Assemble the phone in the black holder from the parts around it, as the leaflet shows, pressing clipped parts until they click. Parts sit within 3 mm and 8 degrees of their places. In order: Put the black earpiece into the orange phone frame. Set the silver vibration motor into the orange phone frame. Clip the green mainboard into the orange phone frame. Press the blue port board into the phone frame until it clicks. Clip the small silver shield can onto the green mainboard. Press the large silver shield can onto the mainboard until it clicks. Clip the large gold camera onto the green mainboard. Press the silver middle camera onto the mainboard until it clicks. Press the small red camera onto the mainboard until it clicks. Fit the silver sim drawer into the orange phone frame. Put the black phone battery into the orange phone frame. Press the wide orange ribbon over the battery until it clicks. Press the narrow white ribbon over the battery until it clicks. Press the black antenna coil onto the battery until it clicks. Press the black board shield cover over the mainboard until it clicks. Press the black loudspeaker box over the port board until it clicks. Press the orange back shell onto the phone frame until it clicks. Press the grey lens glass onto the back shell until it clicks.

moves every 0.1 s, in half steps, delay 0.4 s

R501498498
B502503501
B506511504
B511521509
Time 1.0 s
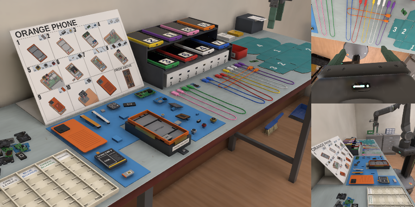C528 R610593578500600500548500588110e655499505

B516531513
B521540516
B525548518
B528553521
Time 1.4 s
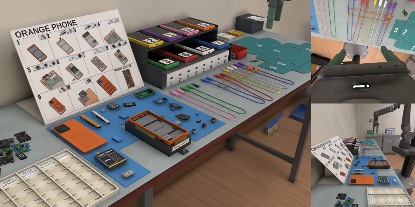C528 R605593575500600500547500588110e651499502

B529556523
B530557523
B529556522
B528553521
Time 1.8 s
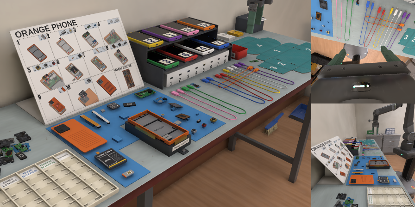C528 R581593557500600500542500591110e631499487

B525549520
B522542517
B518534514
B513524510
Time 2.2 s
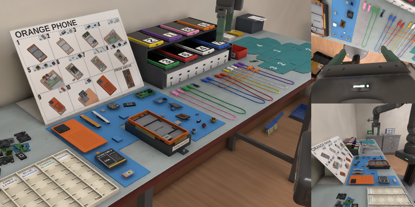C528 R553593534500600500536500593110e607499468

B507514505
hold
hold
hold
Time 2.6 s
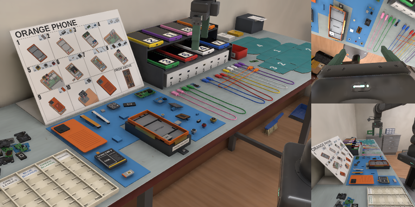C528 R536593518500600500532500595110e593499455

hold
hold
R501500498
hold
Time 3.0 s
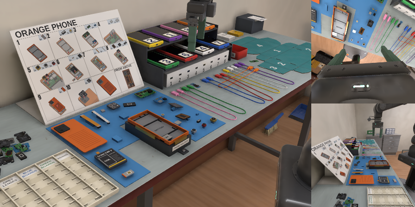C528 R536593517500600500531500595110e593499454

hold
R517498486500504500460
R533504469500510500460
R544530460500514500460
R545560463500518500500
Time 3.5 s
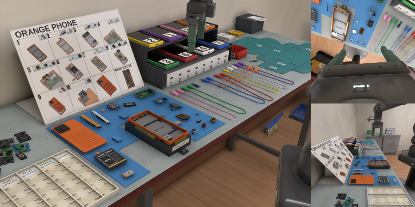C528 R535593517500600500531500595110e592499454

R531592474500520500460
R515612485500522500460
R505624493500522500462
R501622498500522500500
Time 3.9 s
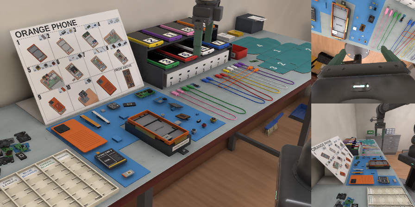C528 R542598511500600500539500592095e598497450

R501614498500520500500
R503600499502518501500
R503574499502516501500
R501550498500512500500
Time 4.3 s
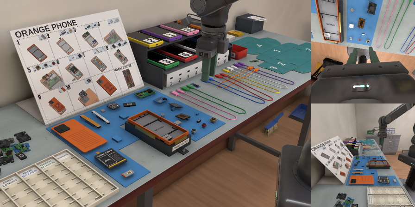C528 R545623508500600500554500584028e586501458

R501524498
R501506498
hold
hold
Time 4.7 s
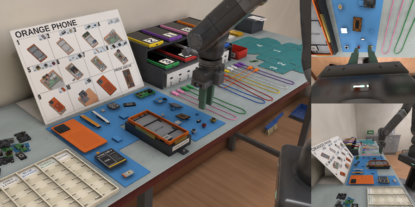C528 R545642508500600500564500576028e574507467

hold
hold
hold
R503498497
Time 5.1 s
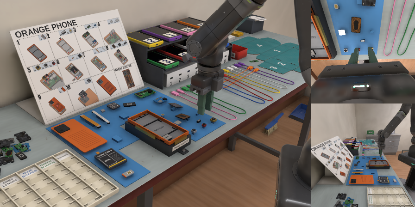C528 R545644508500600500565500576028e574508467

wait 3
R497518503
R492536508
R490540509
R491534507
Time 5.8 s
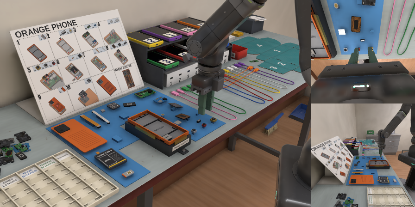C528 R546644508500600500565500576028e574508467

R495524502
R500516500
R503508499
R503504499
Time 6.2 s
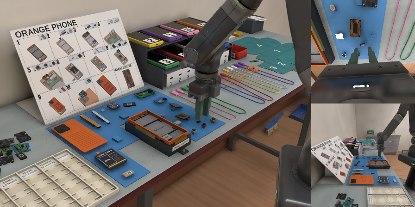C528 R544652510501600500565500576028e567512472

R501500498
hold
R501498498500500500485
hold
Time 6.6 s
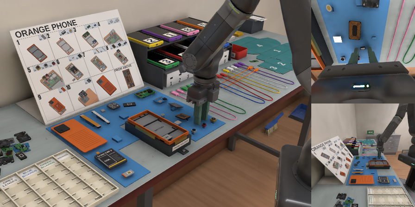C528 R544655510500600500565500576028e565514474

hold
hold
hold
hold
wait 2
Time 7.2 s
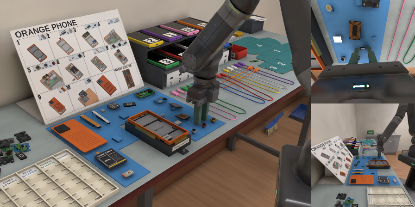C528 R543655510501600500565500576015e565514474

R501492498
R501482498
R501474498
R498468499
R488454497502502501500
R470446494
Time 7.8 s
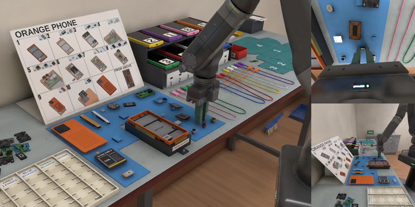C528 R543653510501600500565500576015e566513473

R433454488500502500500
R398470484500504500500
R382486481500506500500
R382496481
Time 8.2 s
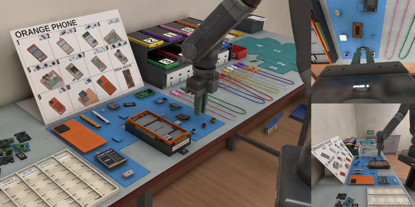C528 R540644509500600500566500575015e571509467

R389502484499504502500
R402504485499504502500
R429510489
R456514492499502502500
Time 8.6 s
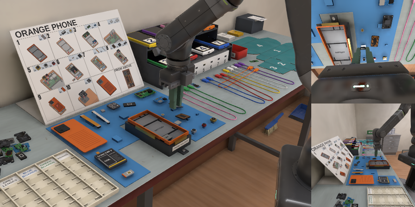C528 R516640506501600501568499573015e562513464

R480508496
R495500498
hold
hold
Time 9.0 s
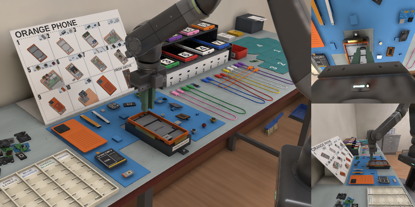C528 R499642504500600500570500571015e552519464

R502508501
R503516499
R503516499
R503512499
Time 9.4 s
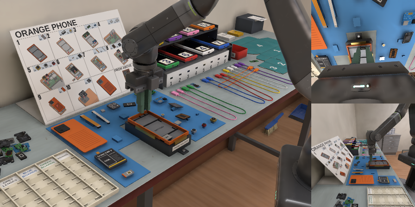C528 R498642503500600500570500571015e552519464

R503510499
R501506498
R500502500
hold
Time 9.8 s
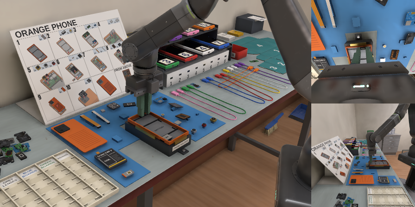C528 R498646504500600500570500571015e550521464

hold
hold
R503498499500500500508
hold
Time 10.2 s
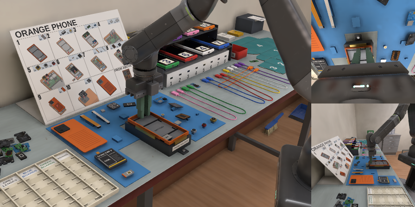C528 R498647504500600500570500571015e549521465

hold
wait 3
R501494498
R501488498
R501480498
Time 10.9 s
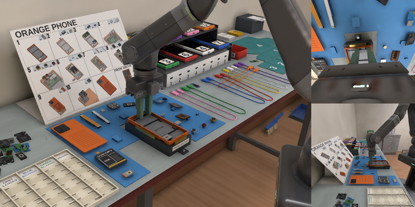C528 R498647504500600500570500571023e549521465

R503472499
R513474510
R536486529
R554500546
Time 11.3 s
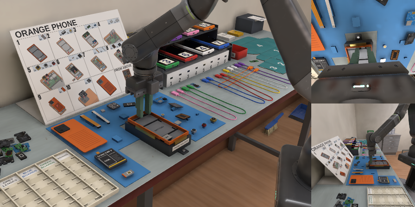C528 R498645504500600500570500571023e551520464

R568512554
R559524545
R534532528
R515528511
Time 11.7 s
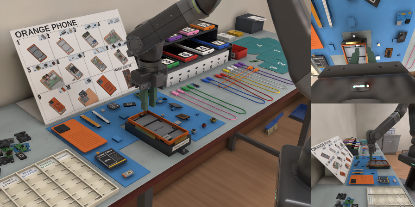C528 R505642509500600500570500571023e555518467

R505512502
hold
hold
R501512498
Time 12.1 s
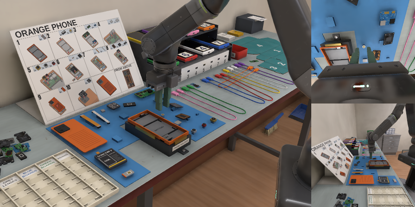C528 R513648516500600500570501571023e556519472

R501522498
R501522498
R503516499
R503508499
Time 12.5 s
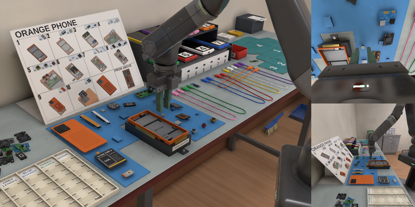C528 R513649516500600500570500571023e555520473

R501502498
R501500498
R501500498500500500486
hold
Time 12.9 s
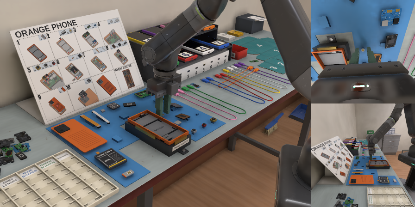C528 R513653516500600500570500571023e553522474

hold
hold
R503498499500500500497
hold
hold
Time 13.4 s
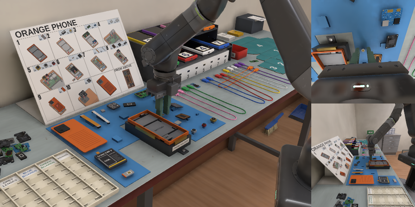C528 R513653516500600500570500571010e553522474

hold
R501490498
R501482498
R501474498
R502468496
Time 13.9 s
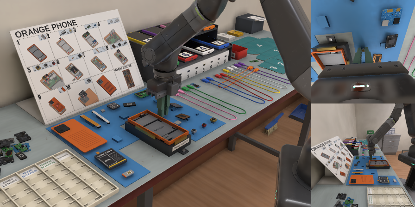C528 R513653516500600500570500571009e553522474

R504458482
R504454460
R509462425
R511474394
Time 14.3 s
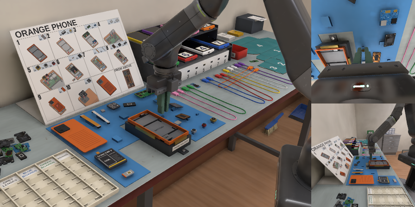C528 R513648516500600500570500571009e556519472

R512488378
R512496378
R511502389
R513504401
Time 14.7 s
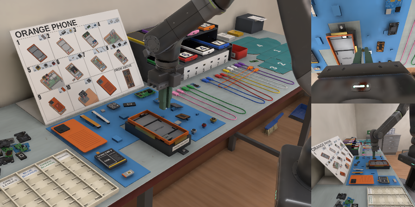C528 R515640501500600500570500571009e562512462

R510510426
R506514452
R503510477
hold
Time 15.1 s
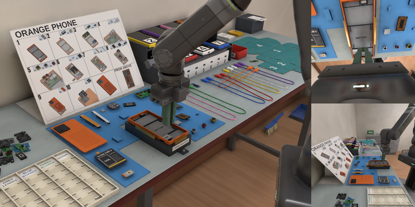C528 R517641477500600500570500571009e565508449

hold
hold
R502504501
R502508501
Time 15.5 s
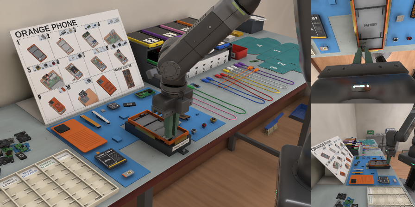C528 R518643470500600500570500571009e564508446

R502510501
R502508501
R500506500
hold
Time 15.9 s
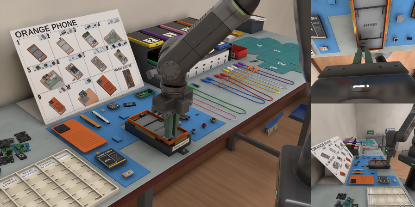C528 R518644470500600500570500571009e564508446

R503500499
hold
hold
hold
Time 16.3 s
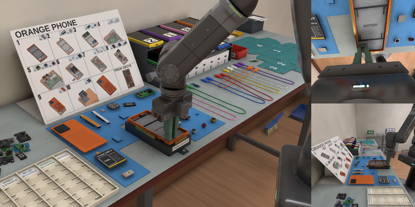C528 R517645471500600500570500571009e562509447

R500500500500500500509
hold
hold
R503498499
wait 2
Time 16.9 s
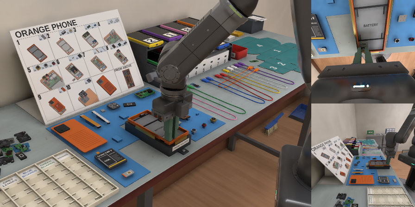C528 R517645471500600500570500571011e562509447

hold
R502494501
R502488501
R503482499
R500480504500502500510
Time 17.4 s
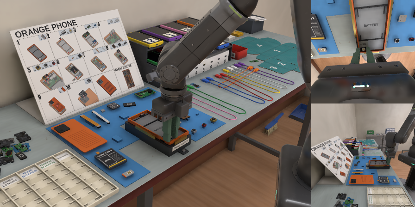C528 R518645470500600500570500571018e562509446

R496486529
R491496561
R486500592500502500500
R482500612
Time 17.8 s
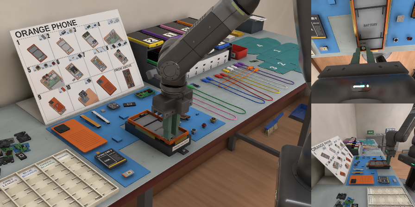C528 R518642471500600500571500571018e565508446

R480498620502502501500
R480500620502504501500
R480500620
R480498620
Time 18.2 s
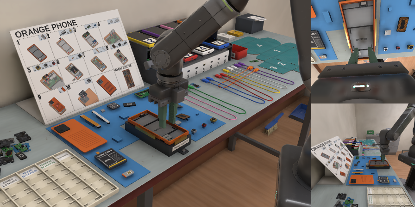C528 R514641489500600499571500570028e562511456

R483498619502502501500
R481498618502504501500
R480500620501504498500
R481502618
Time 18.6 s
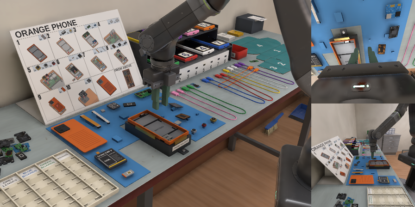C528 R510642516500600499572500569028e557518470

R481510608502502501500
R484516591502504501500
R491526561
R495530531
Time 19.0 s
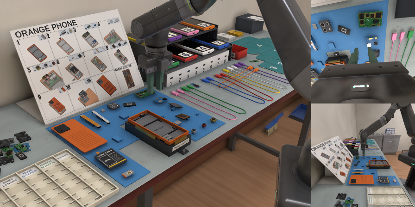C528 R505642542501600499574500567028e553528485

R498518510
hold
R502498496
hold
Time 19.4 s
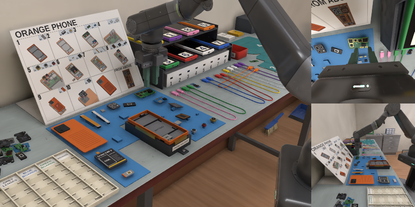C528 R503647557501600499575500566028e549538495

hold
hold
hold
hold
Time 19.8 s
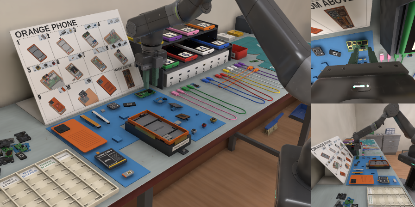C528 R503648557501600500575500566028e549539495

hold
R502510496
R502520496
R501522498
R501516498
R501508498
R501502498499500502485
hold
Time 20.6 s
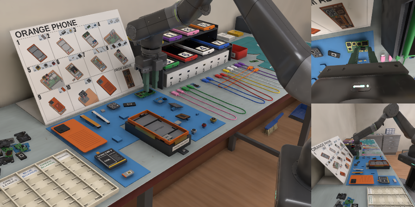C528 R503652557501600500575500566028e548541496

hold
hold
R502496496
R502490496
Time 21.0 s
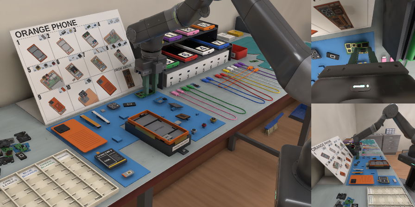C528 R503653557500600499575500566018e548541496

R501482498
R501474498
R502466496
R502456481
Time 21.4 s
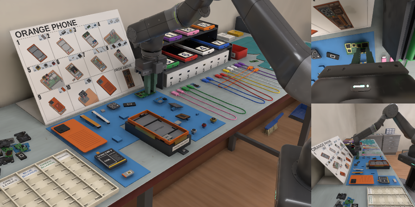C528 R503653557500600499575500566015e548541496

R502452460
R504460425501498498500
R504474397501496498500
R502486381500496500500
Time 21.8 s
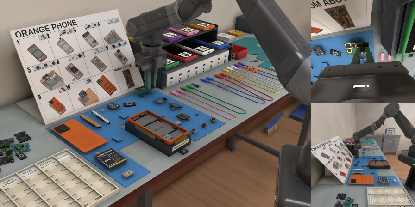C528 R503646556500600499575501566015e550537494

R504494380500496500500
R504498380500496500500
R504500382500496500500
R504502391500496500500
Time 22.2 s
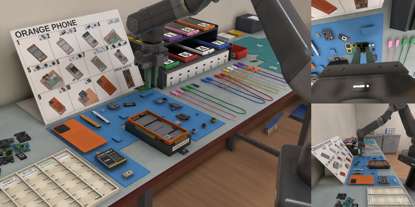C528 R503640536500600500574500568015e553525481

R503504403497496501500
R503508427497496501500
R503512453
R501508477
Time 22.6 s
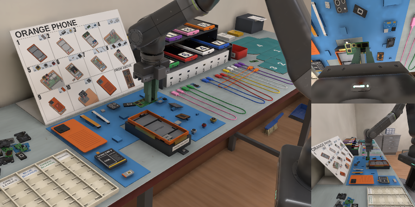C528 R504640511500600501572499570015e555518467

hold
hold
hold
hold
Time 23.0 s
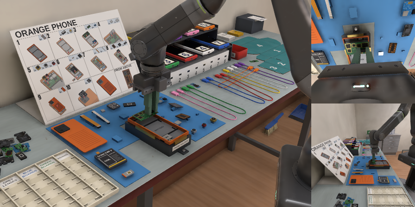C528 R504642499500600500570500571015e555516461

hold
R502500501
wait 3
R503506499
R503514499
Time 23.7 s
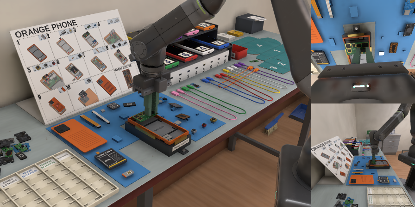C528 R504642500500600500570500571015e555516462

R500516500
R500514500
R501510498
R503508499
R503512499
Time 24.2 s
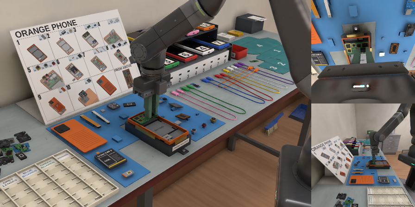C528 R504645500500600500570500571015e553517462

R503518499
R503524499
R503528499501500498497
R503528499
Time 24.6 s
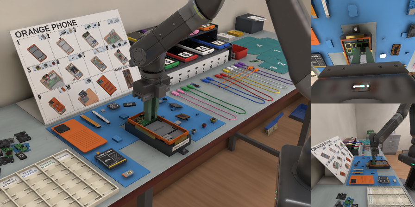C528 R504647500500600500570500571015e552518463

hold
R503528499
hold
hold
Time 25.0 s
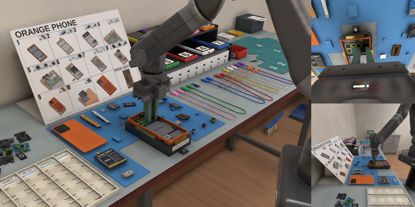C528 R504647500500600500570500571015e551519463

hold
R503514499
R501502498498500499510
R501498498500500500503
hold
R503490499
R503482499
R503472499500500500500
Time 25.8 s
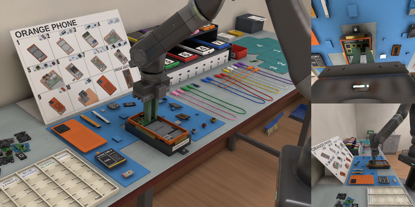C528 R504647500500600500570500571015e552519463

R503468503
R505478524
R511492550
R516500579
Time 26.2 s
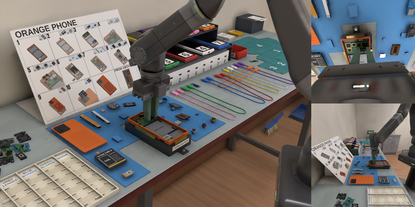C528 R504645500500600500570500571018e554517462

R519500596
R521500603
R519502602
R518512593
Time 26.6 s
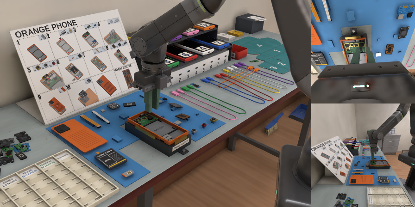C528 R505641507500600500570500571018e555517467

R516520579
R511528550
R505528524
R503516508
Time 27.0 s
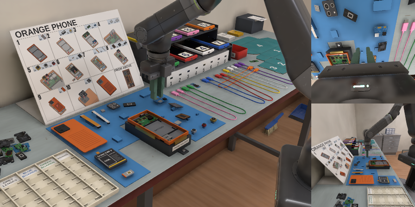C528 R509642530500600500570500571018e555523479

R502504501
hold
R501498498500502500500
hold
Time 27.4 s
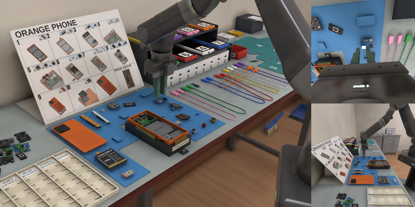C528 R511648540500600500570500571018e554527485

hold
hold
hold
R500498496
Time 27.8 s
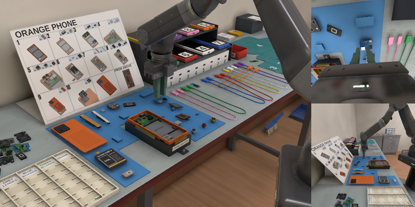C528 R511648540500600500571500571018e554528485

hold
R502498496
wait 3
R501510498
R501522498
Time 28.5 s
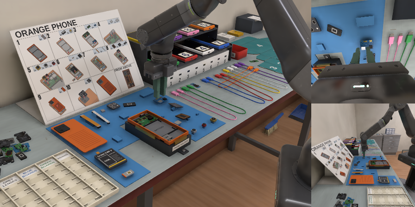C528 R511648540500600500571500571018e554527485

R501522498
R501516498
R501510498
hold
hold
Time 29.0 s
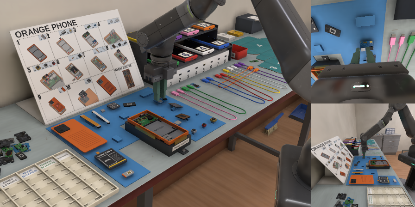C528 R511652540500600500571500571018e552529486

R501498498500498500492
hold
hold
hold
hold
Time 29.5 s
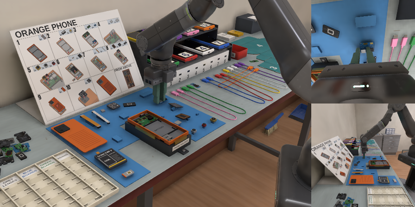C528 R511653540500600500571500571018e552530487

hold
R503496499
R503490499
R501482498
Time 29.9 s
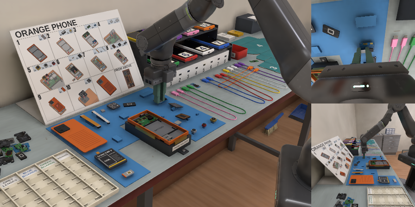C528 R511653540500600500570500571013e552530487

R501474498
R502468496
R505460485
R506454466
R512462433
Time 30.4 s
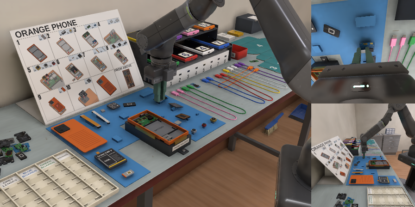C528 R511651540500600500570500571013e553528486

R517474407
R520486393
R521494391
R519498391
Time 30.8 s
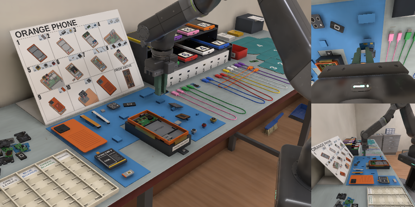C528 R512642535500600500570500571013e557521479

R519500391
R521500391500500500500
R520500393
R519500401
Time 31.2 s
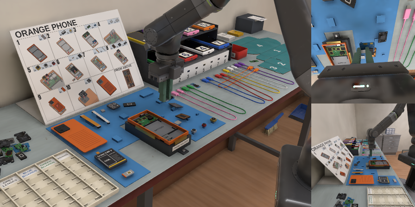C528 R516640512500600500570500571013e562513466

R516504413
R513510436
R509512458
R506508481
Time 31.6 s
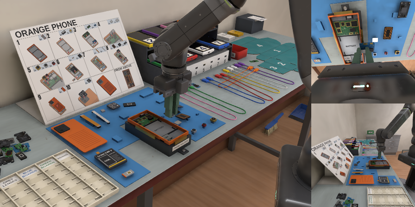C528 R520640488500600501570499571013e566508453

R502502495
hold
hold
hold
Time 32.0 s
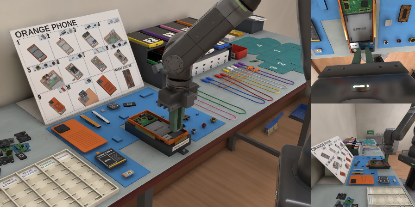C528 R522642476500600501570499571013e566507449

hold
R502500501
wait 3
R502508501
R503516499
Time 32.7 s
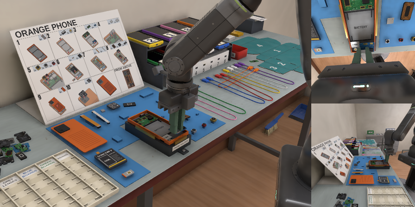C528 R522643476500600500570500571013e566507449

R503516499
R503512499
R502508501
R500504500500500500504
hold
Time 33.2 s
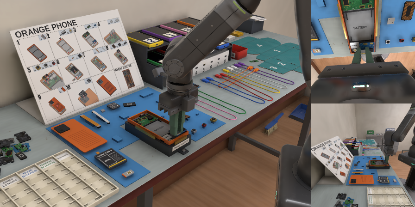C528 R522645476500600500570500571013e564508449

hold
hold
hold
hold
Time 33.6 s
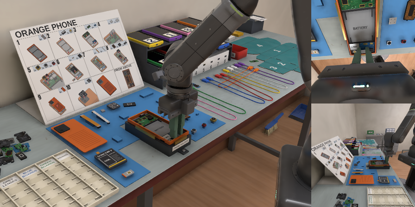C528 R522647476500600500570500571013e563509450

R503494499
R504488502
R511490509
R519498517500498500500
R516504513
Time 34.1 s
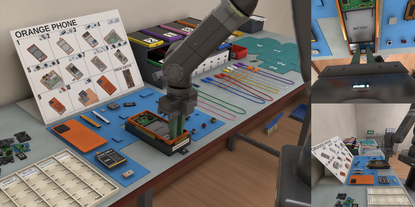C528 R522646476500600500570500571017e563509450

R507508505
R501516498
R501522498
R501526498
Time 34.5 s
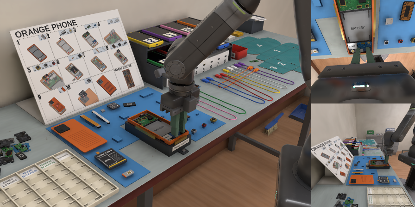C528 R524645479500600500570500572017e565508451

R501530498
hold
hold
R501508498
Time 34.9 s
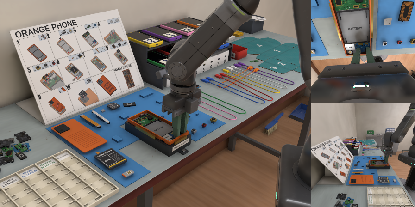C528 R524647479500600500570500572017e563509451

R501488498
R501472498
R499466502500498500509
R482478516500490500500
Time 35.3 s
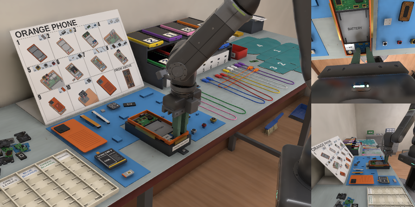C528 R524647479500600500570500572017e564509451

R458492532500480500500
R435500548500468500500
R422500560500458500500
R416500564499452502500
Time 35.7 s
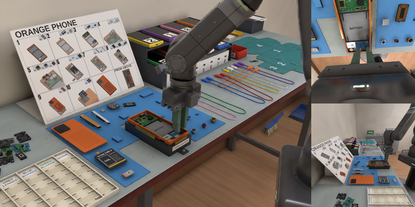C528 R523641480500600500567500574017e567507451

R414500563499450502500
R416498562502450501500
R416498562502450501500
R416498562502448501500
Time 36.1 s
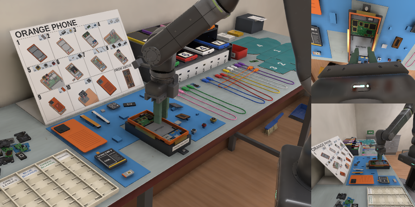C528 R506641492500600500543500590026e557514457

R416500564500448500500
R416502562499450502500
R417506560501450503500
R426516555502452501500
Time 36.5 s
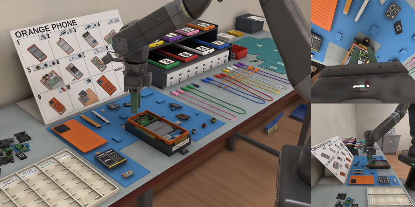C528 R487641506501600500505500600026e546524465

R439530545502454501500
R462536527499462502500
R484532513499474502500
R497518503502486501500
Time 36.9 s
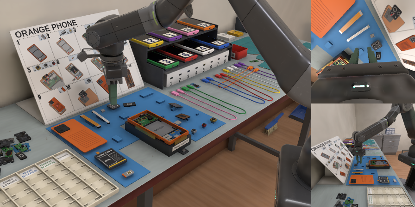C528 R469643519501600500468500595026e535539473

hold
hold
hold
R501510498
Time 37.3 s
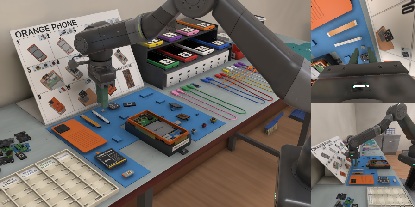C528 R464650524500600500449500586026e530547476

R501520498
R503522499
R503516499
R503508499
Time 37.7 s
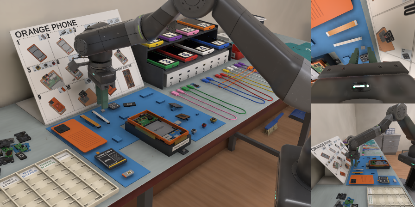C528 R464651523500600500448500586026e530547476

R501502498499500502483
hold
hold
hold
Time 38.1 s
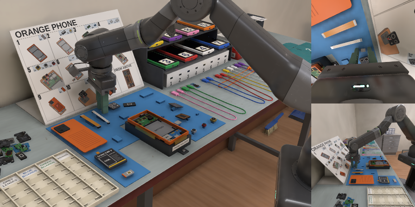C528 R464655523500600500449500586026e529549476

hold
hold
hold
R503492499500500500496
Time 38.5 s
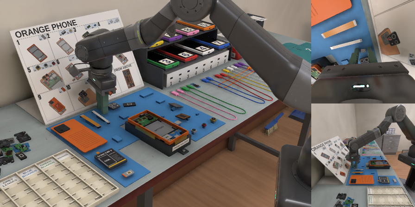C528 R464655523500600500448500586013e529549476

R503482499
R503474499
R503468499500504500500
R509456493500518500500
R524446484500536500500
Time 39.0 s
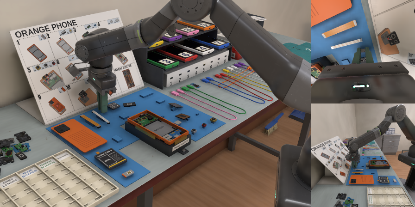C528 R464653523500600500448500586013e529548476

R555452465500558500500
R580466447500576500500
R594480439501586498500
R596492439499590497500
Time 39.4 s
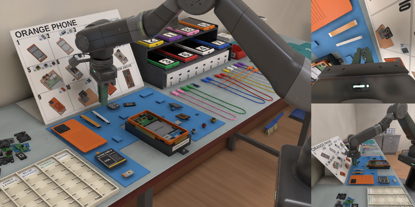C528 R466645522500600500461500592013e533542474

R590502443498588499500
R579506449500582500500
R558510462500568500500
R537512475498550499500
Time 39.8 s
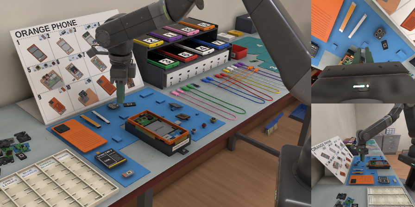C528 R485640510500600500522500598013e545525467

R518508488498526499500
R506502496500508500500
hold
R503498499
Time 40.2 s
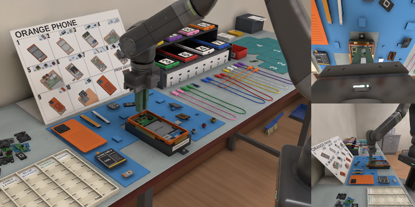C528 R498642501500600500567500574013e552519462

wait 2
R501506498
R500514496
R500516496
R501512498
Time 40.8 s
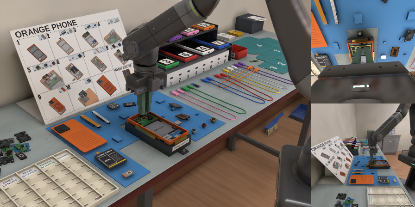C528 R499643501500600500570500572013e552518462

R503508499
R503506499
R503510499
R502512501
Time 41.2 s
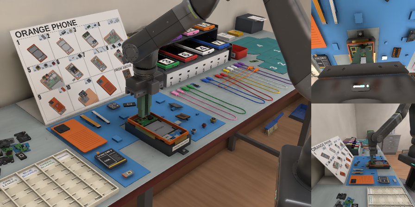C528 R498645500500600500570500572013e550520463

R503510499
R503510499
hold
hold
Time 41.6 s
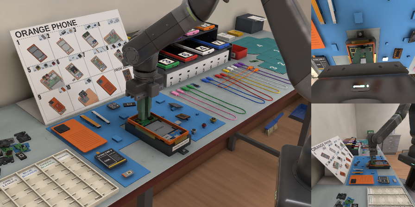C528 R499647500500600500570500572013e550520463

R503504499
R503498499500500500510
R503498499500500500508
hold
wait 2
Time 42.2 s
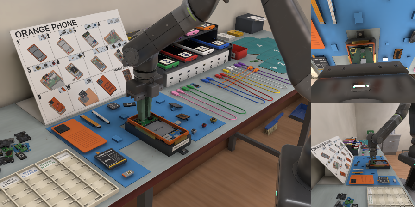C528 R499647500500600500570500572013e550520463

hold
R500496500
R500490500
R503484499
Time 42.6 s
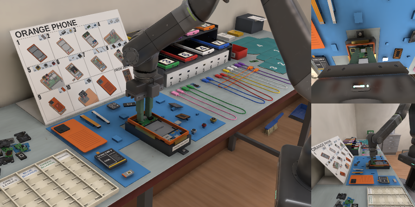C528 R499647500500600500570500572021e550520463

R503476499
R504472500500504500507
R514480502500518500500
R529492504500534500500
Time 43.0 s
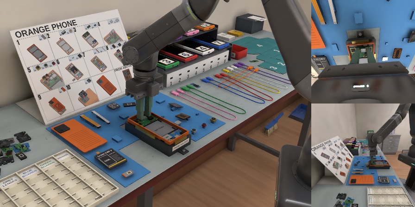C528 R499645501500600500570500572021e551519463

R543498506500556500500
R554498506500572500500
R558498508500582500500
R560500509500586500500
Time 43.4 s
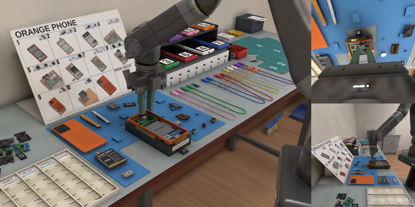C528 R502641501500600500579500562028e554517462

R558504508500586500500
R556510507500586500500
R545518507500584500500
R537524505500578500500
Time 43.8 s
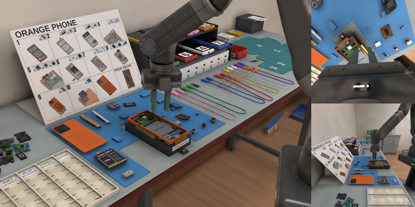C528 R514641503500600500600500507028e560513463

R523524501501564498500
R511520500500546500500
R504510500500524500500
hold
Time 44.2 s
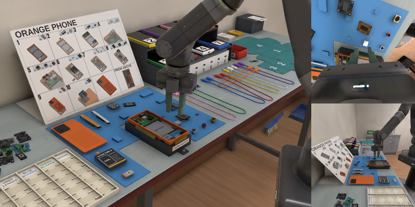C528 R524645504500600500585500447028e563512465

hold
R501500498
R501502498
R501510498
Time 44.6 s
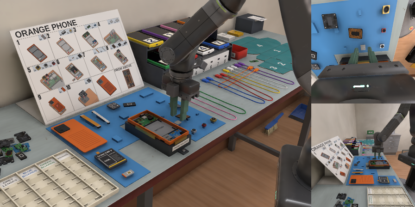C528 R525648505500600500571500430028e562513466

R501520498
R501522498500502500500
R501516498
R503510499
hold
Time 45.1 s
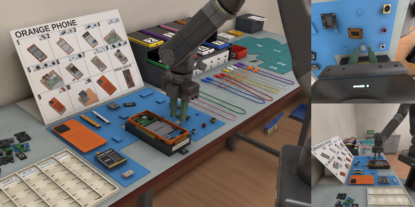C528 R525651505500600500571500430028e560515467

hold
R500498500500500500485
hold
hold
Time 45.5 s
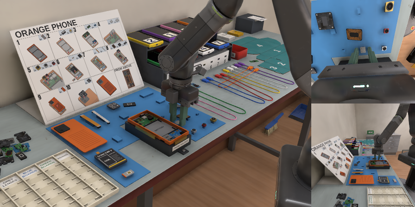C528 R525653505500600500571500429028e558516468

hold
hold
R503492499
R503482499
R503474497
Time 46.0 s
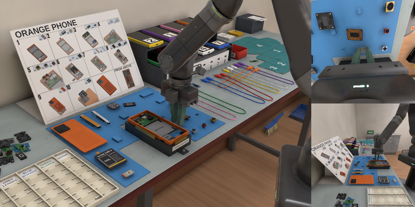C528 R525653505501600500571499429015e558516468

R499468497
R492460499
R479456498
R453462497500498500500
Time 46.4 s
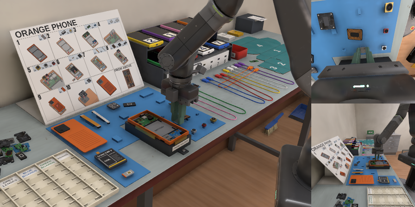C528 R525651505500600500571499429015e560515467

R425472496
R417490494
R426502494
R447510497
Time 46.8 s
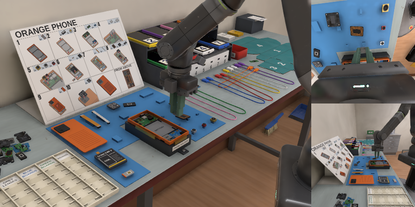C528 R521642504500600500571500429015e563512464

R469512497
R486508498
hold
hold
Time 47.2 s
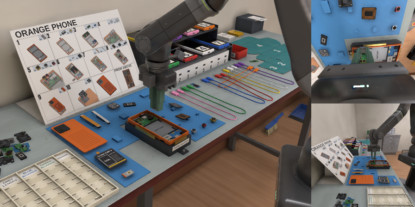C528 R504641504501600500571499430015e555517464

hold
hold
R503506499
R505512498502498501500
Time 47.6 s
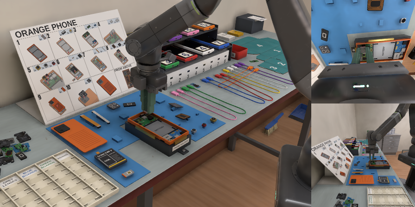C528 R501643504500600500571499430015e553518464

R505512498
R503510499
hold
R503502499500500500505
hold
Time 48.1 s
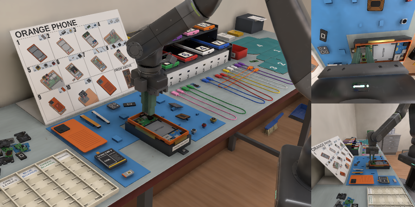C528 R502645503500600500572500431015e552519464

R501500498
hold
hold
hold
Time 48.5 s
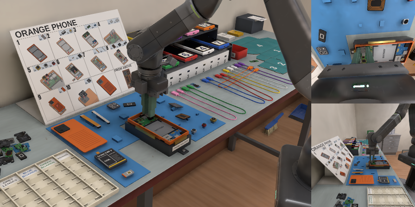C528 R502646503500600500572500431017e552519464

R503494499
R503492499500500500486
R502494501
R499496502
R499498502
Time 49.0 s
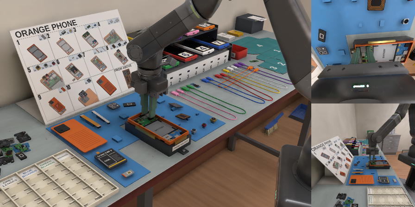C528 R502646503500600500572500431020e552519464

hold
R503502499
R503508499
R503512499
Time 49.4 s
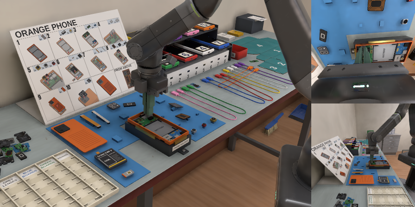C528 R502645504500600500572500431002e552519464

R501514498
hold
hold
R503498499
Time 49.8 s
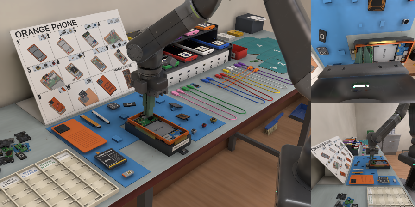C528 R502646504500600500572500431002e551520465

R503486499
R503474499
R506470501499502502525
R527480503
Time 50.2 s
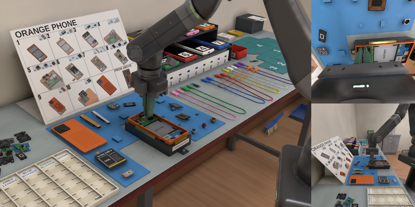C528 R502646504500600500572500431002e551520465

R552492505500500500500
R579498508
R597500512
R605498513
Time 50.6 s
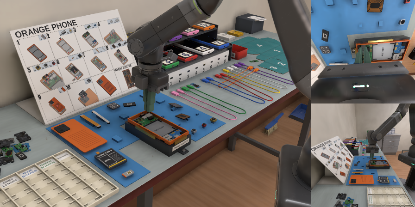C528 R504642504500600500571500430002e555517464

R605498513
R605500513
R604504512
R596512511
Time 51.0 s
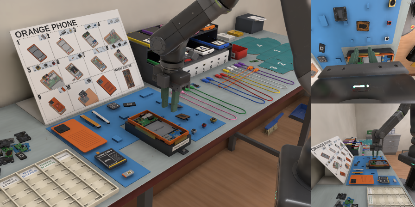C528 R524641507500600500572500430027e565511465

R581522509501502498500
R552528505
R525528502
R511518500
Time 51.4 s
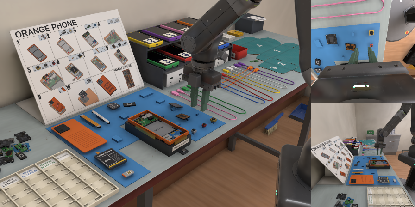C528 R546643510499600500572500430027e575507467

R503506499500500500500
R501500498
hold
R501500498
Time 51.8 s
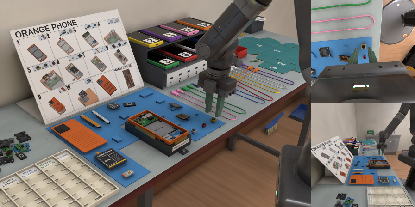C528 R553648511500600500571500430027e575509471

R503510499
R504520500
R504522500
R503516499
R501510498
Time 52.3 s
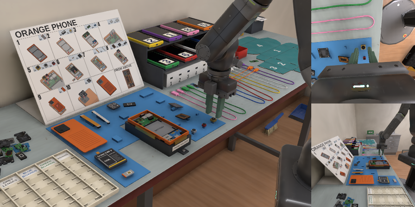C528 R553649511500600500571500430027e574509472

hold
hold
R501498498500500500483
hold
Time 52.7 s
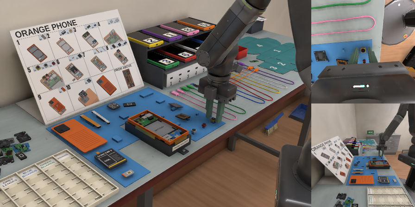C528 R554653511500600500571500430027e571511474

hold
hold
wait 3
R501492498
R503484499
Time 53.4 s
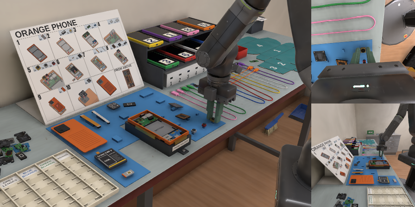C528 R554653511500600500571500430015e571511474

R503474499
R499468497
R487460494
R471454492
R442462483
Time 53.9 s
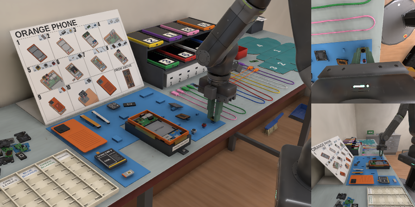C528 R554651511500600500571500430015e573509472

R415474476
R399486471
R397496470
R397500470
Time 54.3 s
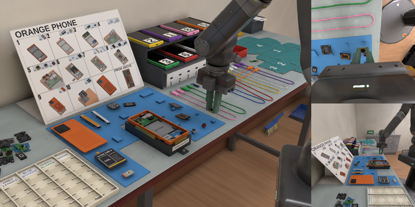C528 R549642510500600500571500430015e576506466

R399498471
R398498473
R401500472499498502500
R407502473
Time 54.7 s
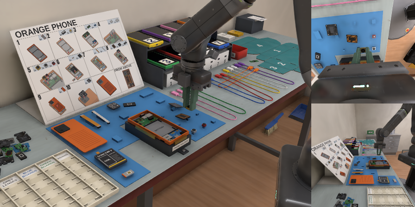C528 R527640504501600500571500430015e566510462

R418504477
R442510483
R464512488
R483508495
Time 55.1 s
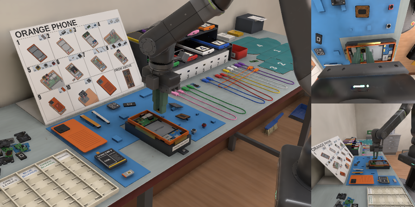C528 R505640498501600500572499430015e555515460

hold
hold
hold
R503506499
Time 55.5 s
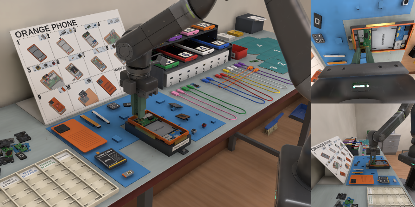C528 R493642495500600500572500430015e549519459

R503514499
R503516499
R503512499
R503508499
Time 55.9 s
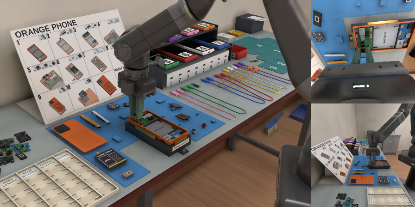C528 R493643495500600500572500430015e549520459

R503506499
R502508501
R502512501
R503514499
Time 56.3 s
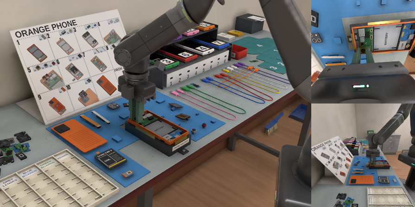C528 R493646494500600500572500430015e548521460

R503514499
R503516499
hold
hold
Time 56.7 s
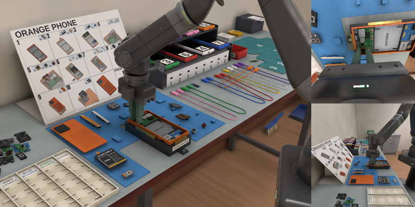C528 R493647495500600500572500430015e547522460

R503506499
R503500499501500498510
R503498499500500500504
hold
R503498499500500500500
R503498499
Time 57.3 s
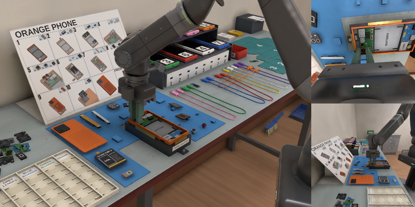C528 R493647495500600500572500430015e547522460

hold
R503498499
R503490499
R503482499
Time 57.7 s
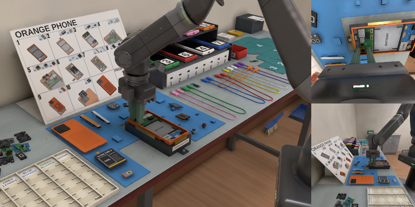C528 R493647495500600500572500430019e547521460

R500474500
R504470500500500500506
R529480498
R558492497
R584498497
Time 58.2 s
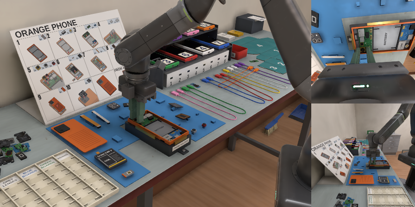C528 R493644494500600500572500430019e549520459

R604500497
R612500499
R610502498
R602510496
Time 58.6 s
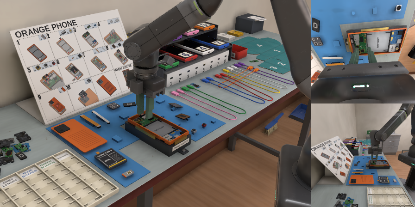C528 R504641494500600500572500430025e556515458

R587518496
R558526497
R531528498
R513518499
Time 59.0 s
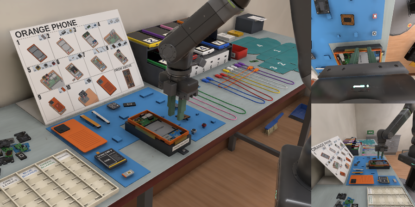C528 R527642494500600500572500430025e568508458

hold
R501500498500502500500
hold
hold
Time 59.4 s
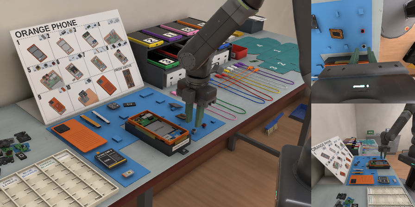C528 R536648493500600500572500430025e568508460

R503510499
R504522500
R504522500
R503516499
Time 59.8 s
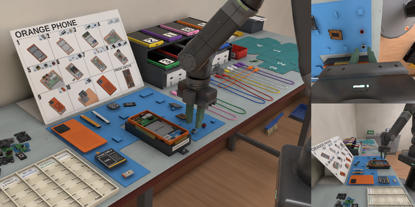C528 R536648493500600500571500430025e567509460

R501508498
R500504500
hold
hold
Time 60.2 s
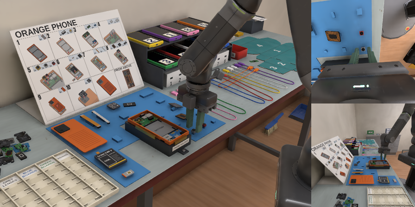C528 R537652493500600500571500430025e564511462

R501498498500500500485
hold
hold
hold
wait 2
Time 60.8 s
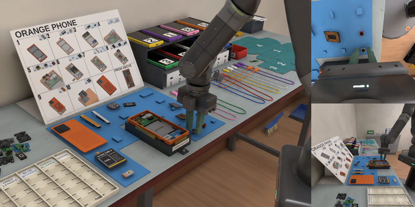C528 R536653493500600500571500430025e563511462

R503498499
R503490499
R503482499
R501476498
R498470499
R487460499
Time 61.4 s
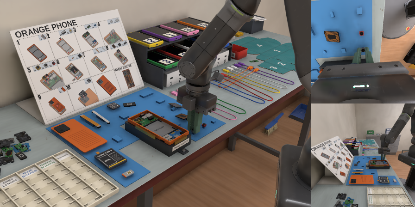C528 R536652493500600500571500430012e564511462

R469456497
R436464496
R408476497
R395490496500498500500
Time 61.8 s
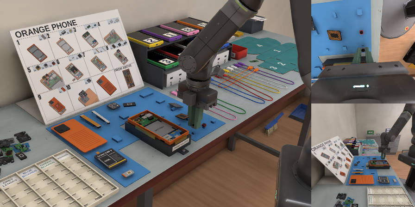C528 R536647493500600500571500430012e569508459

R395498496
R402502494
R415504496
R438508497
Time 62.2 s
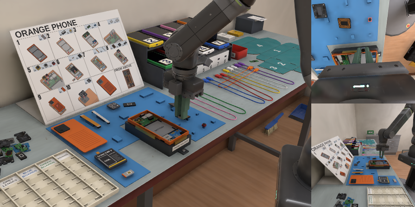C528 R520640493500600500571500430012e564510457

R462512497
R483508499
R496502500
hold
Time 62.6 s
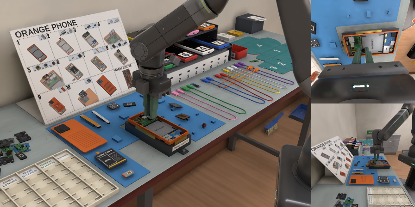C528 R500641492501600500572500430012e553516457

hold
R503506499
R503510499
R501510498
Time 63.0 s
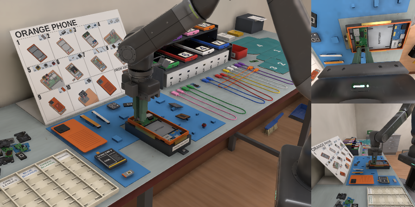C528 R496642492500600500572500430012e551518457

R501508498
R503506499
R502502501500500500508
hold
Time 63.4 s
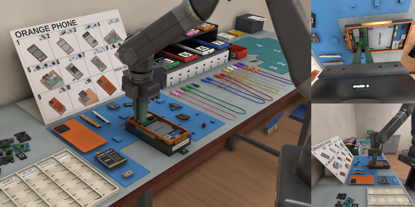C528 R496644492500600500572500430012e550519458

hold
hold
hold
hold
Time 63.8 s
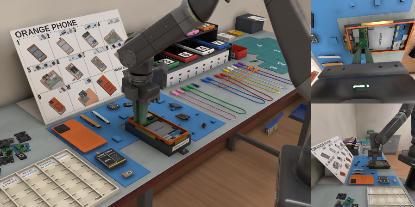C528 R496645492500600500572500430020e550519458

R503494499
R503490499500500500486
R503492497
R503496497
hold
R503500499
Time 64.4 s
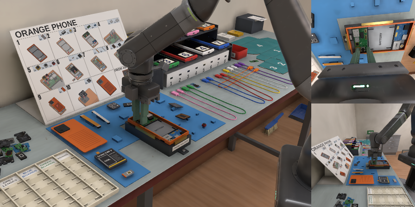C528 R496644492500600500572500430020e550519458

R503504499
R503508499
R503510499
R503510499
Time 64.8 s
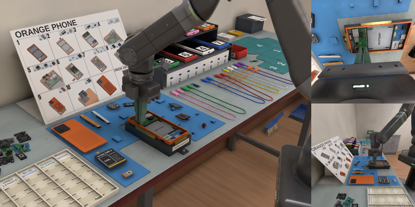C528 R496644491500600500572500430002e550518457

R503512499
R503514499
hold
hold
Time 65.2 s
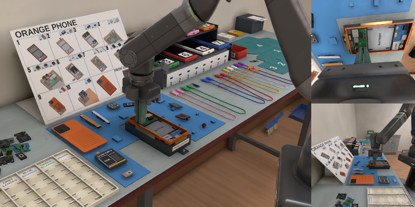C528 R496645491500600500572500430002e550519458

R502500501
R503488499
R503478499
R506474501500500500520
R526484505
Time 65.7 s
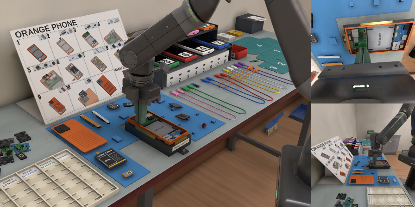C528 R496645491500600500572500430002e550519458

R550494511
R575498518
R593500521
R600498522
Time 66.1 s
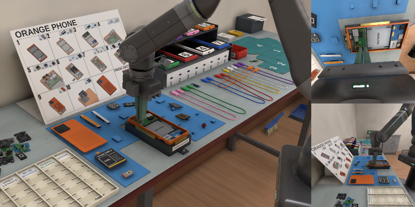C528 R498642492500600500572500430009e553516457

R600498522
R600500522
R598504521
R590510519
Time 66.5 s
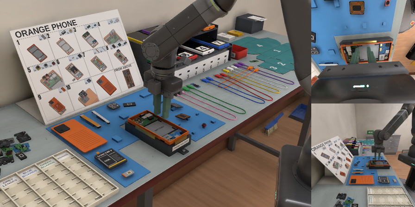C528 R517641496500600500572500430022e563511459

R578518517
R552526512
R526528505
R511518500
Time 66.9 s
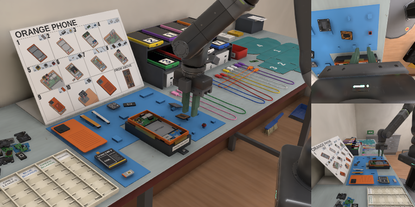C528 R538643501500600500572500430022e572507462

R503504499502502501500
hold
R501498498500500500500
hold
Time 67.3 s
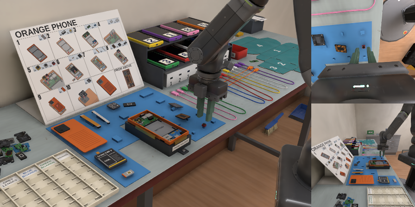C528 R545648503500600500572500430022e571508466

hold
R503512499
R504522500
R504522500
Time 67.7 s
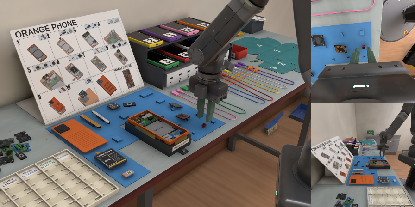C528 R545648503500600500571500430022e571508466

R503516499
R503510499
hold
R501500498
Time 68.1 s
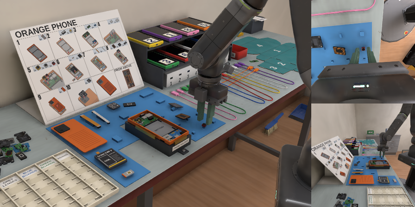C528 R546651503500600500571500430022e569510468

R501498498500500500486
hold
hold
hold
hold
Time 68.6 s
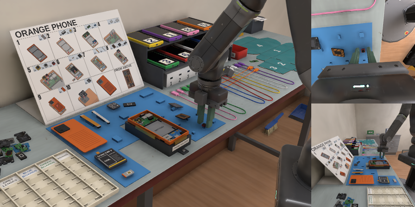C528 R546653503500600500571500430022e568511469

R501492498
R501484498
R501474498
R498468499
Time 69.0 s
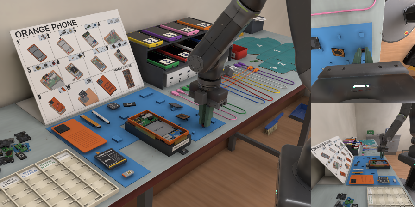C528 R546653503500600500571500430010e568511469

R488462497
R471458496
R440464493
R414476491
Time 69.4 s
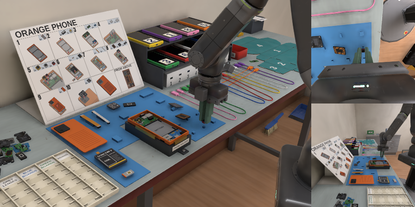C528 R545648503500600500571500430010e571508466

R400488489
R397496490
R399500491
R402500490
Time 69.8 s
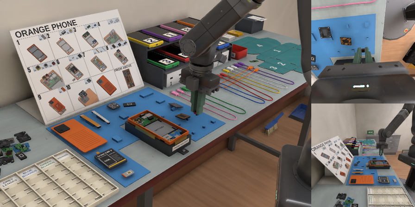C528 R533640501500600500571500430010e571507462

R408502490
R419504491
R440510493
R463512495502498501500
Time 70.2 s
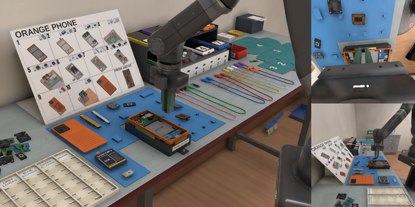C528 R511640500501600500571499430010e560513461

R484508497
R496500498499500502500
hold
R502498501
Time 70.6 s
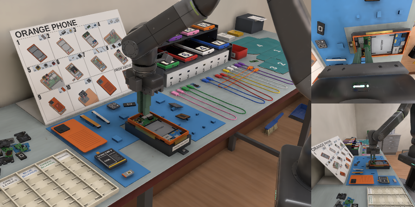C528 R497642498501600500572500430010e551519461

R502500501
R503506499
R503512499
R503514499
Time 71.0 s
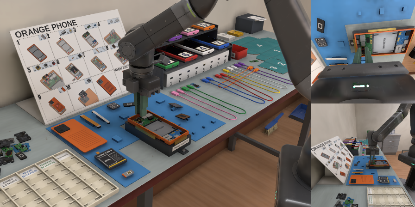C528 R496643498500600500572500430010e551519461

R503512499
R503508499
R502502501500500500505
R502500501
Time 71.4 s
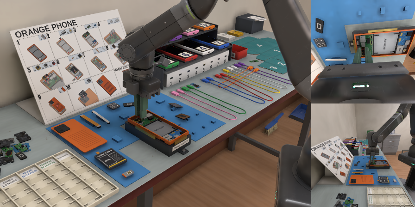C528 R496645498500600500572500430010e550520461

hold
hold
hold
hold
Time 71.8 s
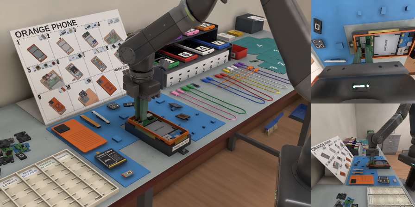C528 R496646498500600500572500430010e549521462

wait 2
R501490498
R501484498500500500491
R501488498
hold
R501498498
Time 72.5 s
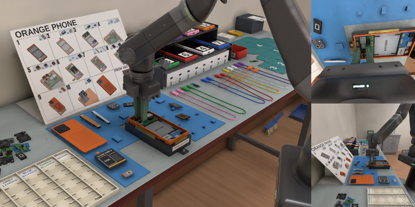C528 R496646498500600500572500430015e549520462

hold
R503502499
R502508501
R502512501
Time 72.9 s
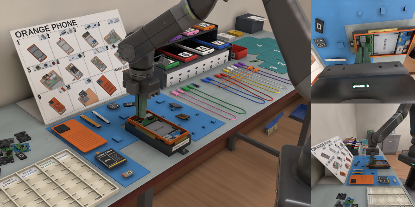C528 R496644498500600500572500430002e550520461

R501514498
R501516498
R501518498
hold
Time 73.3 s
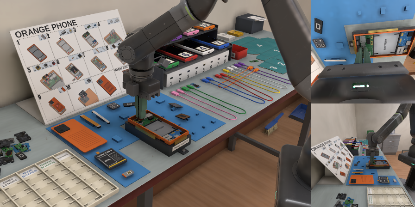C528 R496645498500600500572500430002e549520461

R503518499500500500500
hold
hold
R503504499
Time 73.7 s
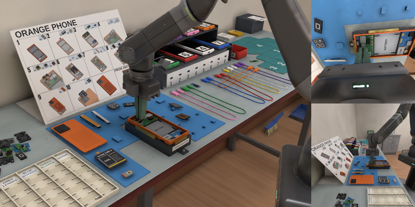C528 R496646498500600500572500430002e549521462

R503490499
R503478499
R501472494500500500526
R497482468
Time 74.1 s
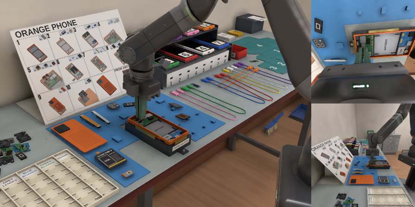C528 R496645498500600500572500430002e549520461

R491494440
R487498409502502501500
R483500388
R483498379500502500500
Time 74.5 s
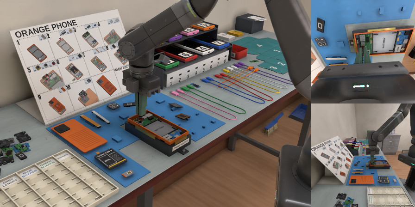C528 R496642496500600500572500430002e551518459

R483498379
R483500379
R484504382497502501500
R484512391
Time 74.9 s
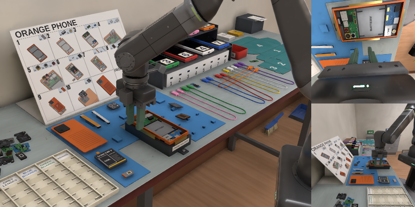C528 R492642473500600501571500429028e551516447

R488522407500502500500
R491532440500502500500
R498532471
R500520489
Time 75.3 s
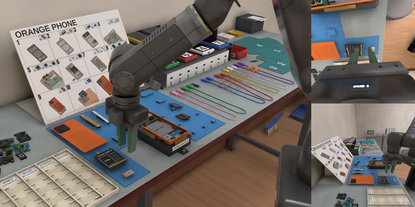C528 R488643447500600500570500428028e550516434

hold
hold
hold
hold
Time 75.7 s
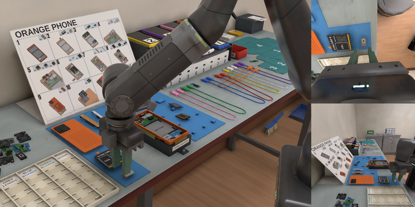C528 R486649438500600501569500428028e546520429

hold
R505500502500500500495
R508500501
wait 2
R502498501
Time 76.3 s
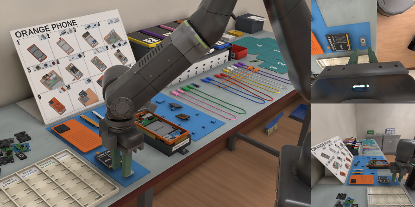C528 R487649438500600500569500428028e546520429

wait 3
R502510501
R504520502
R504522502
R502516501
R502508501
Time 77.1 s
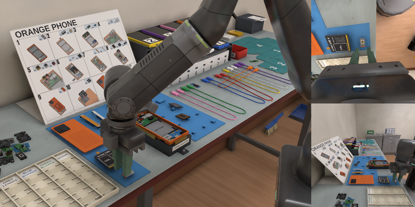C528 R487649438500600500569500428023e546520429

R502502501
R502500501
R502500501500500500487
hold
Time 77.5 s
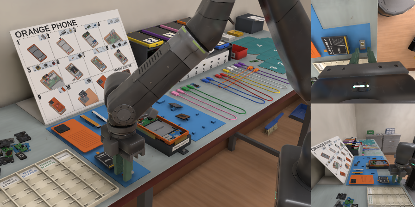C528 R487654439500600500569500428023e543522429

hold
hold
hold
hold
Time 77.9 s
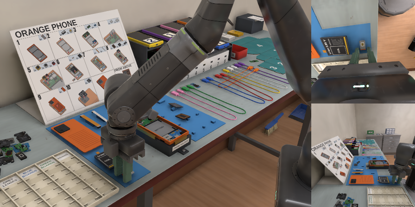C528 R487654439500600501569500428023e543522429

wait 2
R502490501
R502482501
R502474501
R505470504
R515470520
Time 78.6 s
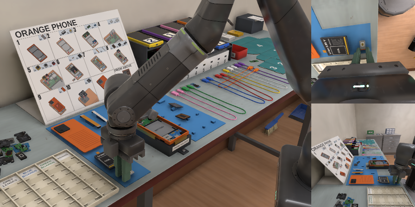C528 R487654439500600501569500428015e544522429

R529474539
R545482561500498500500
R557492579500496500500
R558498582
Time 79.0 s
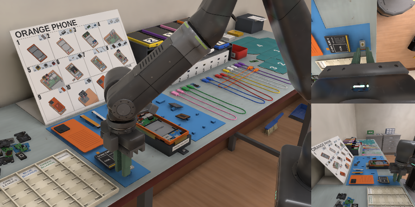C528 R488648439500600501569500428015e548518430

R553504573501496498500
R540508553
R528512532
R513508515
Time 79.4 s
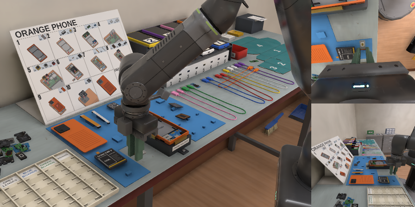C528 R498646454500600500571500429015e553514439

hold
hold
hold
R505500502
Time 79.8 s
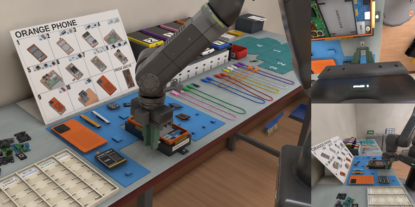C528 R505648464501600500572500430015e554514443

R510500507
R509498508
R508498506
R505500502500498500500
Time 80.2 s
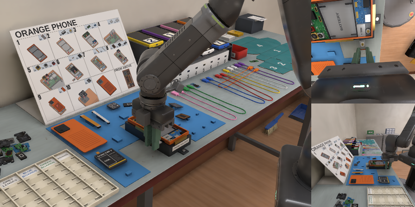C528 R505648464501600501572500430015e554514443

R505502502
R507502505500500500500
R507498505
R508498506
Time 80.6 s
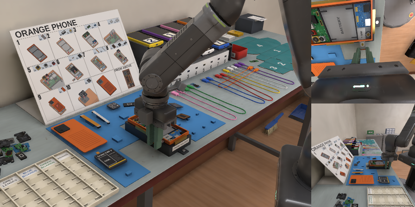C528 R507648465501600500572500431015e555513444

R510498507
R509498508
R509498508
R509498508
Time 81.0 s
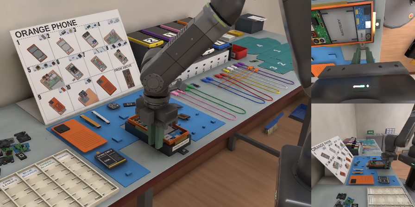C528 R508648466501600500572500431015e555513444

R510498507
R508498506
hold
hold
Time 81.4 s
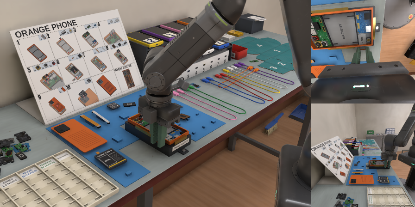C528 R509648468501600500572500431015e556513445

R501500498
hold
hold
R502498501500500500510
R502498501500500500506
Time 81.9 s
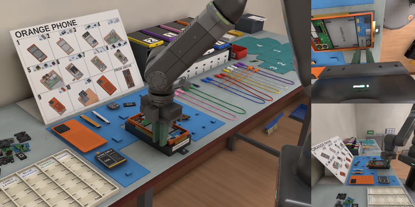C528 R510648469501600500572500431015e556513446

hold
hold
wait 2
R499498497
R493498491
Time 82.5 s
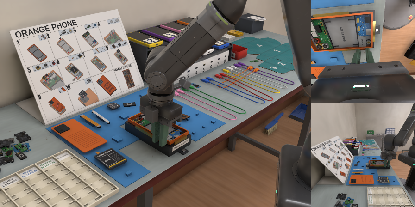C528 R510648469501600500572500431025e556513446

R490500487
R493500491
R498498495
hold
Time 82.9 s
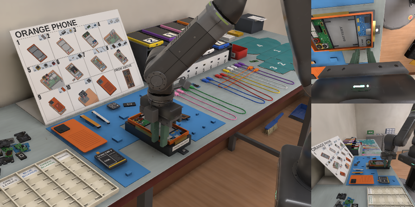C528 R510648468501600500572500431021e556513445

hold
R502500501500500500486
hold
hold
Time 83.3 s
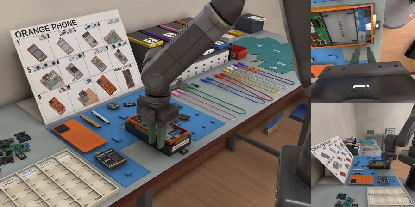C528 R508648467501600500572500431021e555513444

R503498499
hold
R507498505
R511498509
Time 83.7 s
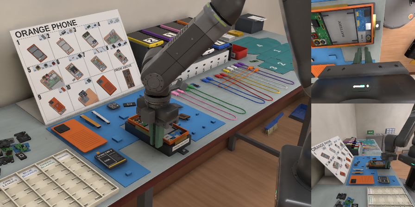C528 R508648467501600500572499431004e555513444

R514498513
R513500510
R508500506
hold
hold
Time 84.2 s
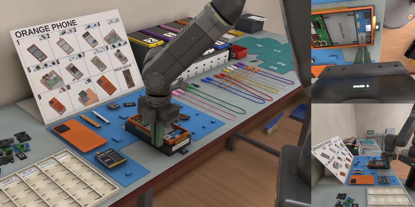C528 R509648468501600500572499431004e556513445

R497496497
R494492493
R496486494
R502480496
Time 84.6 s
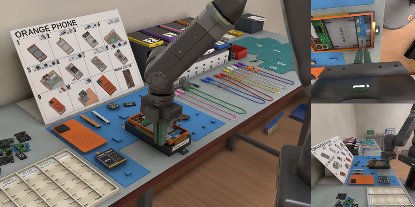C528 R510648469501600500572499431004e556513446

R503470499
R498464499500500500540
R472476490499502502540
R444492478499502502540
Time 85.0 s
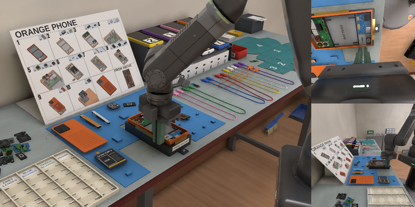C528 R509646468501600501572500431004e558512445

R413500469500504500540
R397502462500506500540
R399512462500506500538
R412520466499506502500
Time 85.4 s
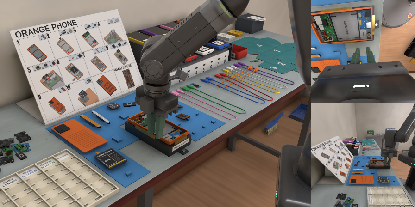C528 R503641466500600500571500430041e558511443

R442528479
R472532490499502502500
R493520497
hold
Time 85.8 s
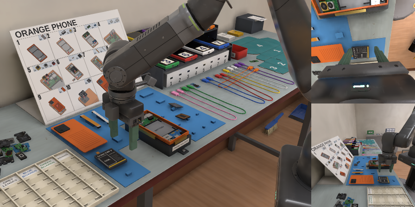C528 R481643458501600500568500427082e545520440

hold
hold
R504512502
R508522501
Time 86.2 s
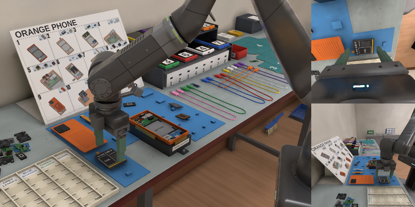C528 R477648456500600500568500426082e541524439

R506524501
R504516500
R502508501
R502502501500500500485
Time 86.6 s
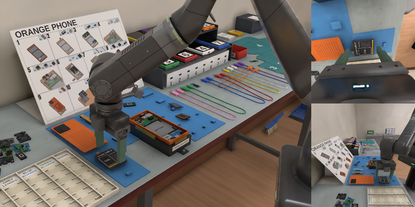C528 R478651457500600500568500426082e540525439

hold
hold
hold
hold
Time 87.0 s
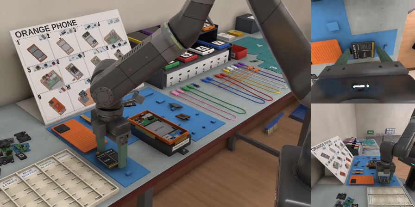C528 R478653457500600500568500426082e539526439

hold
R502498501500500500497
R502492501
R503482499
R503474499
R504468502
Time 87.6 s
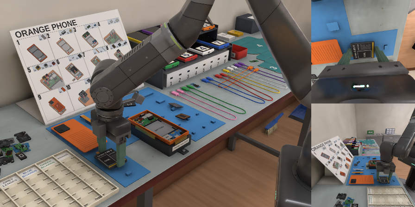C528 R478653457500600500568500426070e539526439

R514458513
R529452528
R555460550500498500500
R576474570500496500500
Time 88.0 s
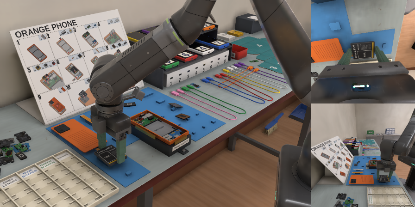C528 R478648457500600500568500426070e541524439

R587488581500496500500
R587496581500496500500
R580502576500496500500
R572504566500496500500
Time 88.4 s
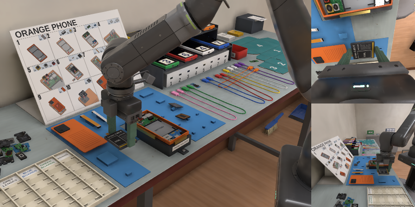C528 R489640467500600500569500427070e551516444

R553508549
R535512530503498499500
R518508514
hold
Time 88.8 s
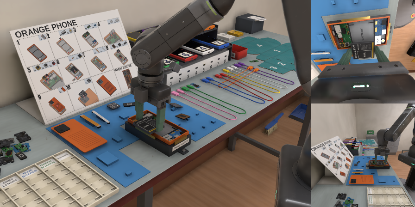C528 R506641483500600499571500429070e559512453

R503498499500500500500
hold
R501500498
R501508498
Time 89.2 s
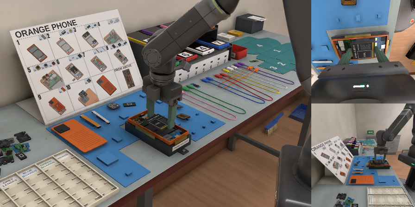C528 R511642488500600500572500430070e559512455

R500514500500498500500
R502516501
R503512499
R503508499
R501506498
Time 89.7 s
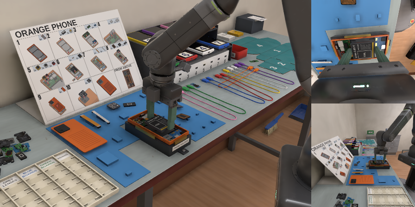C528 R511644488500600500572500431070e558513455

hold
hold
hold
R502500501500500500507
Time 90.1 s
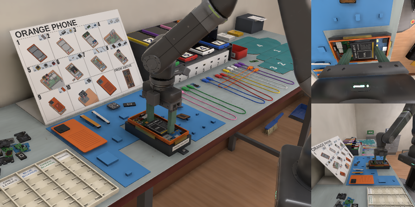C528 R511647488500600500572500431070e556514456

hold
hold
R503498499
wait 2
R503496499
R503488499
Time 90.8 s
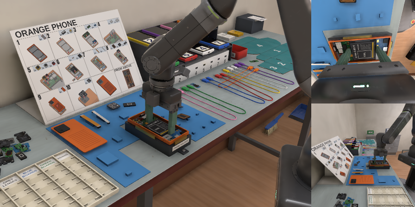C528 R511647488500600500572500431077e556514456

R501478498
R500470500
R487474505500500500528
R462488512
R433498519
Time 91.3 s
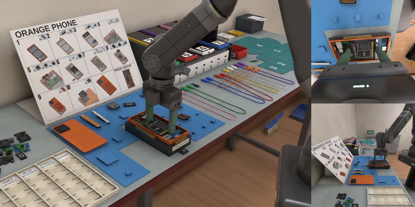C528 R511645487500600500572500431077e558513455

R406500526
R393500530
R392500532499502502500
R392498532
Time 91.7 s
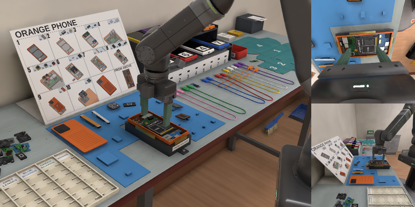C528 R503641490501600500572500431096e555515456

R392498532
R398504530502500501500
R408514525
R430524520
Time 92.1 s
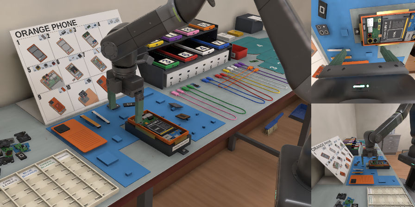C528 R479642497500600499571499430105e542526460

R459530513
R482524505
R496510500
hold
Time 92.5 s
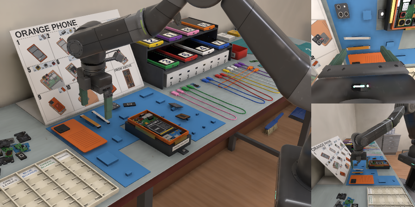C528 R459645503501600500571499430105e530541464

hold
hold
R504510500
R507520499
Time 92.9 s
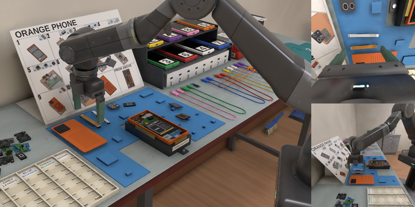C528 R456648503500600500571500430105e528544464

R505522498
R503516499
R503510499
R502502501500502500484
hold
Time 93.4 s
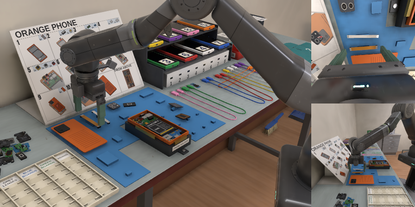C528 R457651503500600500571500430105e527546465

R503498499
hold
hold
hold
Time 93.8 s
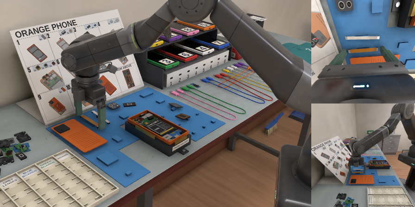C528 R457653504500600500571500429105e526546465

hold
R500490500
R500482500
R503474499
R505468498
R518458495
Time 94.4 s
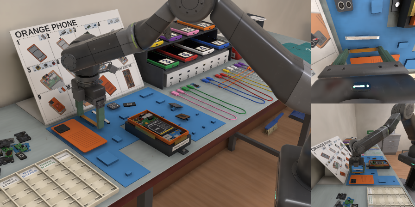C528 R457653503500600500571500429092e527546465

R537454490
R571462483
R599476473500498500500
R613486471
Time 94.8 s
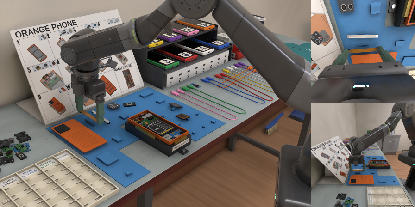C528 R457647503500600500571500429092e529542464

R616494470
R616498470
R613500471
R606502472
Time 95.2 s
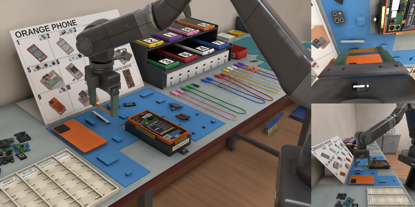C528 R474640499500600500571501430092e542526460

R592504475
R569508482
R545512487
R522510494
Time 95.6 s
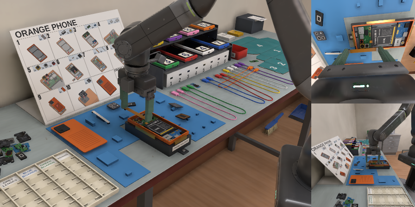C528 R499640492500600500571501430092e556515457

hold
hold
R501498498
hold
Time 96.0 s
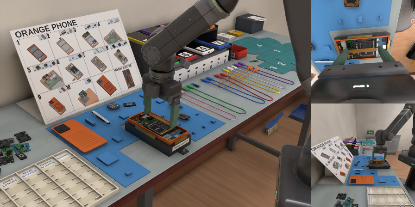C528 R512642489500600500571500430092e560512456

hold
R503506499
R503512499
R502514501
R500510500
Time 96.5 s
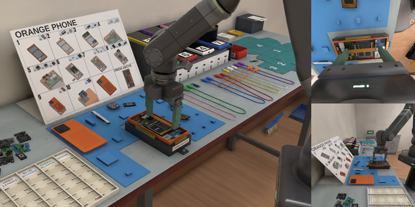C528 R512642489500600500571500430092e560512456

R501506498
R503502499500500500510
R503500499500500500508
hold
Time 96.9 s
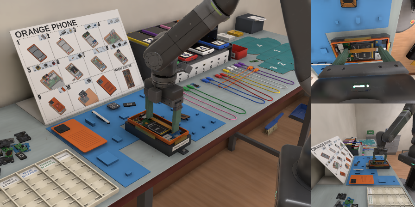C528 R512645489500600500571500430092e558513456

hold
hold
hold
hold
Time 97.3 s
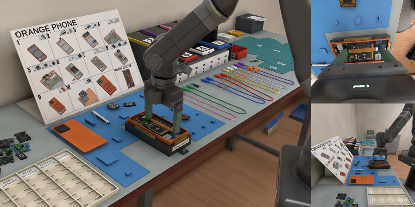C528 R512646489500600500571500430102e557513456

hold
R503494499
R503490499500500500475
hold
R500496500
hold
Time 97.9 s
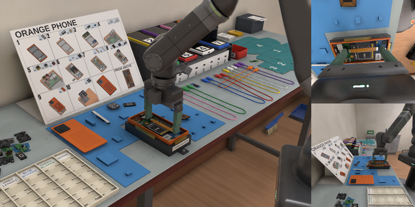C528 R512646489500600500571500430100e558513456

hold
R503502499
R503508499
R503512499
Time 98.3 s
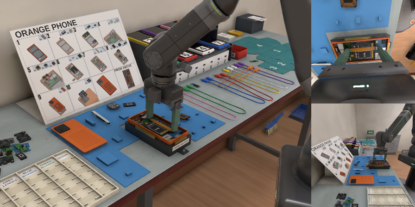C528 R512645489500600500571500430075e558513456

R503512499
R503512499
R503516499
hold
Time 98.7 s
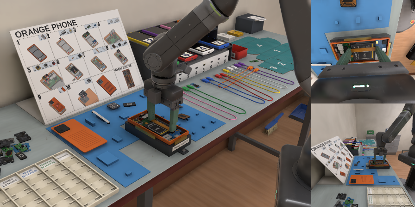C528 R512646489500600500571500430075e557513456

hold
R503502499
R503488499
R503476499
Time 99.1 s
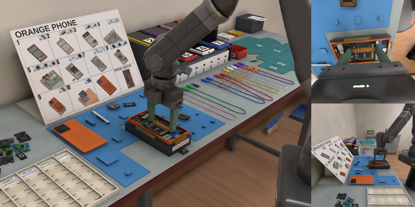C528 R512646489500600500572500430075e557513456

R497470501499500502529
R478480510
R452494520500502500500
R425500531
R410500537500504500500
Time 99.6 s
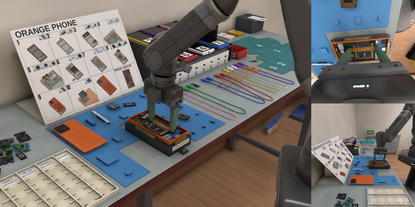C528 R512643489500600500571500430075e560512456

R404498541
R403498543502504501500
R403500543502506501500
R406502540499506502500
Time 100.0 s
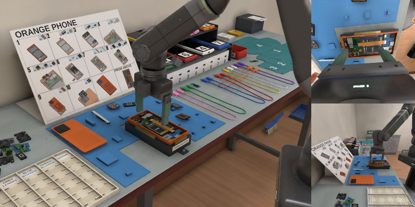C528 R499641494500600500571500429104e552518459

R414510537499504502500
R425518533502504501500
R449526521502504501500
R476528509
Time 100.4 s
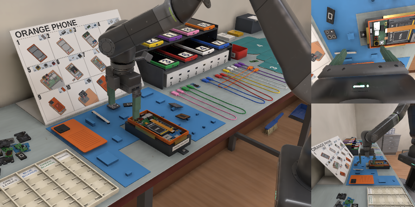C528 R478642503501600500568500426104e539530464

R492516503
hold
hold
R503500499
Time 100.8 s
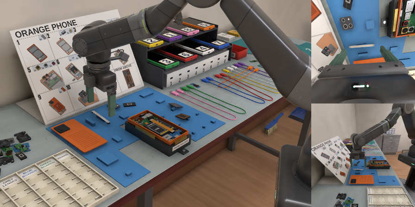C528 R463646510501600500566500425104e531541468

hold
hold
R505510498
R507520499
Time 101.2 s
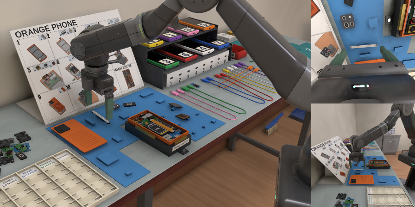C528 R463648510500600500566500425104e531542468

R505522498
R503516499
R503510499
hold
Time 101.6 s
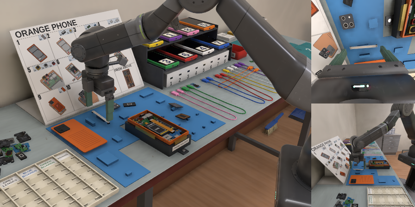C528 R463650510500600500566500425104e530542468

hold
R501498498500500500485
hold
hold
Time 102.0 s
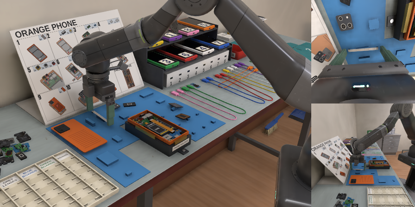C528 R464653510500600500566500425104e530543468

hold
R502496501
R502490501
R503482499
R503474499
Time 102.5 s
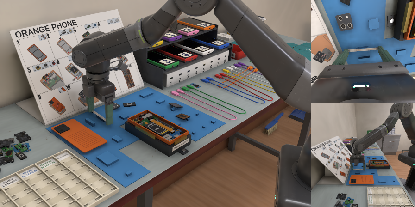C528 R464653510500600500566500425092e529544468

R503468497
R516460494
R533454488500498500500
R564462478
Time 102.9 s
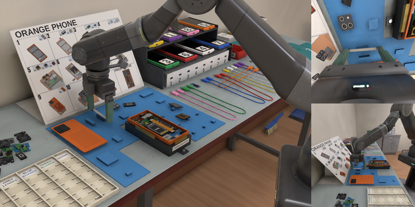C528 R464650510500600500566500425092e531542468

R592476468500496500500
R606486463500496500500
R608494462500496500500
R606498461498494499500
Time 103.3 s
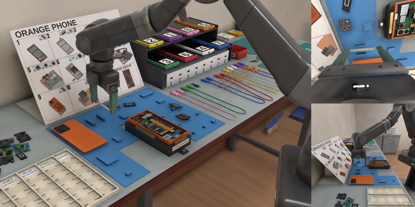C528 R471642507500600500566500425092e537532465

R606500463
R598502466501496498500
R587504470501496498500
R565508476500496500500
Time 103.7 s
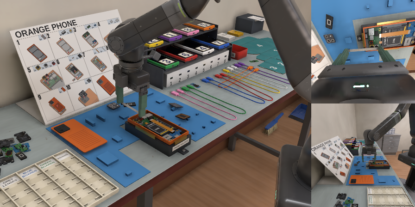C528 R494640499499600500569500428092e551519461

R542512483
R521510492
hold
hold
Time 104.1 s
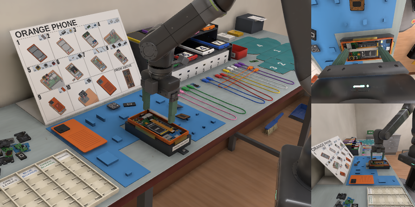C528 R512641493499600500571501430092e561511457

hold
R500506500
R500512500
R503514499
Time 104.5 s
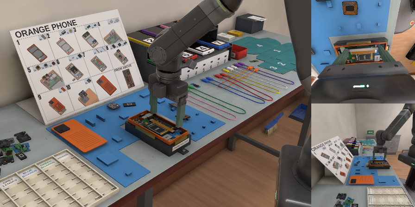C528 R515643492500600500571500430092e561511457

R503510499
R503506499
R503502499500500500510
R503500499500500500508
hold
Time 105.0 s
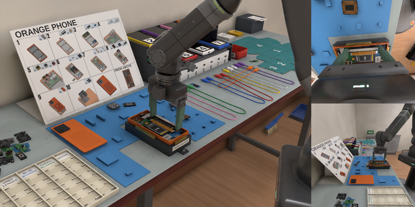C528 R515645492500600500571500430092e559512458

hold
hold
hold
hold
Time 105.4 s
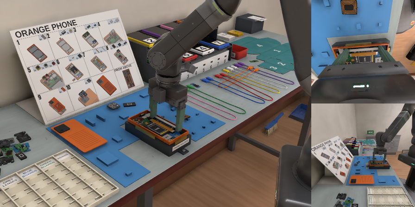C528 R515646492500600500571500430092e559513458

hold
R501494498
R501490498500500500475
R502490501
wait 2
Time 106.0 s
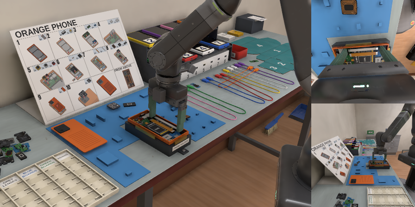C528 R515646492500600500571500430100e559513458

R503500499
R503504499
R503508499
R503510499
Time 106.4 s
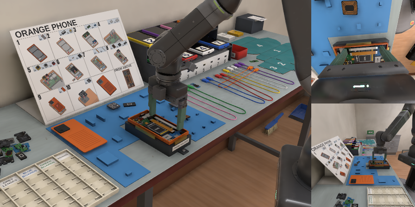C528 R515644492500600500571500430088e560512458

R503512499
R503514499
R501516498
hold
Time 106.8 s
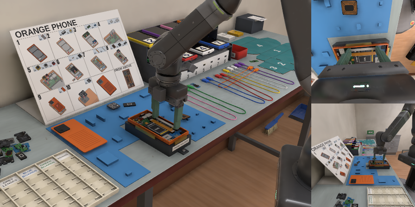C528 R515646492500600500571500430075e559513458

hold
R503500499
R503486499
R501476498
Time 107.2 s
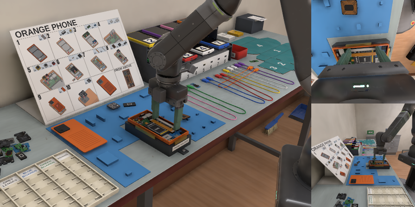C528 R515646492500600500571500430075e558513458

R502472501500498500466
R507482514497484501500
R514492528497468503500
R523498543494450504500
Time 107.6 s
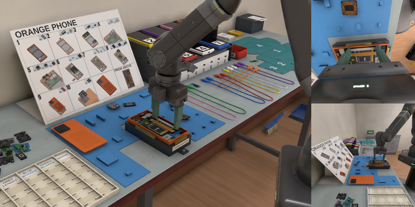C528 R515644492500600500571500430075e561512457

R528498551492434503500
R529500554492424503500
R529500554490420502500
R531506553488420502500
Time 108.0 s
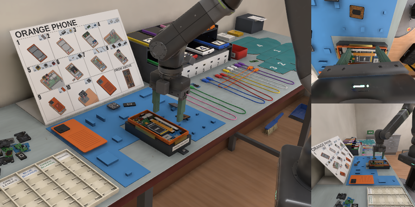C528 R517641497499600497586500448056e563511461

R530512552489420500500
R527522544490422498500
R521528533493426497500
R514528519495440498500
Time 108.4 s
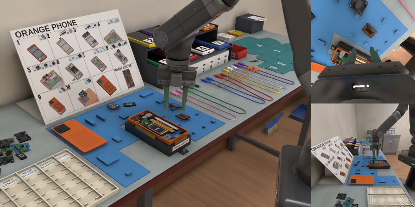C528 R524642509501599489600500504041e564514470

R508522506497458497500
R504510500499478497500
R501502498500492500500
hold
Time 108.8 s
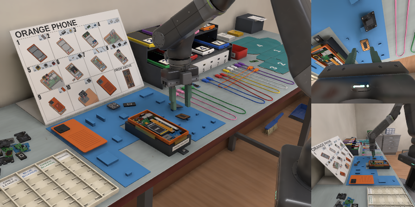C528 R528648517510598485584500554041e560519478

R501498498500500500500
hold
R502502496
R506512496
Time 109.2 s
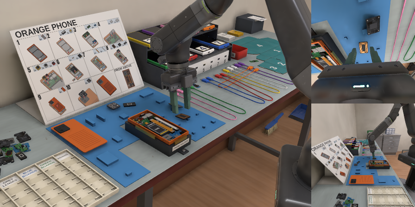C528 R528649518512598485578500563041e558521479

R509520495
R507522494
R505518493
R504510495
hold
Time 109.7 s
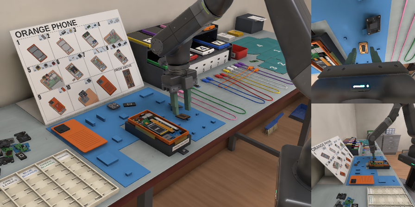C528 R529652517512598485578500563041e557522480

R501500498
R501500498499500502485
hold
hold
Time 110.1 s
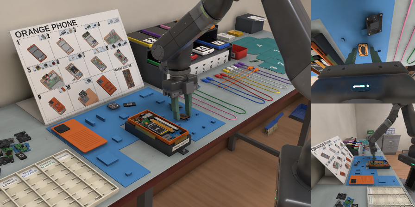C528 R530654516512598485578500563041e556523480

hold
hold
hold
R500496500
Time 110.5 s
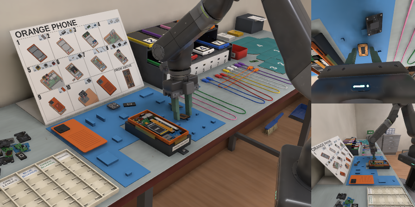C528 R530655516512598485578501563029e556523481

R500490500
R500482500
R499476502
R497470501
R492458492502500501500
R486450477505498502500
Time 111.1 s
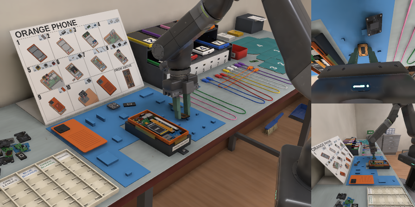C528 R530653517512598485578501563029e557522480

R472456449508494506500
R457466423508492508500
R448480410509492508500
R449494408509492508500
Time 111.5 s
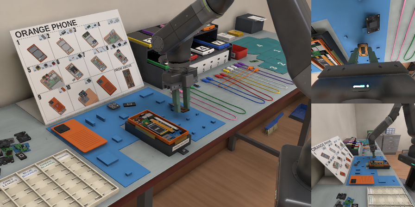C528 R528646516511598486578500563029e561517475

R452502414509492508500
R457504424509494508500
R470510443506494507500
R483512464504496506500
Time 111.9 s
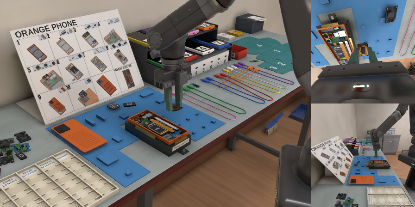C528 R518640499506600493574500567029e561512461

R492508483
hold
hold
hold
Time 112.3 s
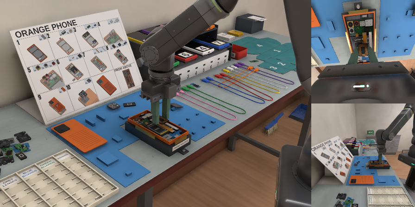C528 R510642485502600499571499571029e559512453

R500504500506498507500
R497508501511498514500
R500510500
R502508501
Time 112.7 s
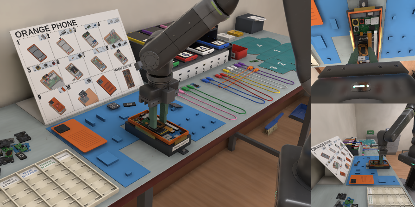C528 R509642484500600500571500571029e559512453

hold
R502502501502500501508
hold
hold
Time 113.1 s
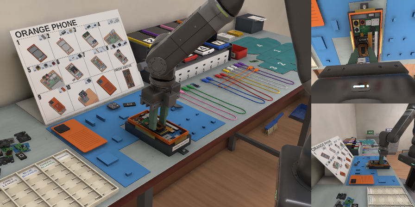C528 R509644484494600505570500572029e559512452

hold
hold
hold
hold
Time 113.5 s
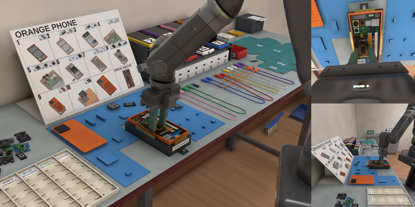C528 R508645484494600506570500572029e558512452

hold
R501494498
R501492498498500499477
R503494499494500493500
R503498499490502489500
R500498500491502492500
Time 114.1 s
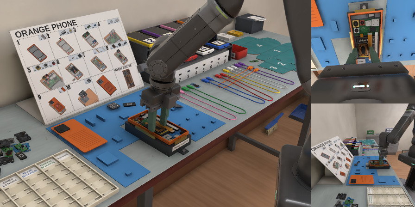C528 R509645484494600506570500572037e559512452

R500498500
R503502499
R503508499
R502514501
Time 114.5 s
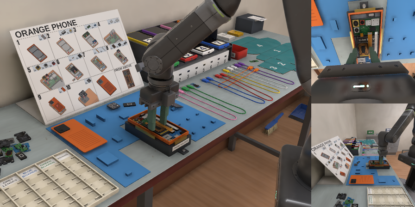C528 R508644484500600501570500571016e557513453

R502518501
R503520499
R503522499
R503524499
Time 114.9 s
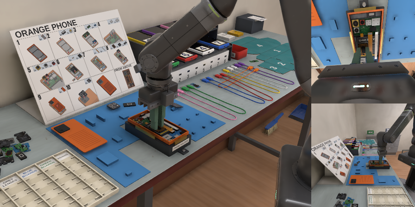C528 R508645484500600500571500571014e556513454

hold
hold
R504506500
R504488500
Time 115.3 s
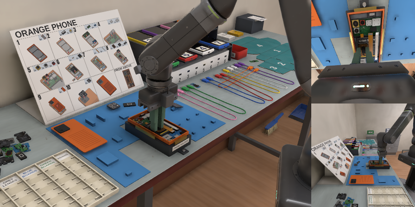C528 R508646484500600500570500571014e556514454

R504478500
R505472504500502500537
R510482526498516499500
R521494553495536496500
R531500579492558494500
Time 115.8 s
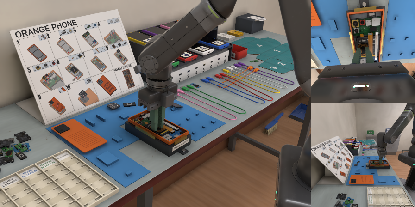C528 R508644484500600500571500571014e558513453

R539498596488572493500
R540498603485582494500
R540500605484586497500
R538500604485586500500
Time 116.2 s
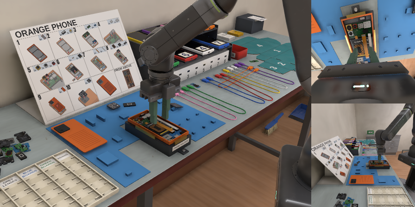C528 R512642492502600497583500556051e559513460

R534502602484586502500
R529512593485584504500
R525524578487578505500
R515532550491562507500
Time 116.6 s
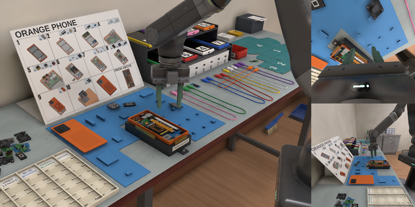C528 R520642515499599484600500497051e562517477

R507532525495544507500
R502520505498524504500
hold
R501498498500500500500
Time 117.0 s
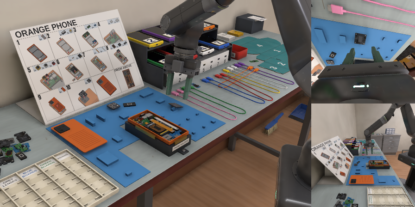C528 R526645534484596478580499440051e566522491

hold
R501498498
hold
hold
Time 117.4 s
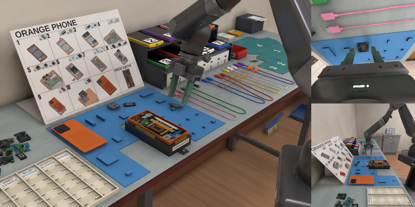C528 R526649536479595479570500428051e567523493

R500498496
hold
R500498496
hold
hold
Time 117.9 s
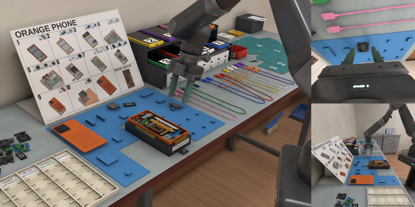C528 R526649536479595478570499429051e567523493

hold
R500510496
R498522495
R498522495
R498516495
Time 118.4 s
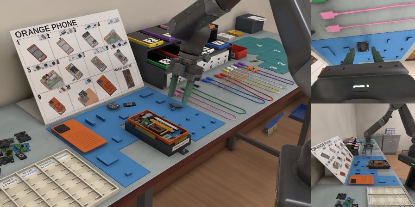C528 R526649536479595478570500429051e567523492

R500508496
R500502496500500500485
hold
hold
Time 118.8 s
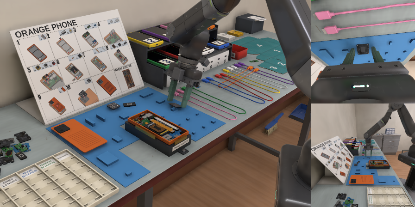C528 R525654535479595478570499429051e565526494

hold
hold
hold
R503498499
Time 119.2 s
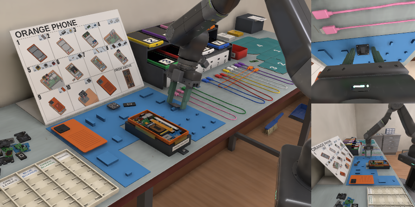C528 R525654535479595478570499429050e564526494

R504492502500500500497
R504484502
R505474502
R505468502
R498456490503500497500
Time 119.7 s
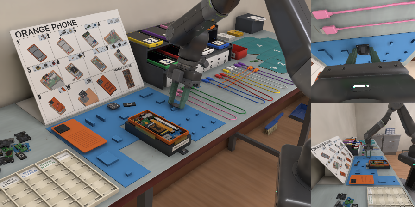C528 R525654535479595478570499429038e565526494

R485448474507500494500
R465454445511500490500
R448470419513498486500
R437484405515498487500
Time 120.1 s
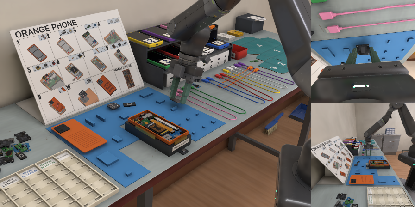C528 R526648536479595478570499429038e567522491

R437494405515500487500
R443500412515500487500
R451506422515498487500
R465510441511498490500
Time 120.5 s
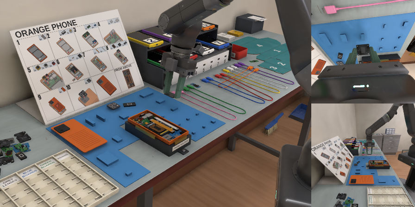C528 R517640522488598486571499429038e563516476

R477512462508500492500
R490508483
hold
hold
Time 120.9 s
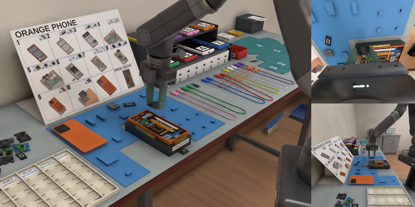C528 R505641504498600497571500430038e556516464

hold
hold
R502500501
hold
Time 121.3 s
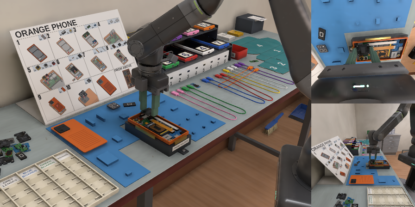C528 R502642501500600500571500430038e554517462

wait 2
R503504499
R505510498
R505512498
R503508499
R501504498
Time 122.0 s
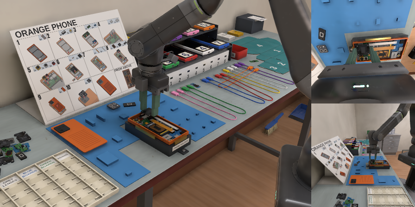C528 R502642501500600500571500430038e554517463

R501502498502500501508
hold
hold
R502498501
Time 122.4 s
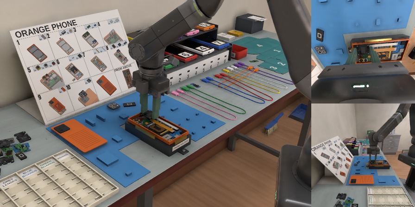C528 R503645501500600500571500430038e553518463

hold
hold
hold
R501494498
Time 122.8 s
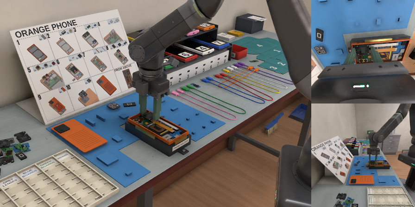C528 R503645501500600500571500430046e553518463

R501490498500500500468
R503492499
hold
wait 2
R503502499
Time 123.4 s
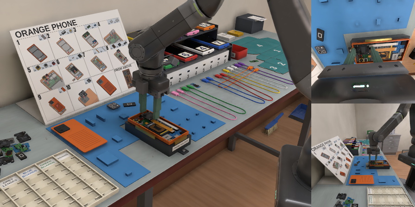C528 R503644501500600500571500430046e553518463

R503508499
R502516501
R500520500
R500524500
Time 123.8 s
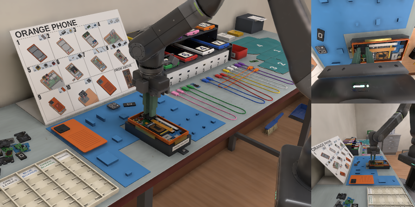C528 R503644501500600500571500430014e553518463

R500528500
hold
hold
R500508500
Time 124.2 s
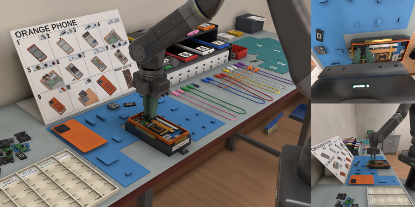C528 R503645501500600500571501430014e552518463

R501490498
R501478498
R501472503500500500519
R490482522500506500500
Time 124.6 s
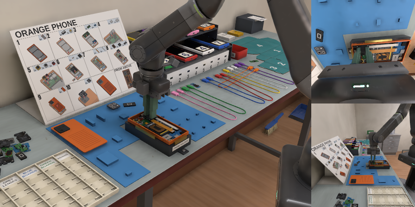C528 R503645501500600500571500430014e552518463

R477492547500516500500
R465498570500524500500
R456500586500530500500
R454502591500534500500
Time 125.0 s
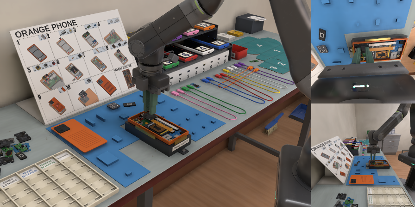C528 R502641503500600500570500428014e554517463

R456506590502536501500
R460516581502534501500
R467528566502532501500
R480536541502526501500
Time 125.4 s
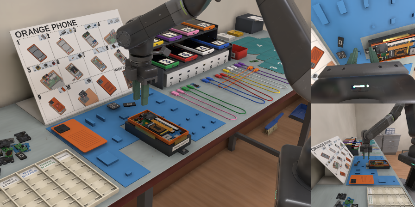C528 R493642521501600499553499415033e548526473

R490532518501518503500
R498518504499510502500
hold
hold
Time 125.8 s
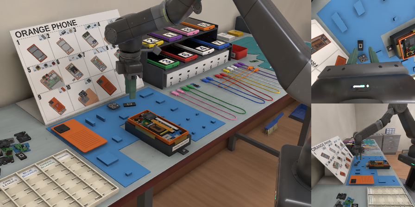C528 R485647535501600500531500405033e541537482

R501498498502500501500
hold
hold
R502510495
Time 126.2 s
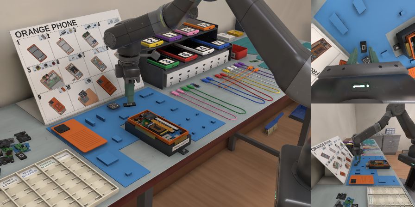C528 R485650536500600499527499404033e540539483

R502522495
R502524495
R502518496
R501508498
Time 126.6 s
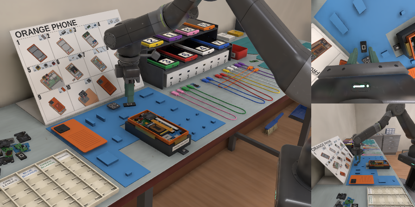C528 R485651536500600500527500404033e540539483

R501502498500500500485
hold
hold
hold
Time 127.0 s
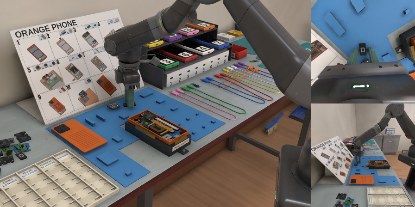C528 R485655535500600500527500404033e539541484

hold
hold
R503496499
R503490499500500500497
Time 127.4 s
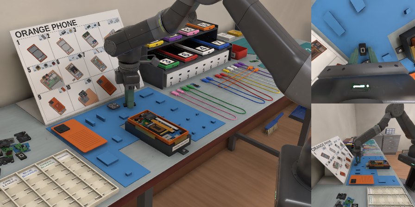C528 R485655535500600500527500404020e539541484

R501482498
R501474498
R503468497
R509456489500496500500
R517448475500490500500
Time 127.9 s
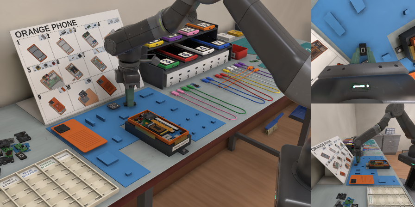C528 R485653535500600500527500404020e539540483

R537452444500484500500
R556466417500480500500
R566480404500478500500
R567492402500476500500
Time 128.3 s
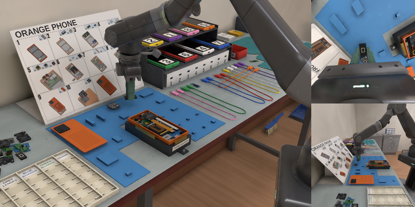C528 R487645533500600500530500405020e543534480

R567498402500476500500
R567500402501476498500
R567498402499476497500
R567498402498478499500
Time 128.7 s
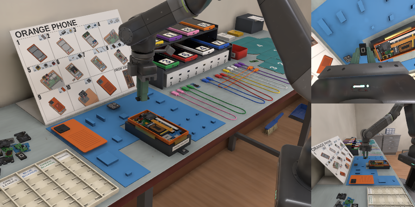C528 R500640514500600500545500411020e553520469

R563502410500478500500
R556506422500478500500
R541510441498482499500
R528512462498488499500
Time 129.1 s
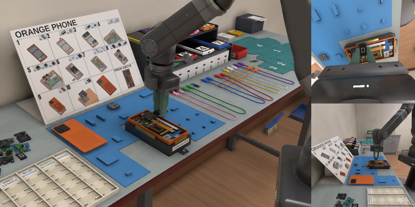C528 R514640492500600500560500420020e562510457

R514508482
R504502495
hold
hold
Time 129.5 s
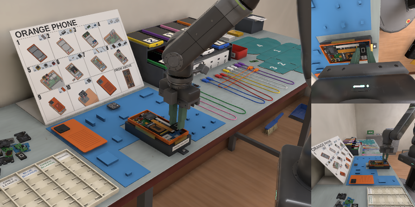C528 R523642479500600500571500429020e567507450

R502504501
R503510499
R501512498
R500510500
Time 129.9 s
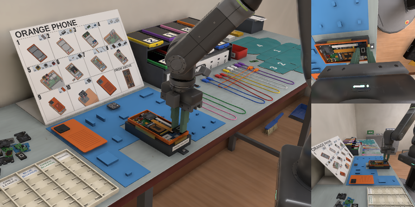C528 R524642479500600500571500430020e567507450

hold
R503502499500500500508
hold
hold
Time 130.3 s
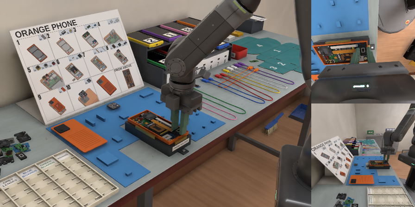C528 R524645479500600500571500429020e565508451

hold
hold
hold
R500494500
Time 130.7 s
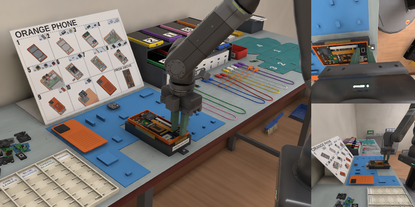C528 R524645479500600500571500429028e564508451

R500490500500500500478
R502492501
hold
hold
hold
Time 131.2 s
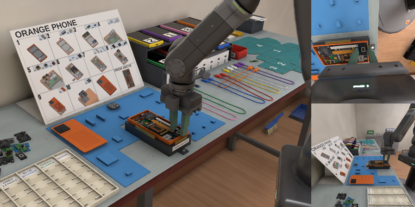C528 R524644479500600500571500429028e565508451

R503504499
R503508499
R503516499
R502520501
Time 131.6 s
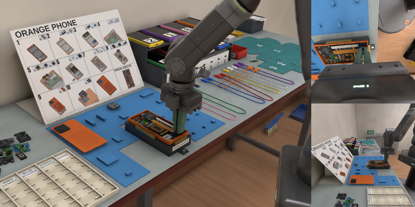C528 R524644479500600500571500429002e565508451

R502526501
R502532501500500500500
R500532500
hold
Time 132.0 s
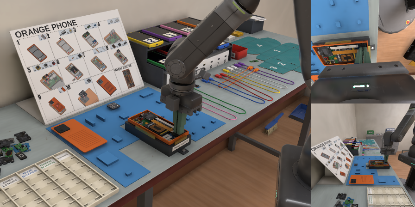C528 R524645479500600500571500430002e564508451

hold
R502510501
R503490499
R503480499
R496474500500498500540
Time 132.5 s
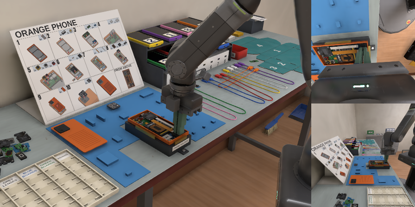C528 R524645479500600500571501430002e564509451

R471482502500486500540
R441494505500470500540
R410500507500452500540
R389500508500440500540
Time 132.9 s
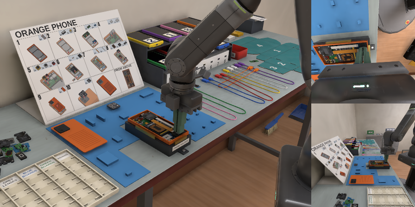C528 R524643479500600500571500430002e567507450

R380498509500434500540
R380498509499430502540
R380500509499428502531
R380500509499428502500
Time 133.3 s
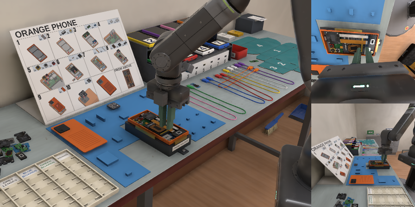C528 R508641480501600500588500452034e557512451

R380500509499428502500
R385502509501430503500
R394510508501432503500
R407520508500434500500
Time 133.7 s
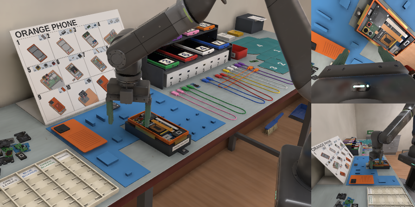C528 R482642482501600500600499503094e543524452

R439530506500448500500
R469532502501462503500
R491518500501480503500
R500504500
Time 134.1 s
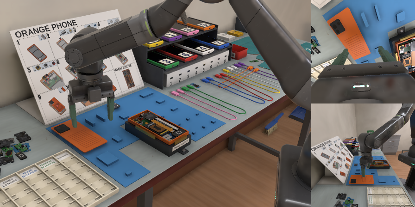C528 R457643484500600500585500553094e529539454

hold
hold
R506510501
R508522501
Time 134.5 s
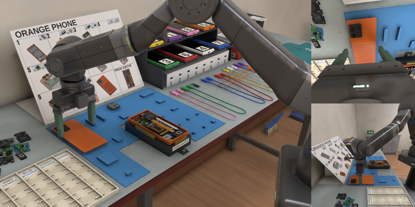C528 R450649485500600500570500571094e525544454

R506524501
R504516500
R503508499
R500502500500500500485
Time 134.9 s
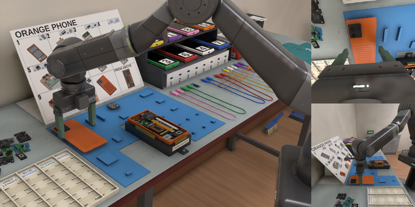C528 R451651485500600500570500571094e525545454

R500500500
hold
hold
hold
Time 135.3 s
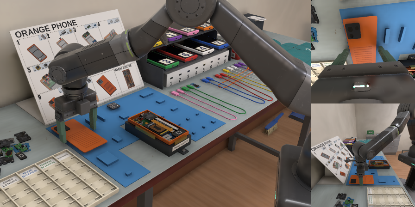C528 R451654485500600500570500571094e524546454

R502490501
R502482501
R503474499
R504468500
R517456501
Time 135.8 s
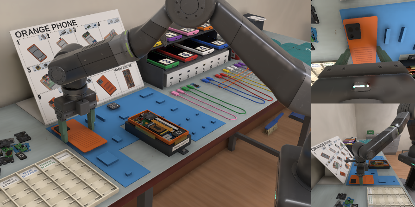C528 R451654485500600500570500571081e524546454

R536448503
R574456506
R606472507
R621484507
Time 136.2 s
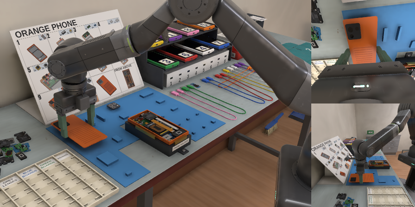C528 R452648485500600500570500571081e527541454

R621494507
R621498507
R621500507
R614502508
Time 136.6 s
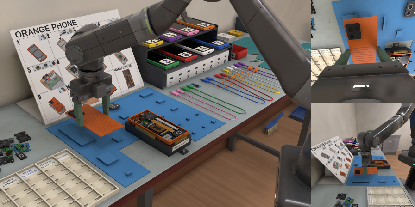C528 R469640486500600500570500571081e540526454

R600504506
R573508503
R548512501
R523510501
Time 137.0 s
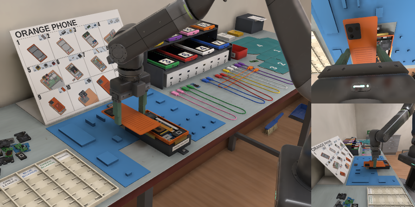C528 R495640488500600500570500571081e554515455

R508502501
hold
hold
R501504498
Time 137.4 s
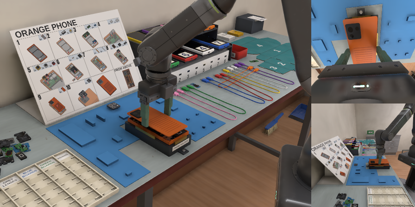C528 R509642488500600500570500571081e559512455

R501510498
R501510498
R502508501
hold
R503502499499500502508
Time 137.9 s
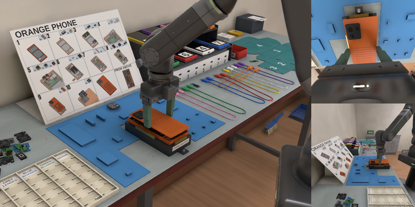C528 R509643489500600500570500571081e558513456

hold
hold
hold
hold
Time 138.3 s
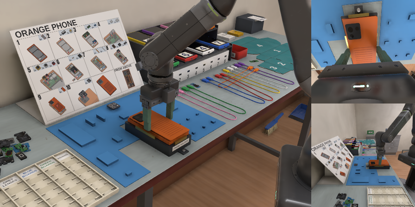C528 R509645489500600500570500571081e557513456

hold
hold
hold
R500492500
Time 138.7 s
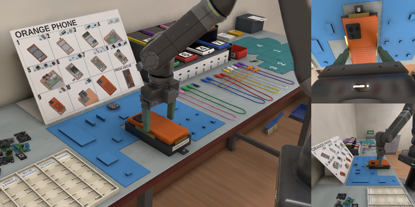C528 R510645488500600500570500571089e557513456

R500488500500500500461
R503490499
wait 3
R501504498
R503508499
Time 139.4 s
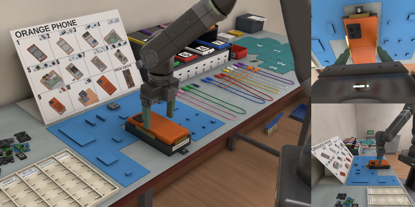C528 R510643489500600500570500571064e558513456

R503514499
R502520501
R503524499
R503530499
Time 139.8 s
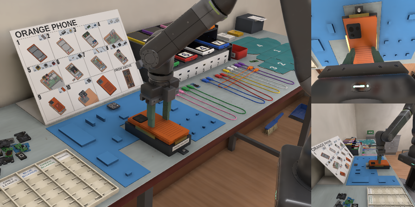C528 R509644488500600500570500571050e557513456

hold
hold
R503534499
R503536499
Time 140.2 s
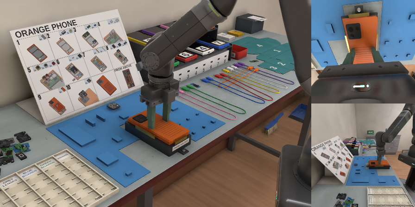C528 R509645488499600500570500571050e557514456

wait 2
R503516499
R503498499498500499540
R503494499498500499540
R502492501500500500540
R502494501502500501540
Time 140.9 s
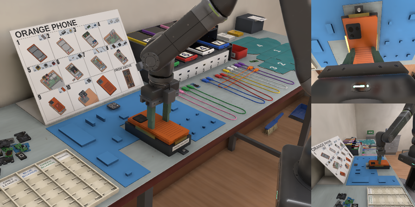C528 R509645488499600500570500571050e557514456

R503496499500500500540
R503498499500500500522
hold
hold
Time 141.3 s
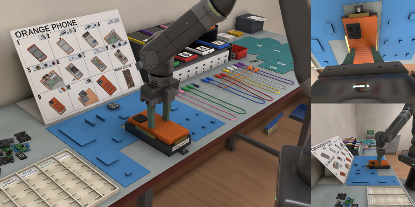C528 R509644489500600500570500571061e558513456

hold
hold
R503502499
R503506499
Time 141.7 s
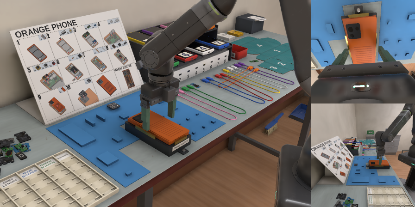C528 R510644489500600500570500571093e558513456

R501506498
R501504498
R503502499
hold
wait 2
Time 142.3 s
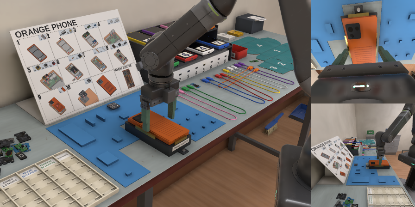C528 R510645488500600500570500571093e557514456

R501500498500500500485
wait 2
R502498501
R505498502500500500500
hold
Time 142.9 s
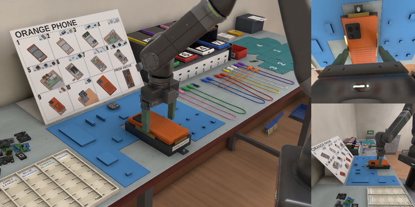C528 R510645488500600500570500571093e557514456

hold
hold
R504500502500500500504
R502500501
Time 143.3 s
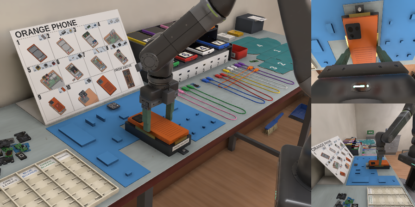C528 R509645488500600500570500571081e557514456

hold
hold
R503496499
R501494498500500500494
R501496498
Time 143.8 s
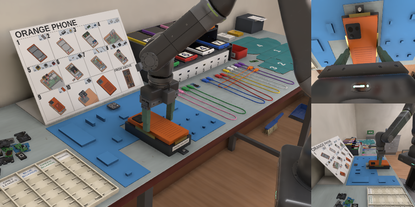C528 R509645488500600499570501571085e557514456

hold
hold
hold
hold
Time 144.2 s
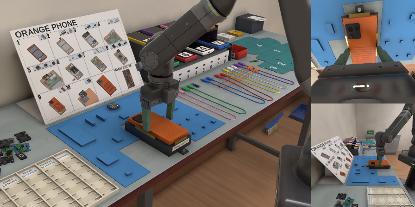C528 R509645488500600499570501571085e557513456

hold
R500498500
R499498502
R499500502
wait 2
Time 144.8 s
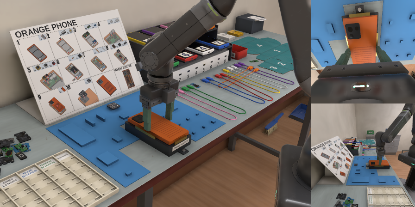C528 R509645488500600499570501571079e557513456

R503496499
R503494499500500500471
R503494497
R502496495
hold
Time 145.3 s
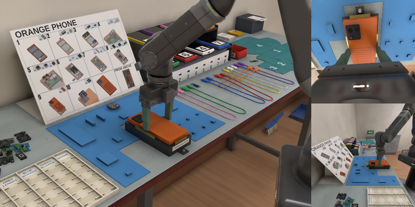C528 R509645489500600499570501571079e557514456

R501500498
R503504499
R503508499
hold
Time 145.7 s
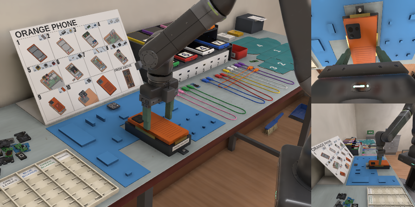C528 R509644488500600499570501571058e557513456

hold
R502504501500500500500
R501504503
R500504504
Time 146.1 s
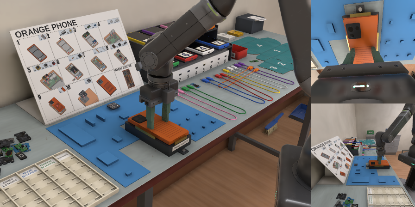C528 R509645488500600500570500571050e557513456

hold
R501504503
hold
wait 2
R502510501
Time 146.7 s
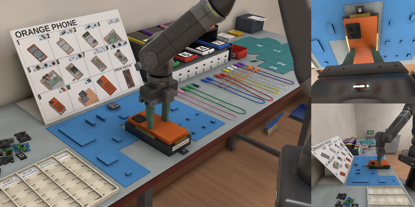C528 R509645488500600500570500571050e557514456

R503518499
R503526499
R503530499
R503532499
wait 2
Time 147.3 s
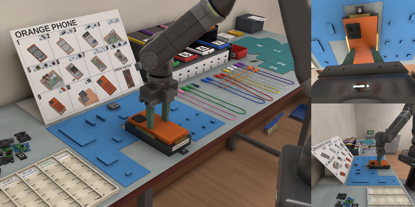C528 R509645488500600500570500571050e556514456

R503510499
R503488499
R503476499
R499470502500500500496
R483480519
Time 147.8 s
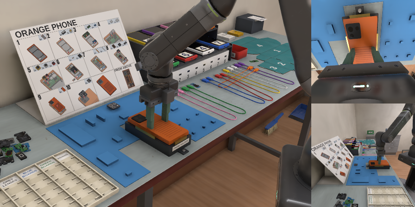C528 R509645489500600500570500571050e557514456

R462492542
R444498563
R433500578
R426500584
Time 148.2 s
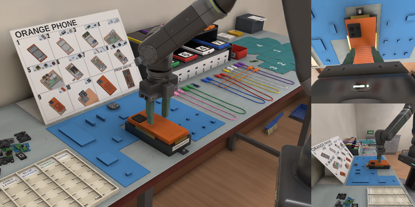C528 R507640490500600500570500571047e559513456

R426500584
R426500584
R429504583
R435516574
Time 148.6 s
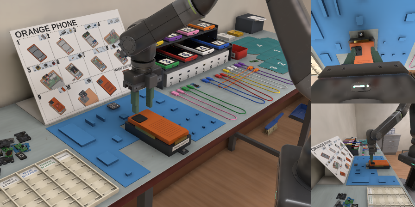C528 R493640506501600499570500571046e549521465

R445528561
R466534538
R486532518
R496518505
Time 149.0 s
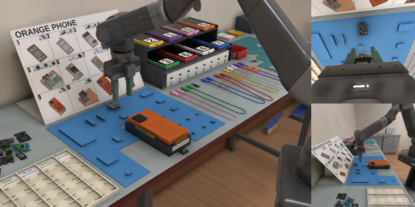C528 R477642524501600499570500571046e539535475

R500506500
hold
hold
hold
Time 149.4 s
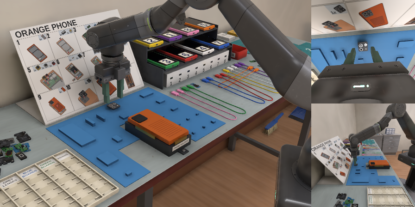C528 R472649530501600499570500571046e534543479

hold
R501510498
R502522496
R502524496
R501516498
R503508499
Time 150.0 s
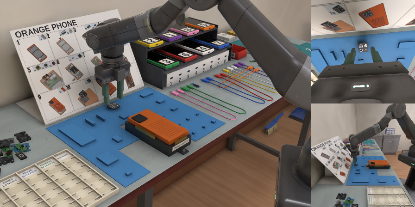C528 R472649530500600500570500571046e534544479

R503502499502500501484
hold
hold
R501500498
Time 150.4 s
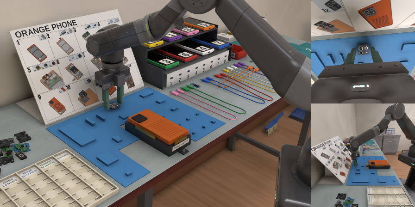C528 R472654530500600500570500571046e533546480

hold
hold
R501498498
R501492498
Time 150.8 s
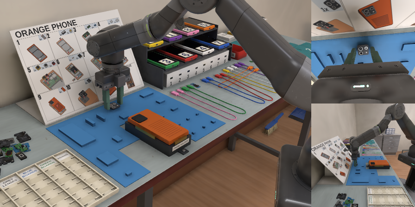C528 R472654530500600500570500571033e533545480

R503482499
R503474499
R503468497
R507456490
R517446477
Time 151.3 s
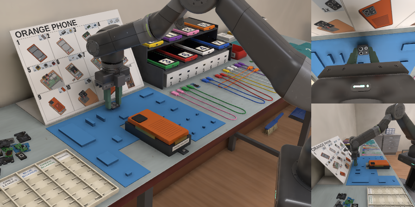C528 R472652530500600500570500571033e534544479

R536452448
R554464421
R563480405
R564492403
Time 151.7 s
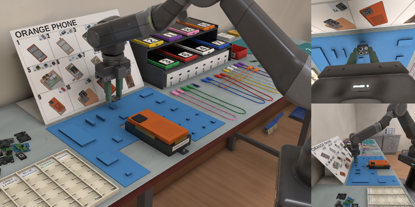C528 R474643527500600500570500571033e537538477

R560500413
R553504423
R538510442
R525512463
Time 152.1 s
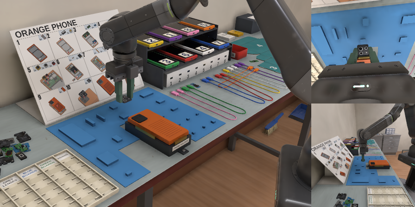C528 R486639508500600501570500571033e547524465

R514508482
hold
hold
R500500500
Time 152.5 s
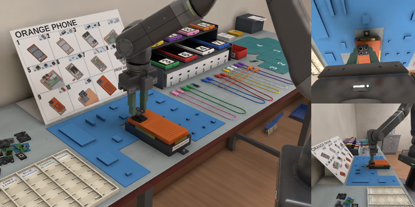C528 R495641496500600501570500571033e551518459

hold
hold
R502504501
R502510501
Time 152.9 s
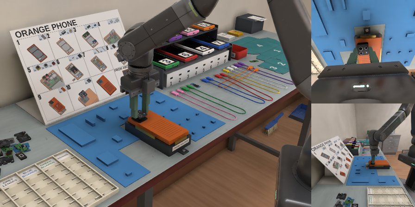C528 R495641495500600500570500571033e551518459

R503510499
R501508498
hold
R502502501500500500508
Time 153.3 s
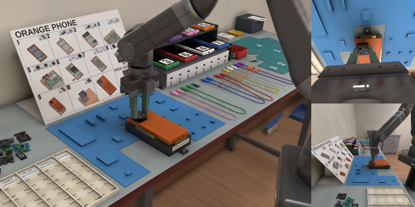C528 R495642495500600500570500571033e551518459

hold
R503500499
hold
hold
hold
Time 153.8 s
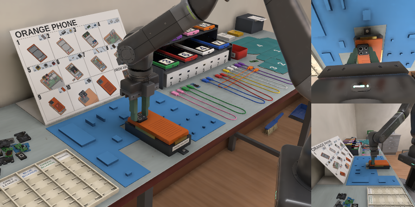C528 R495644495500600500570500571033e550519459

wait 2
R500492500
R500486500499500502466
R503488499
R503496499500500500500
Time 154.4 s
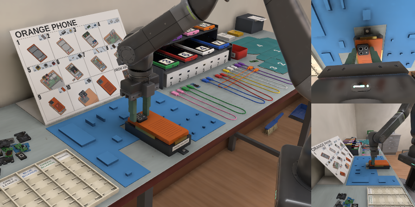C528 R495644495500600500570500571041e550519459

hold
hold
hold
hold
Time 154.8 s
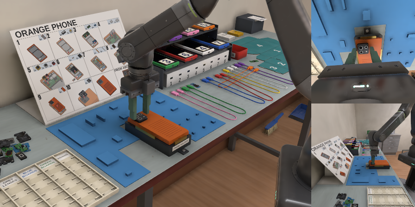C528 R495642495500600500570500571041e551518459

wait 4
R503502499
R503508499
R503514499
R501518498
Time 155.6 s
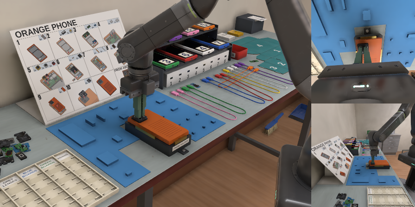C528 R495642495500600500570500571004e551518459

R501524498
R502528501
hold
hold
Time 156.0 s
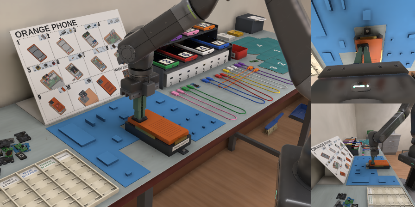C528 R495643495500600500570500571004e550519459

R502508501
R502490501
R502478501
R503468499500500500540
R503458497500500500540
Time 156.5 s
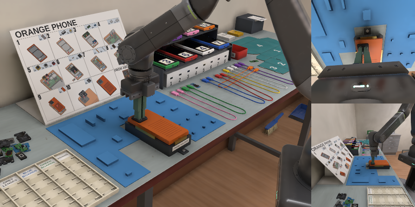C528 R495643495499600500570500571004e550519459

R507446494500500500540
R515428485500500500540
R530422472500500500540
R547438453500500500540
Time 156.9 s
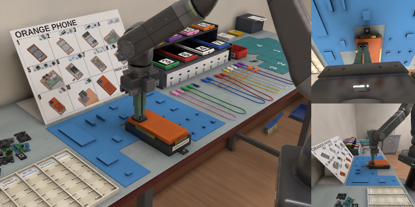C528 R495639495500600500570500571004e554516458

R561464441500500500540
R564488438500500500540
R559502445500500500540
R543510457500500500534
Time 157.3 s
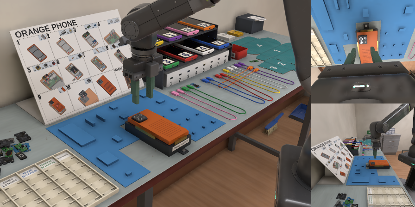C528 R500624491500600500570500571044e566508452

R527512473
R514510489
hold
R502500501
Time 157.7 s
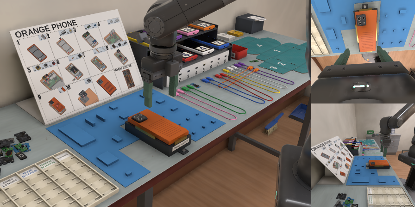C528 R513622478500600500570500571084e576503446

hold
hold
hold
hold
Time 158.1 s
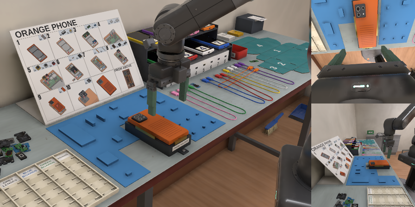C528 R515623476500600500570500571110e577502446

hold
hold
hold
hold
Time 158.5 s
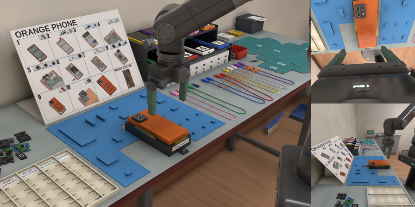C528 R515623476500600500570500571110e577502446

hold
hold
hold
hold
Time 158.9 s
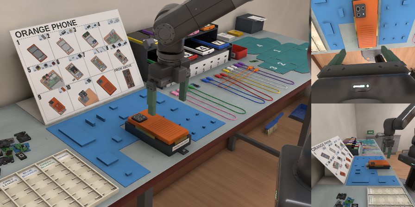C528 R515623476500600500570500571110e577502446

done
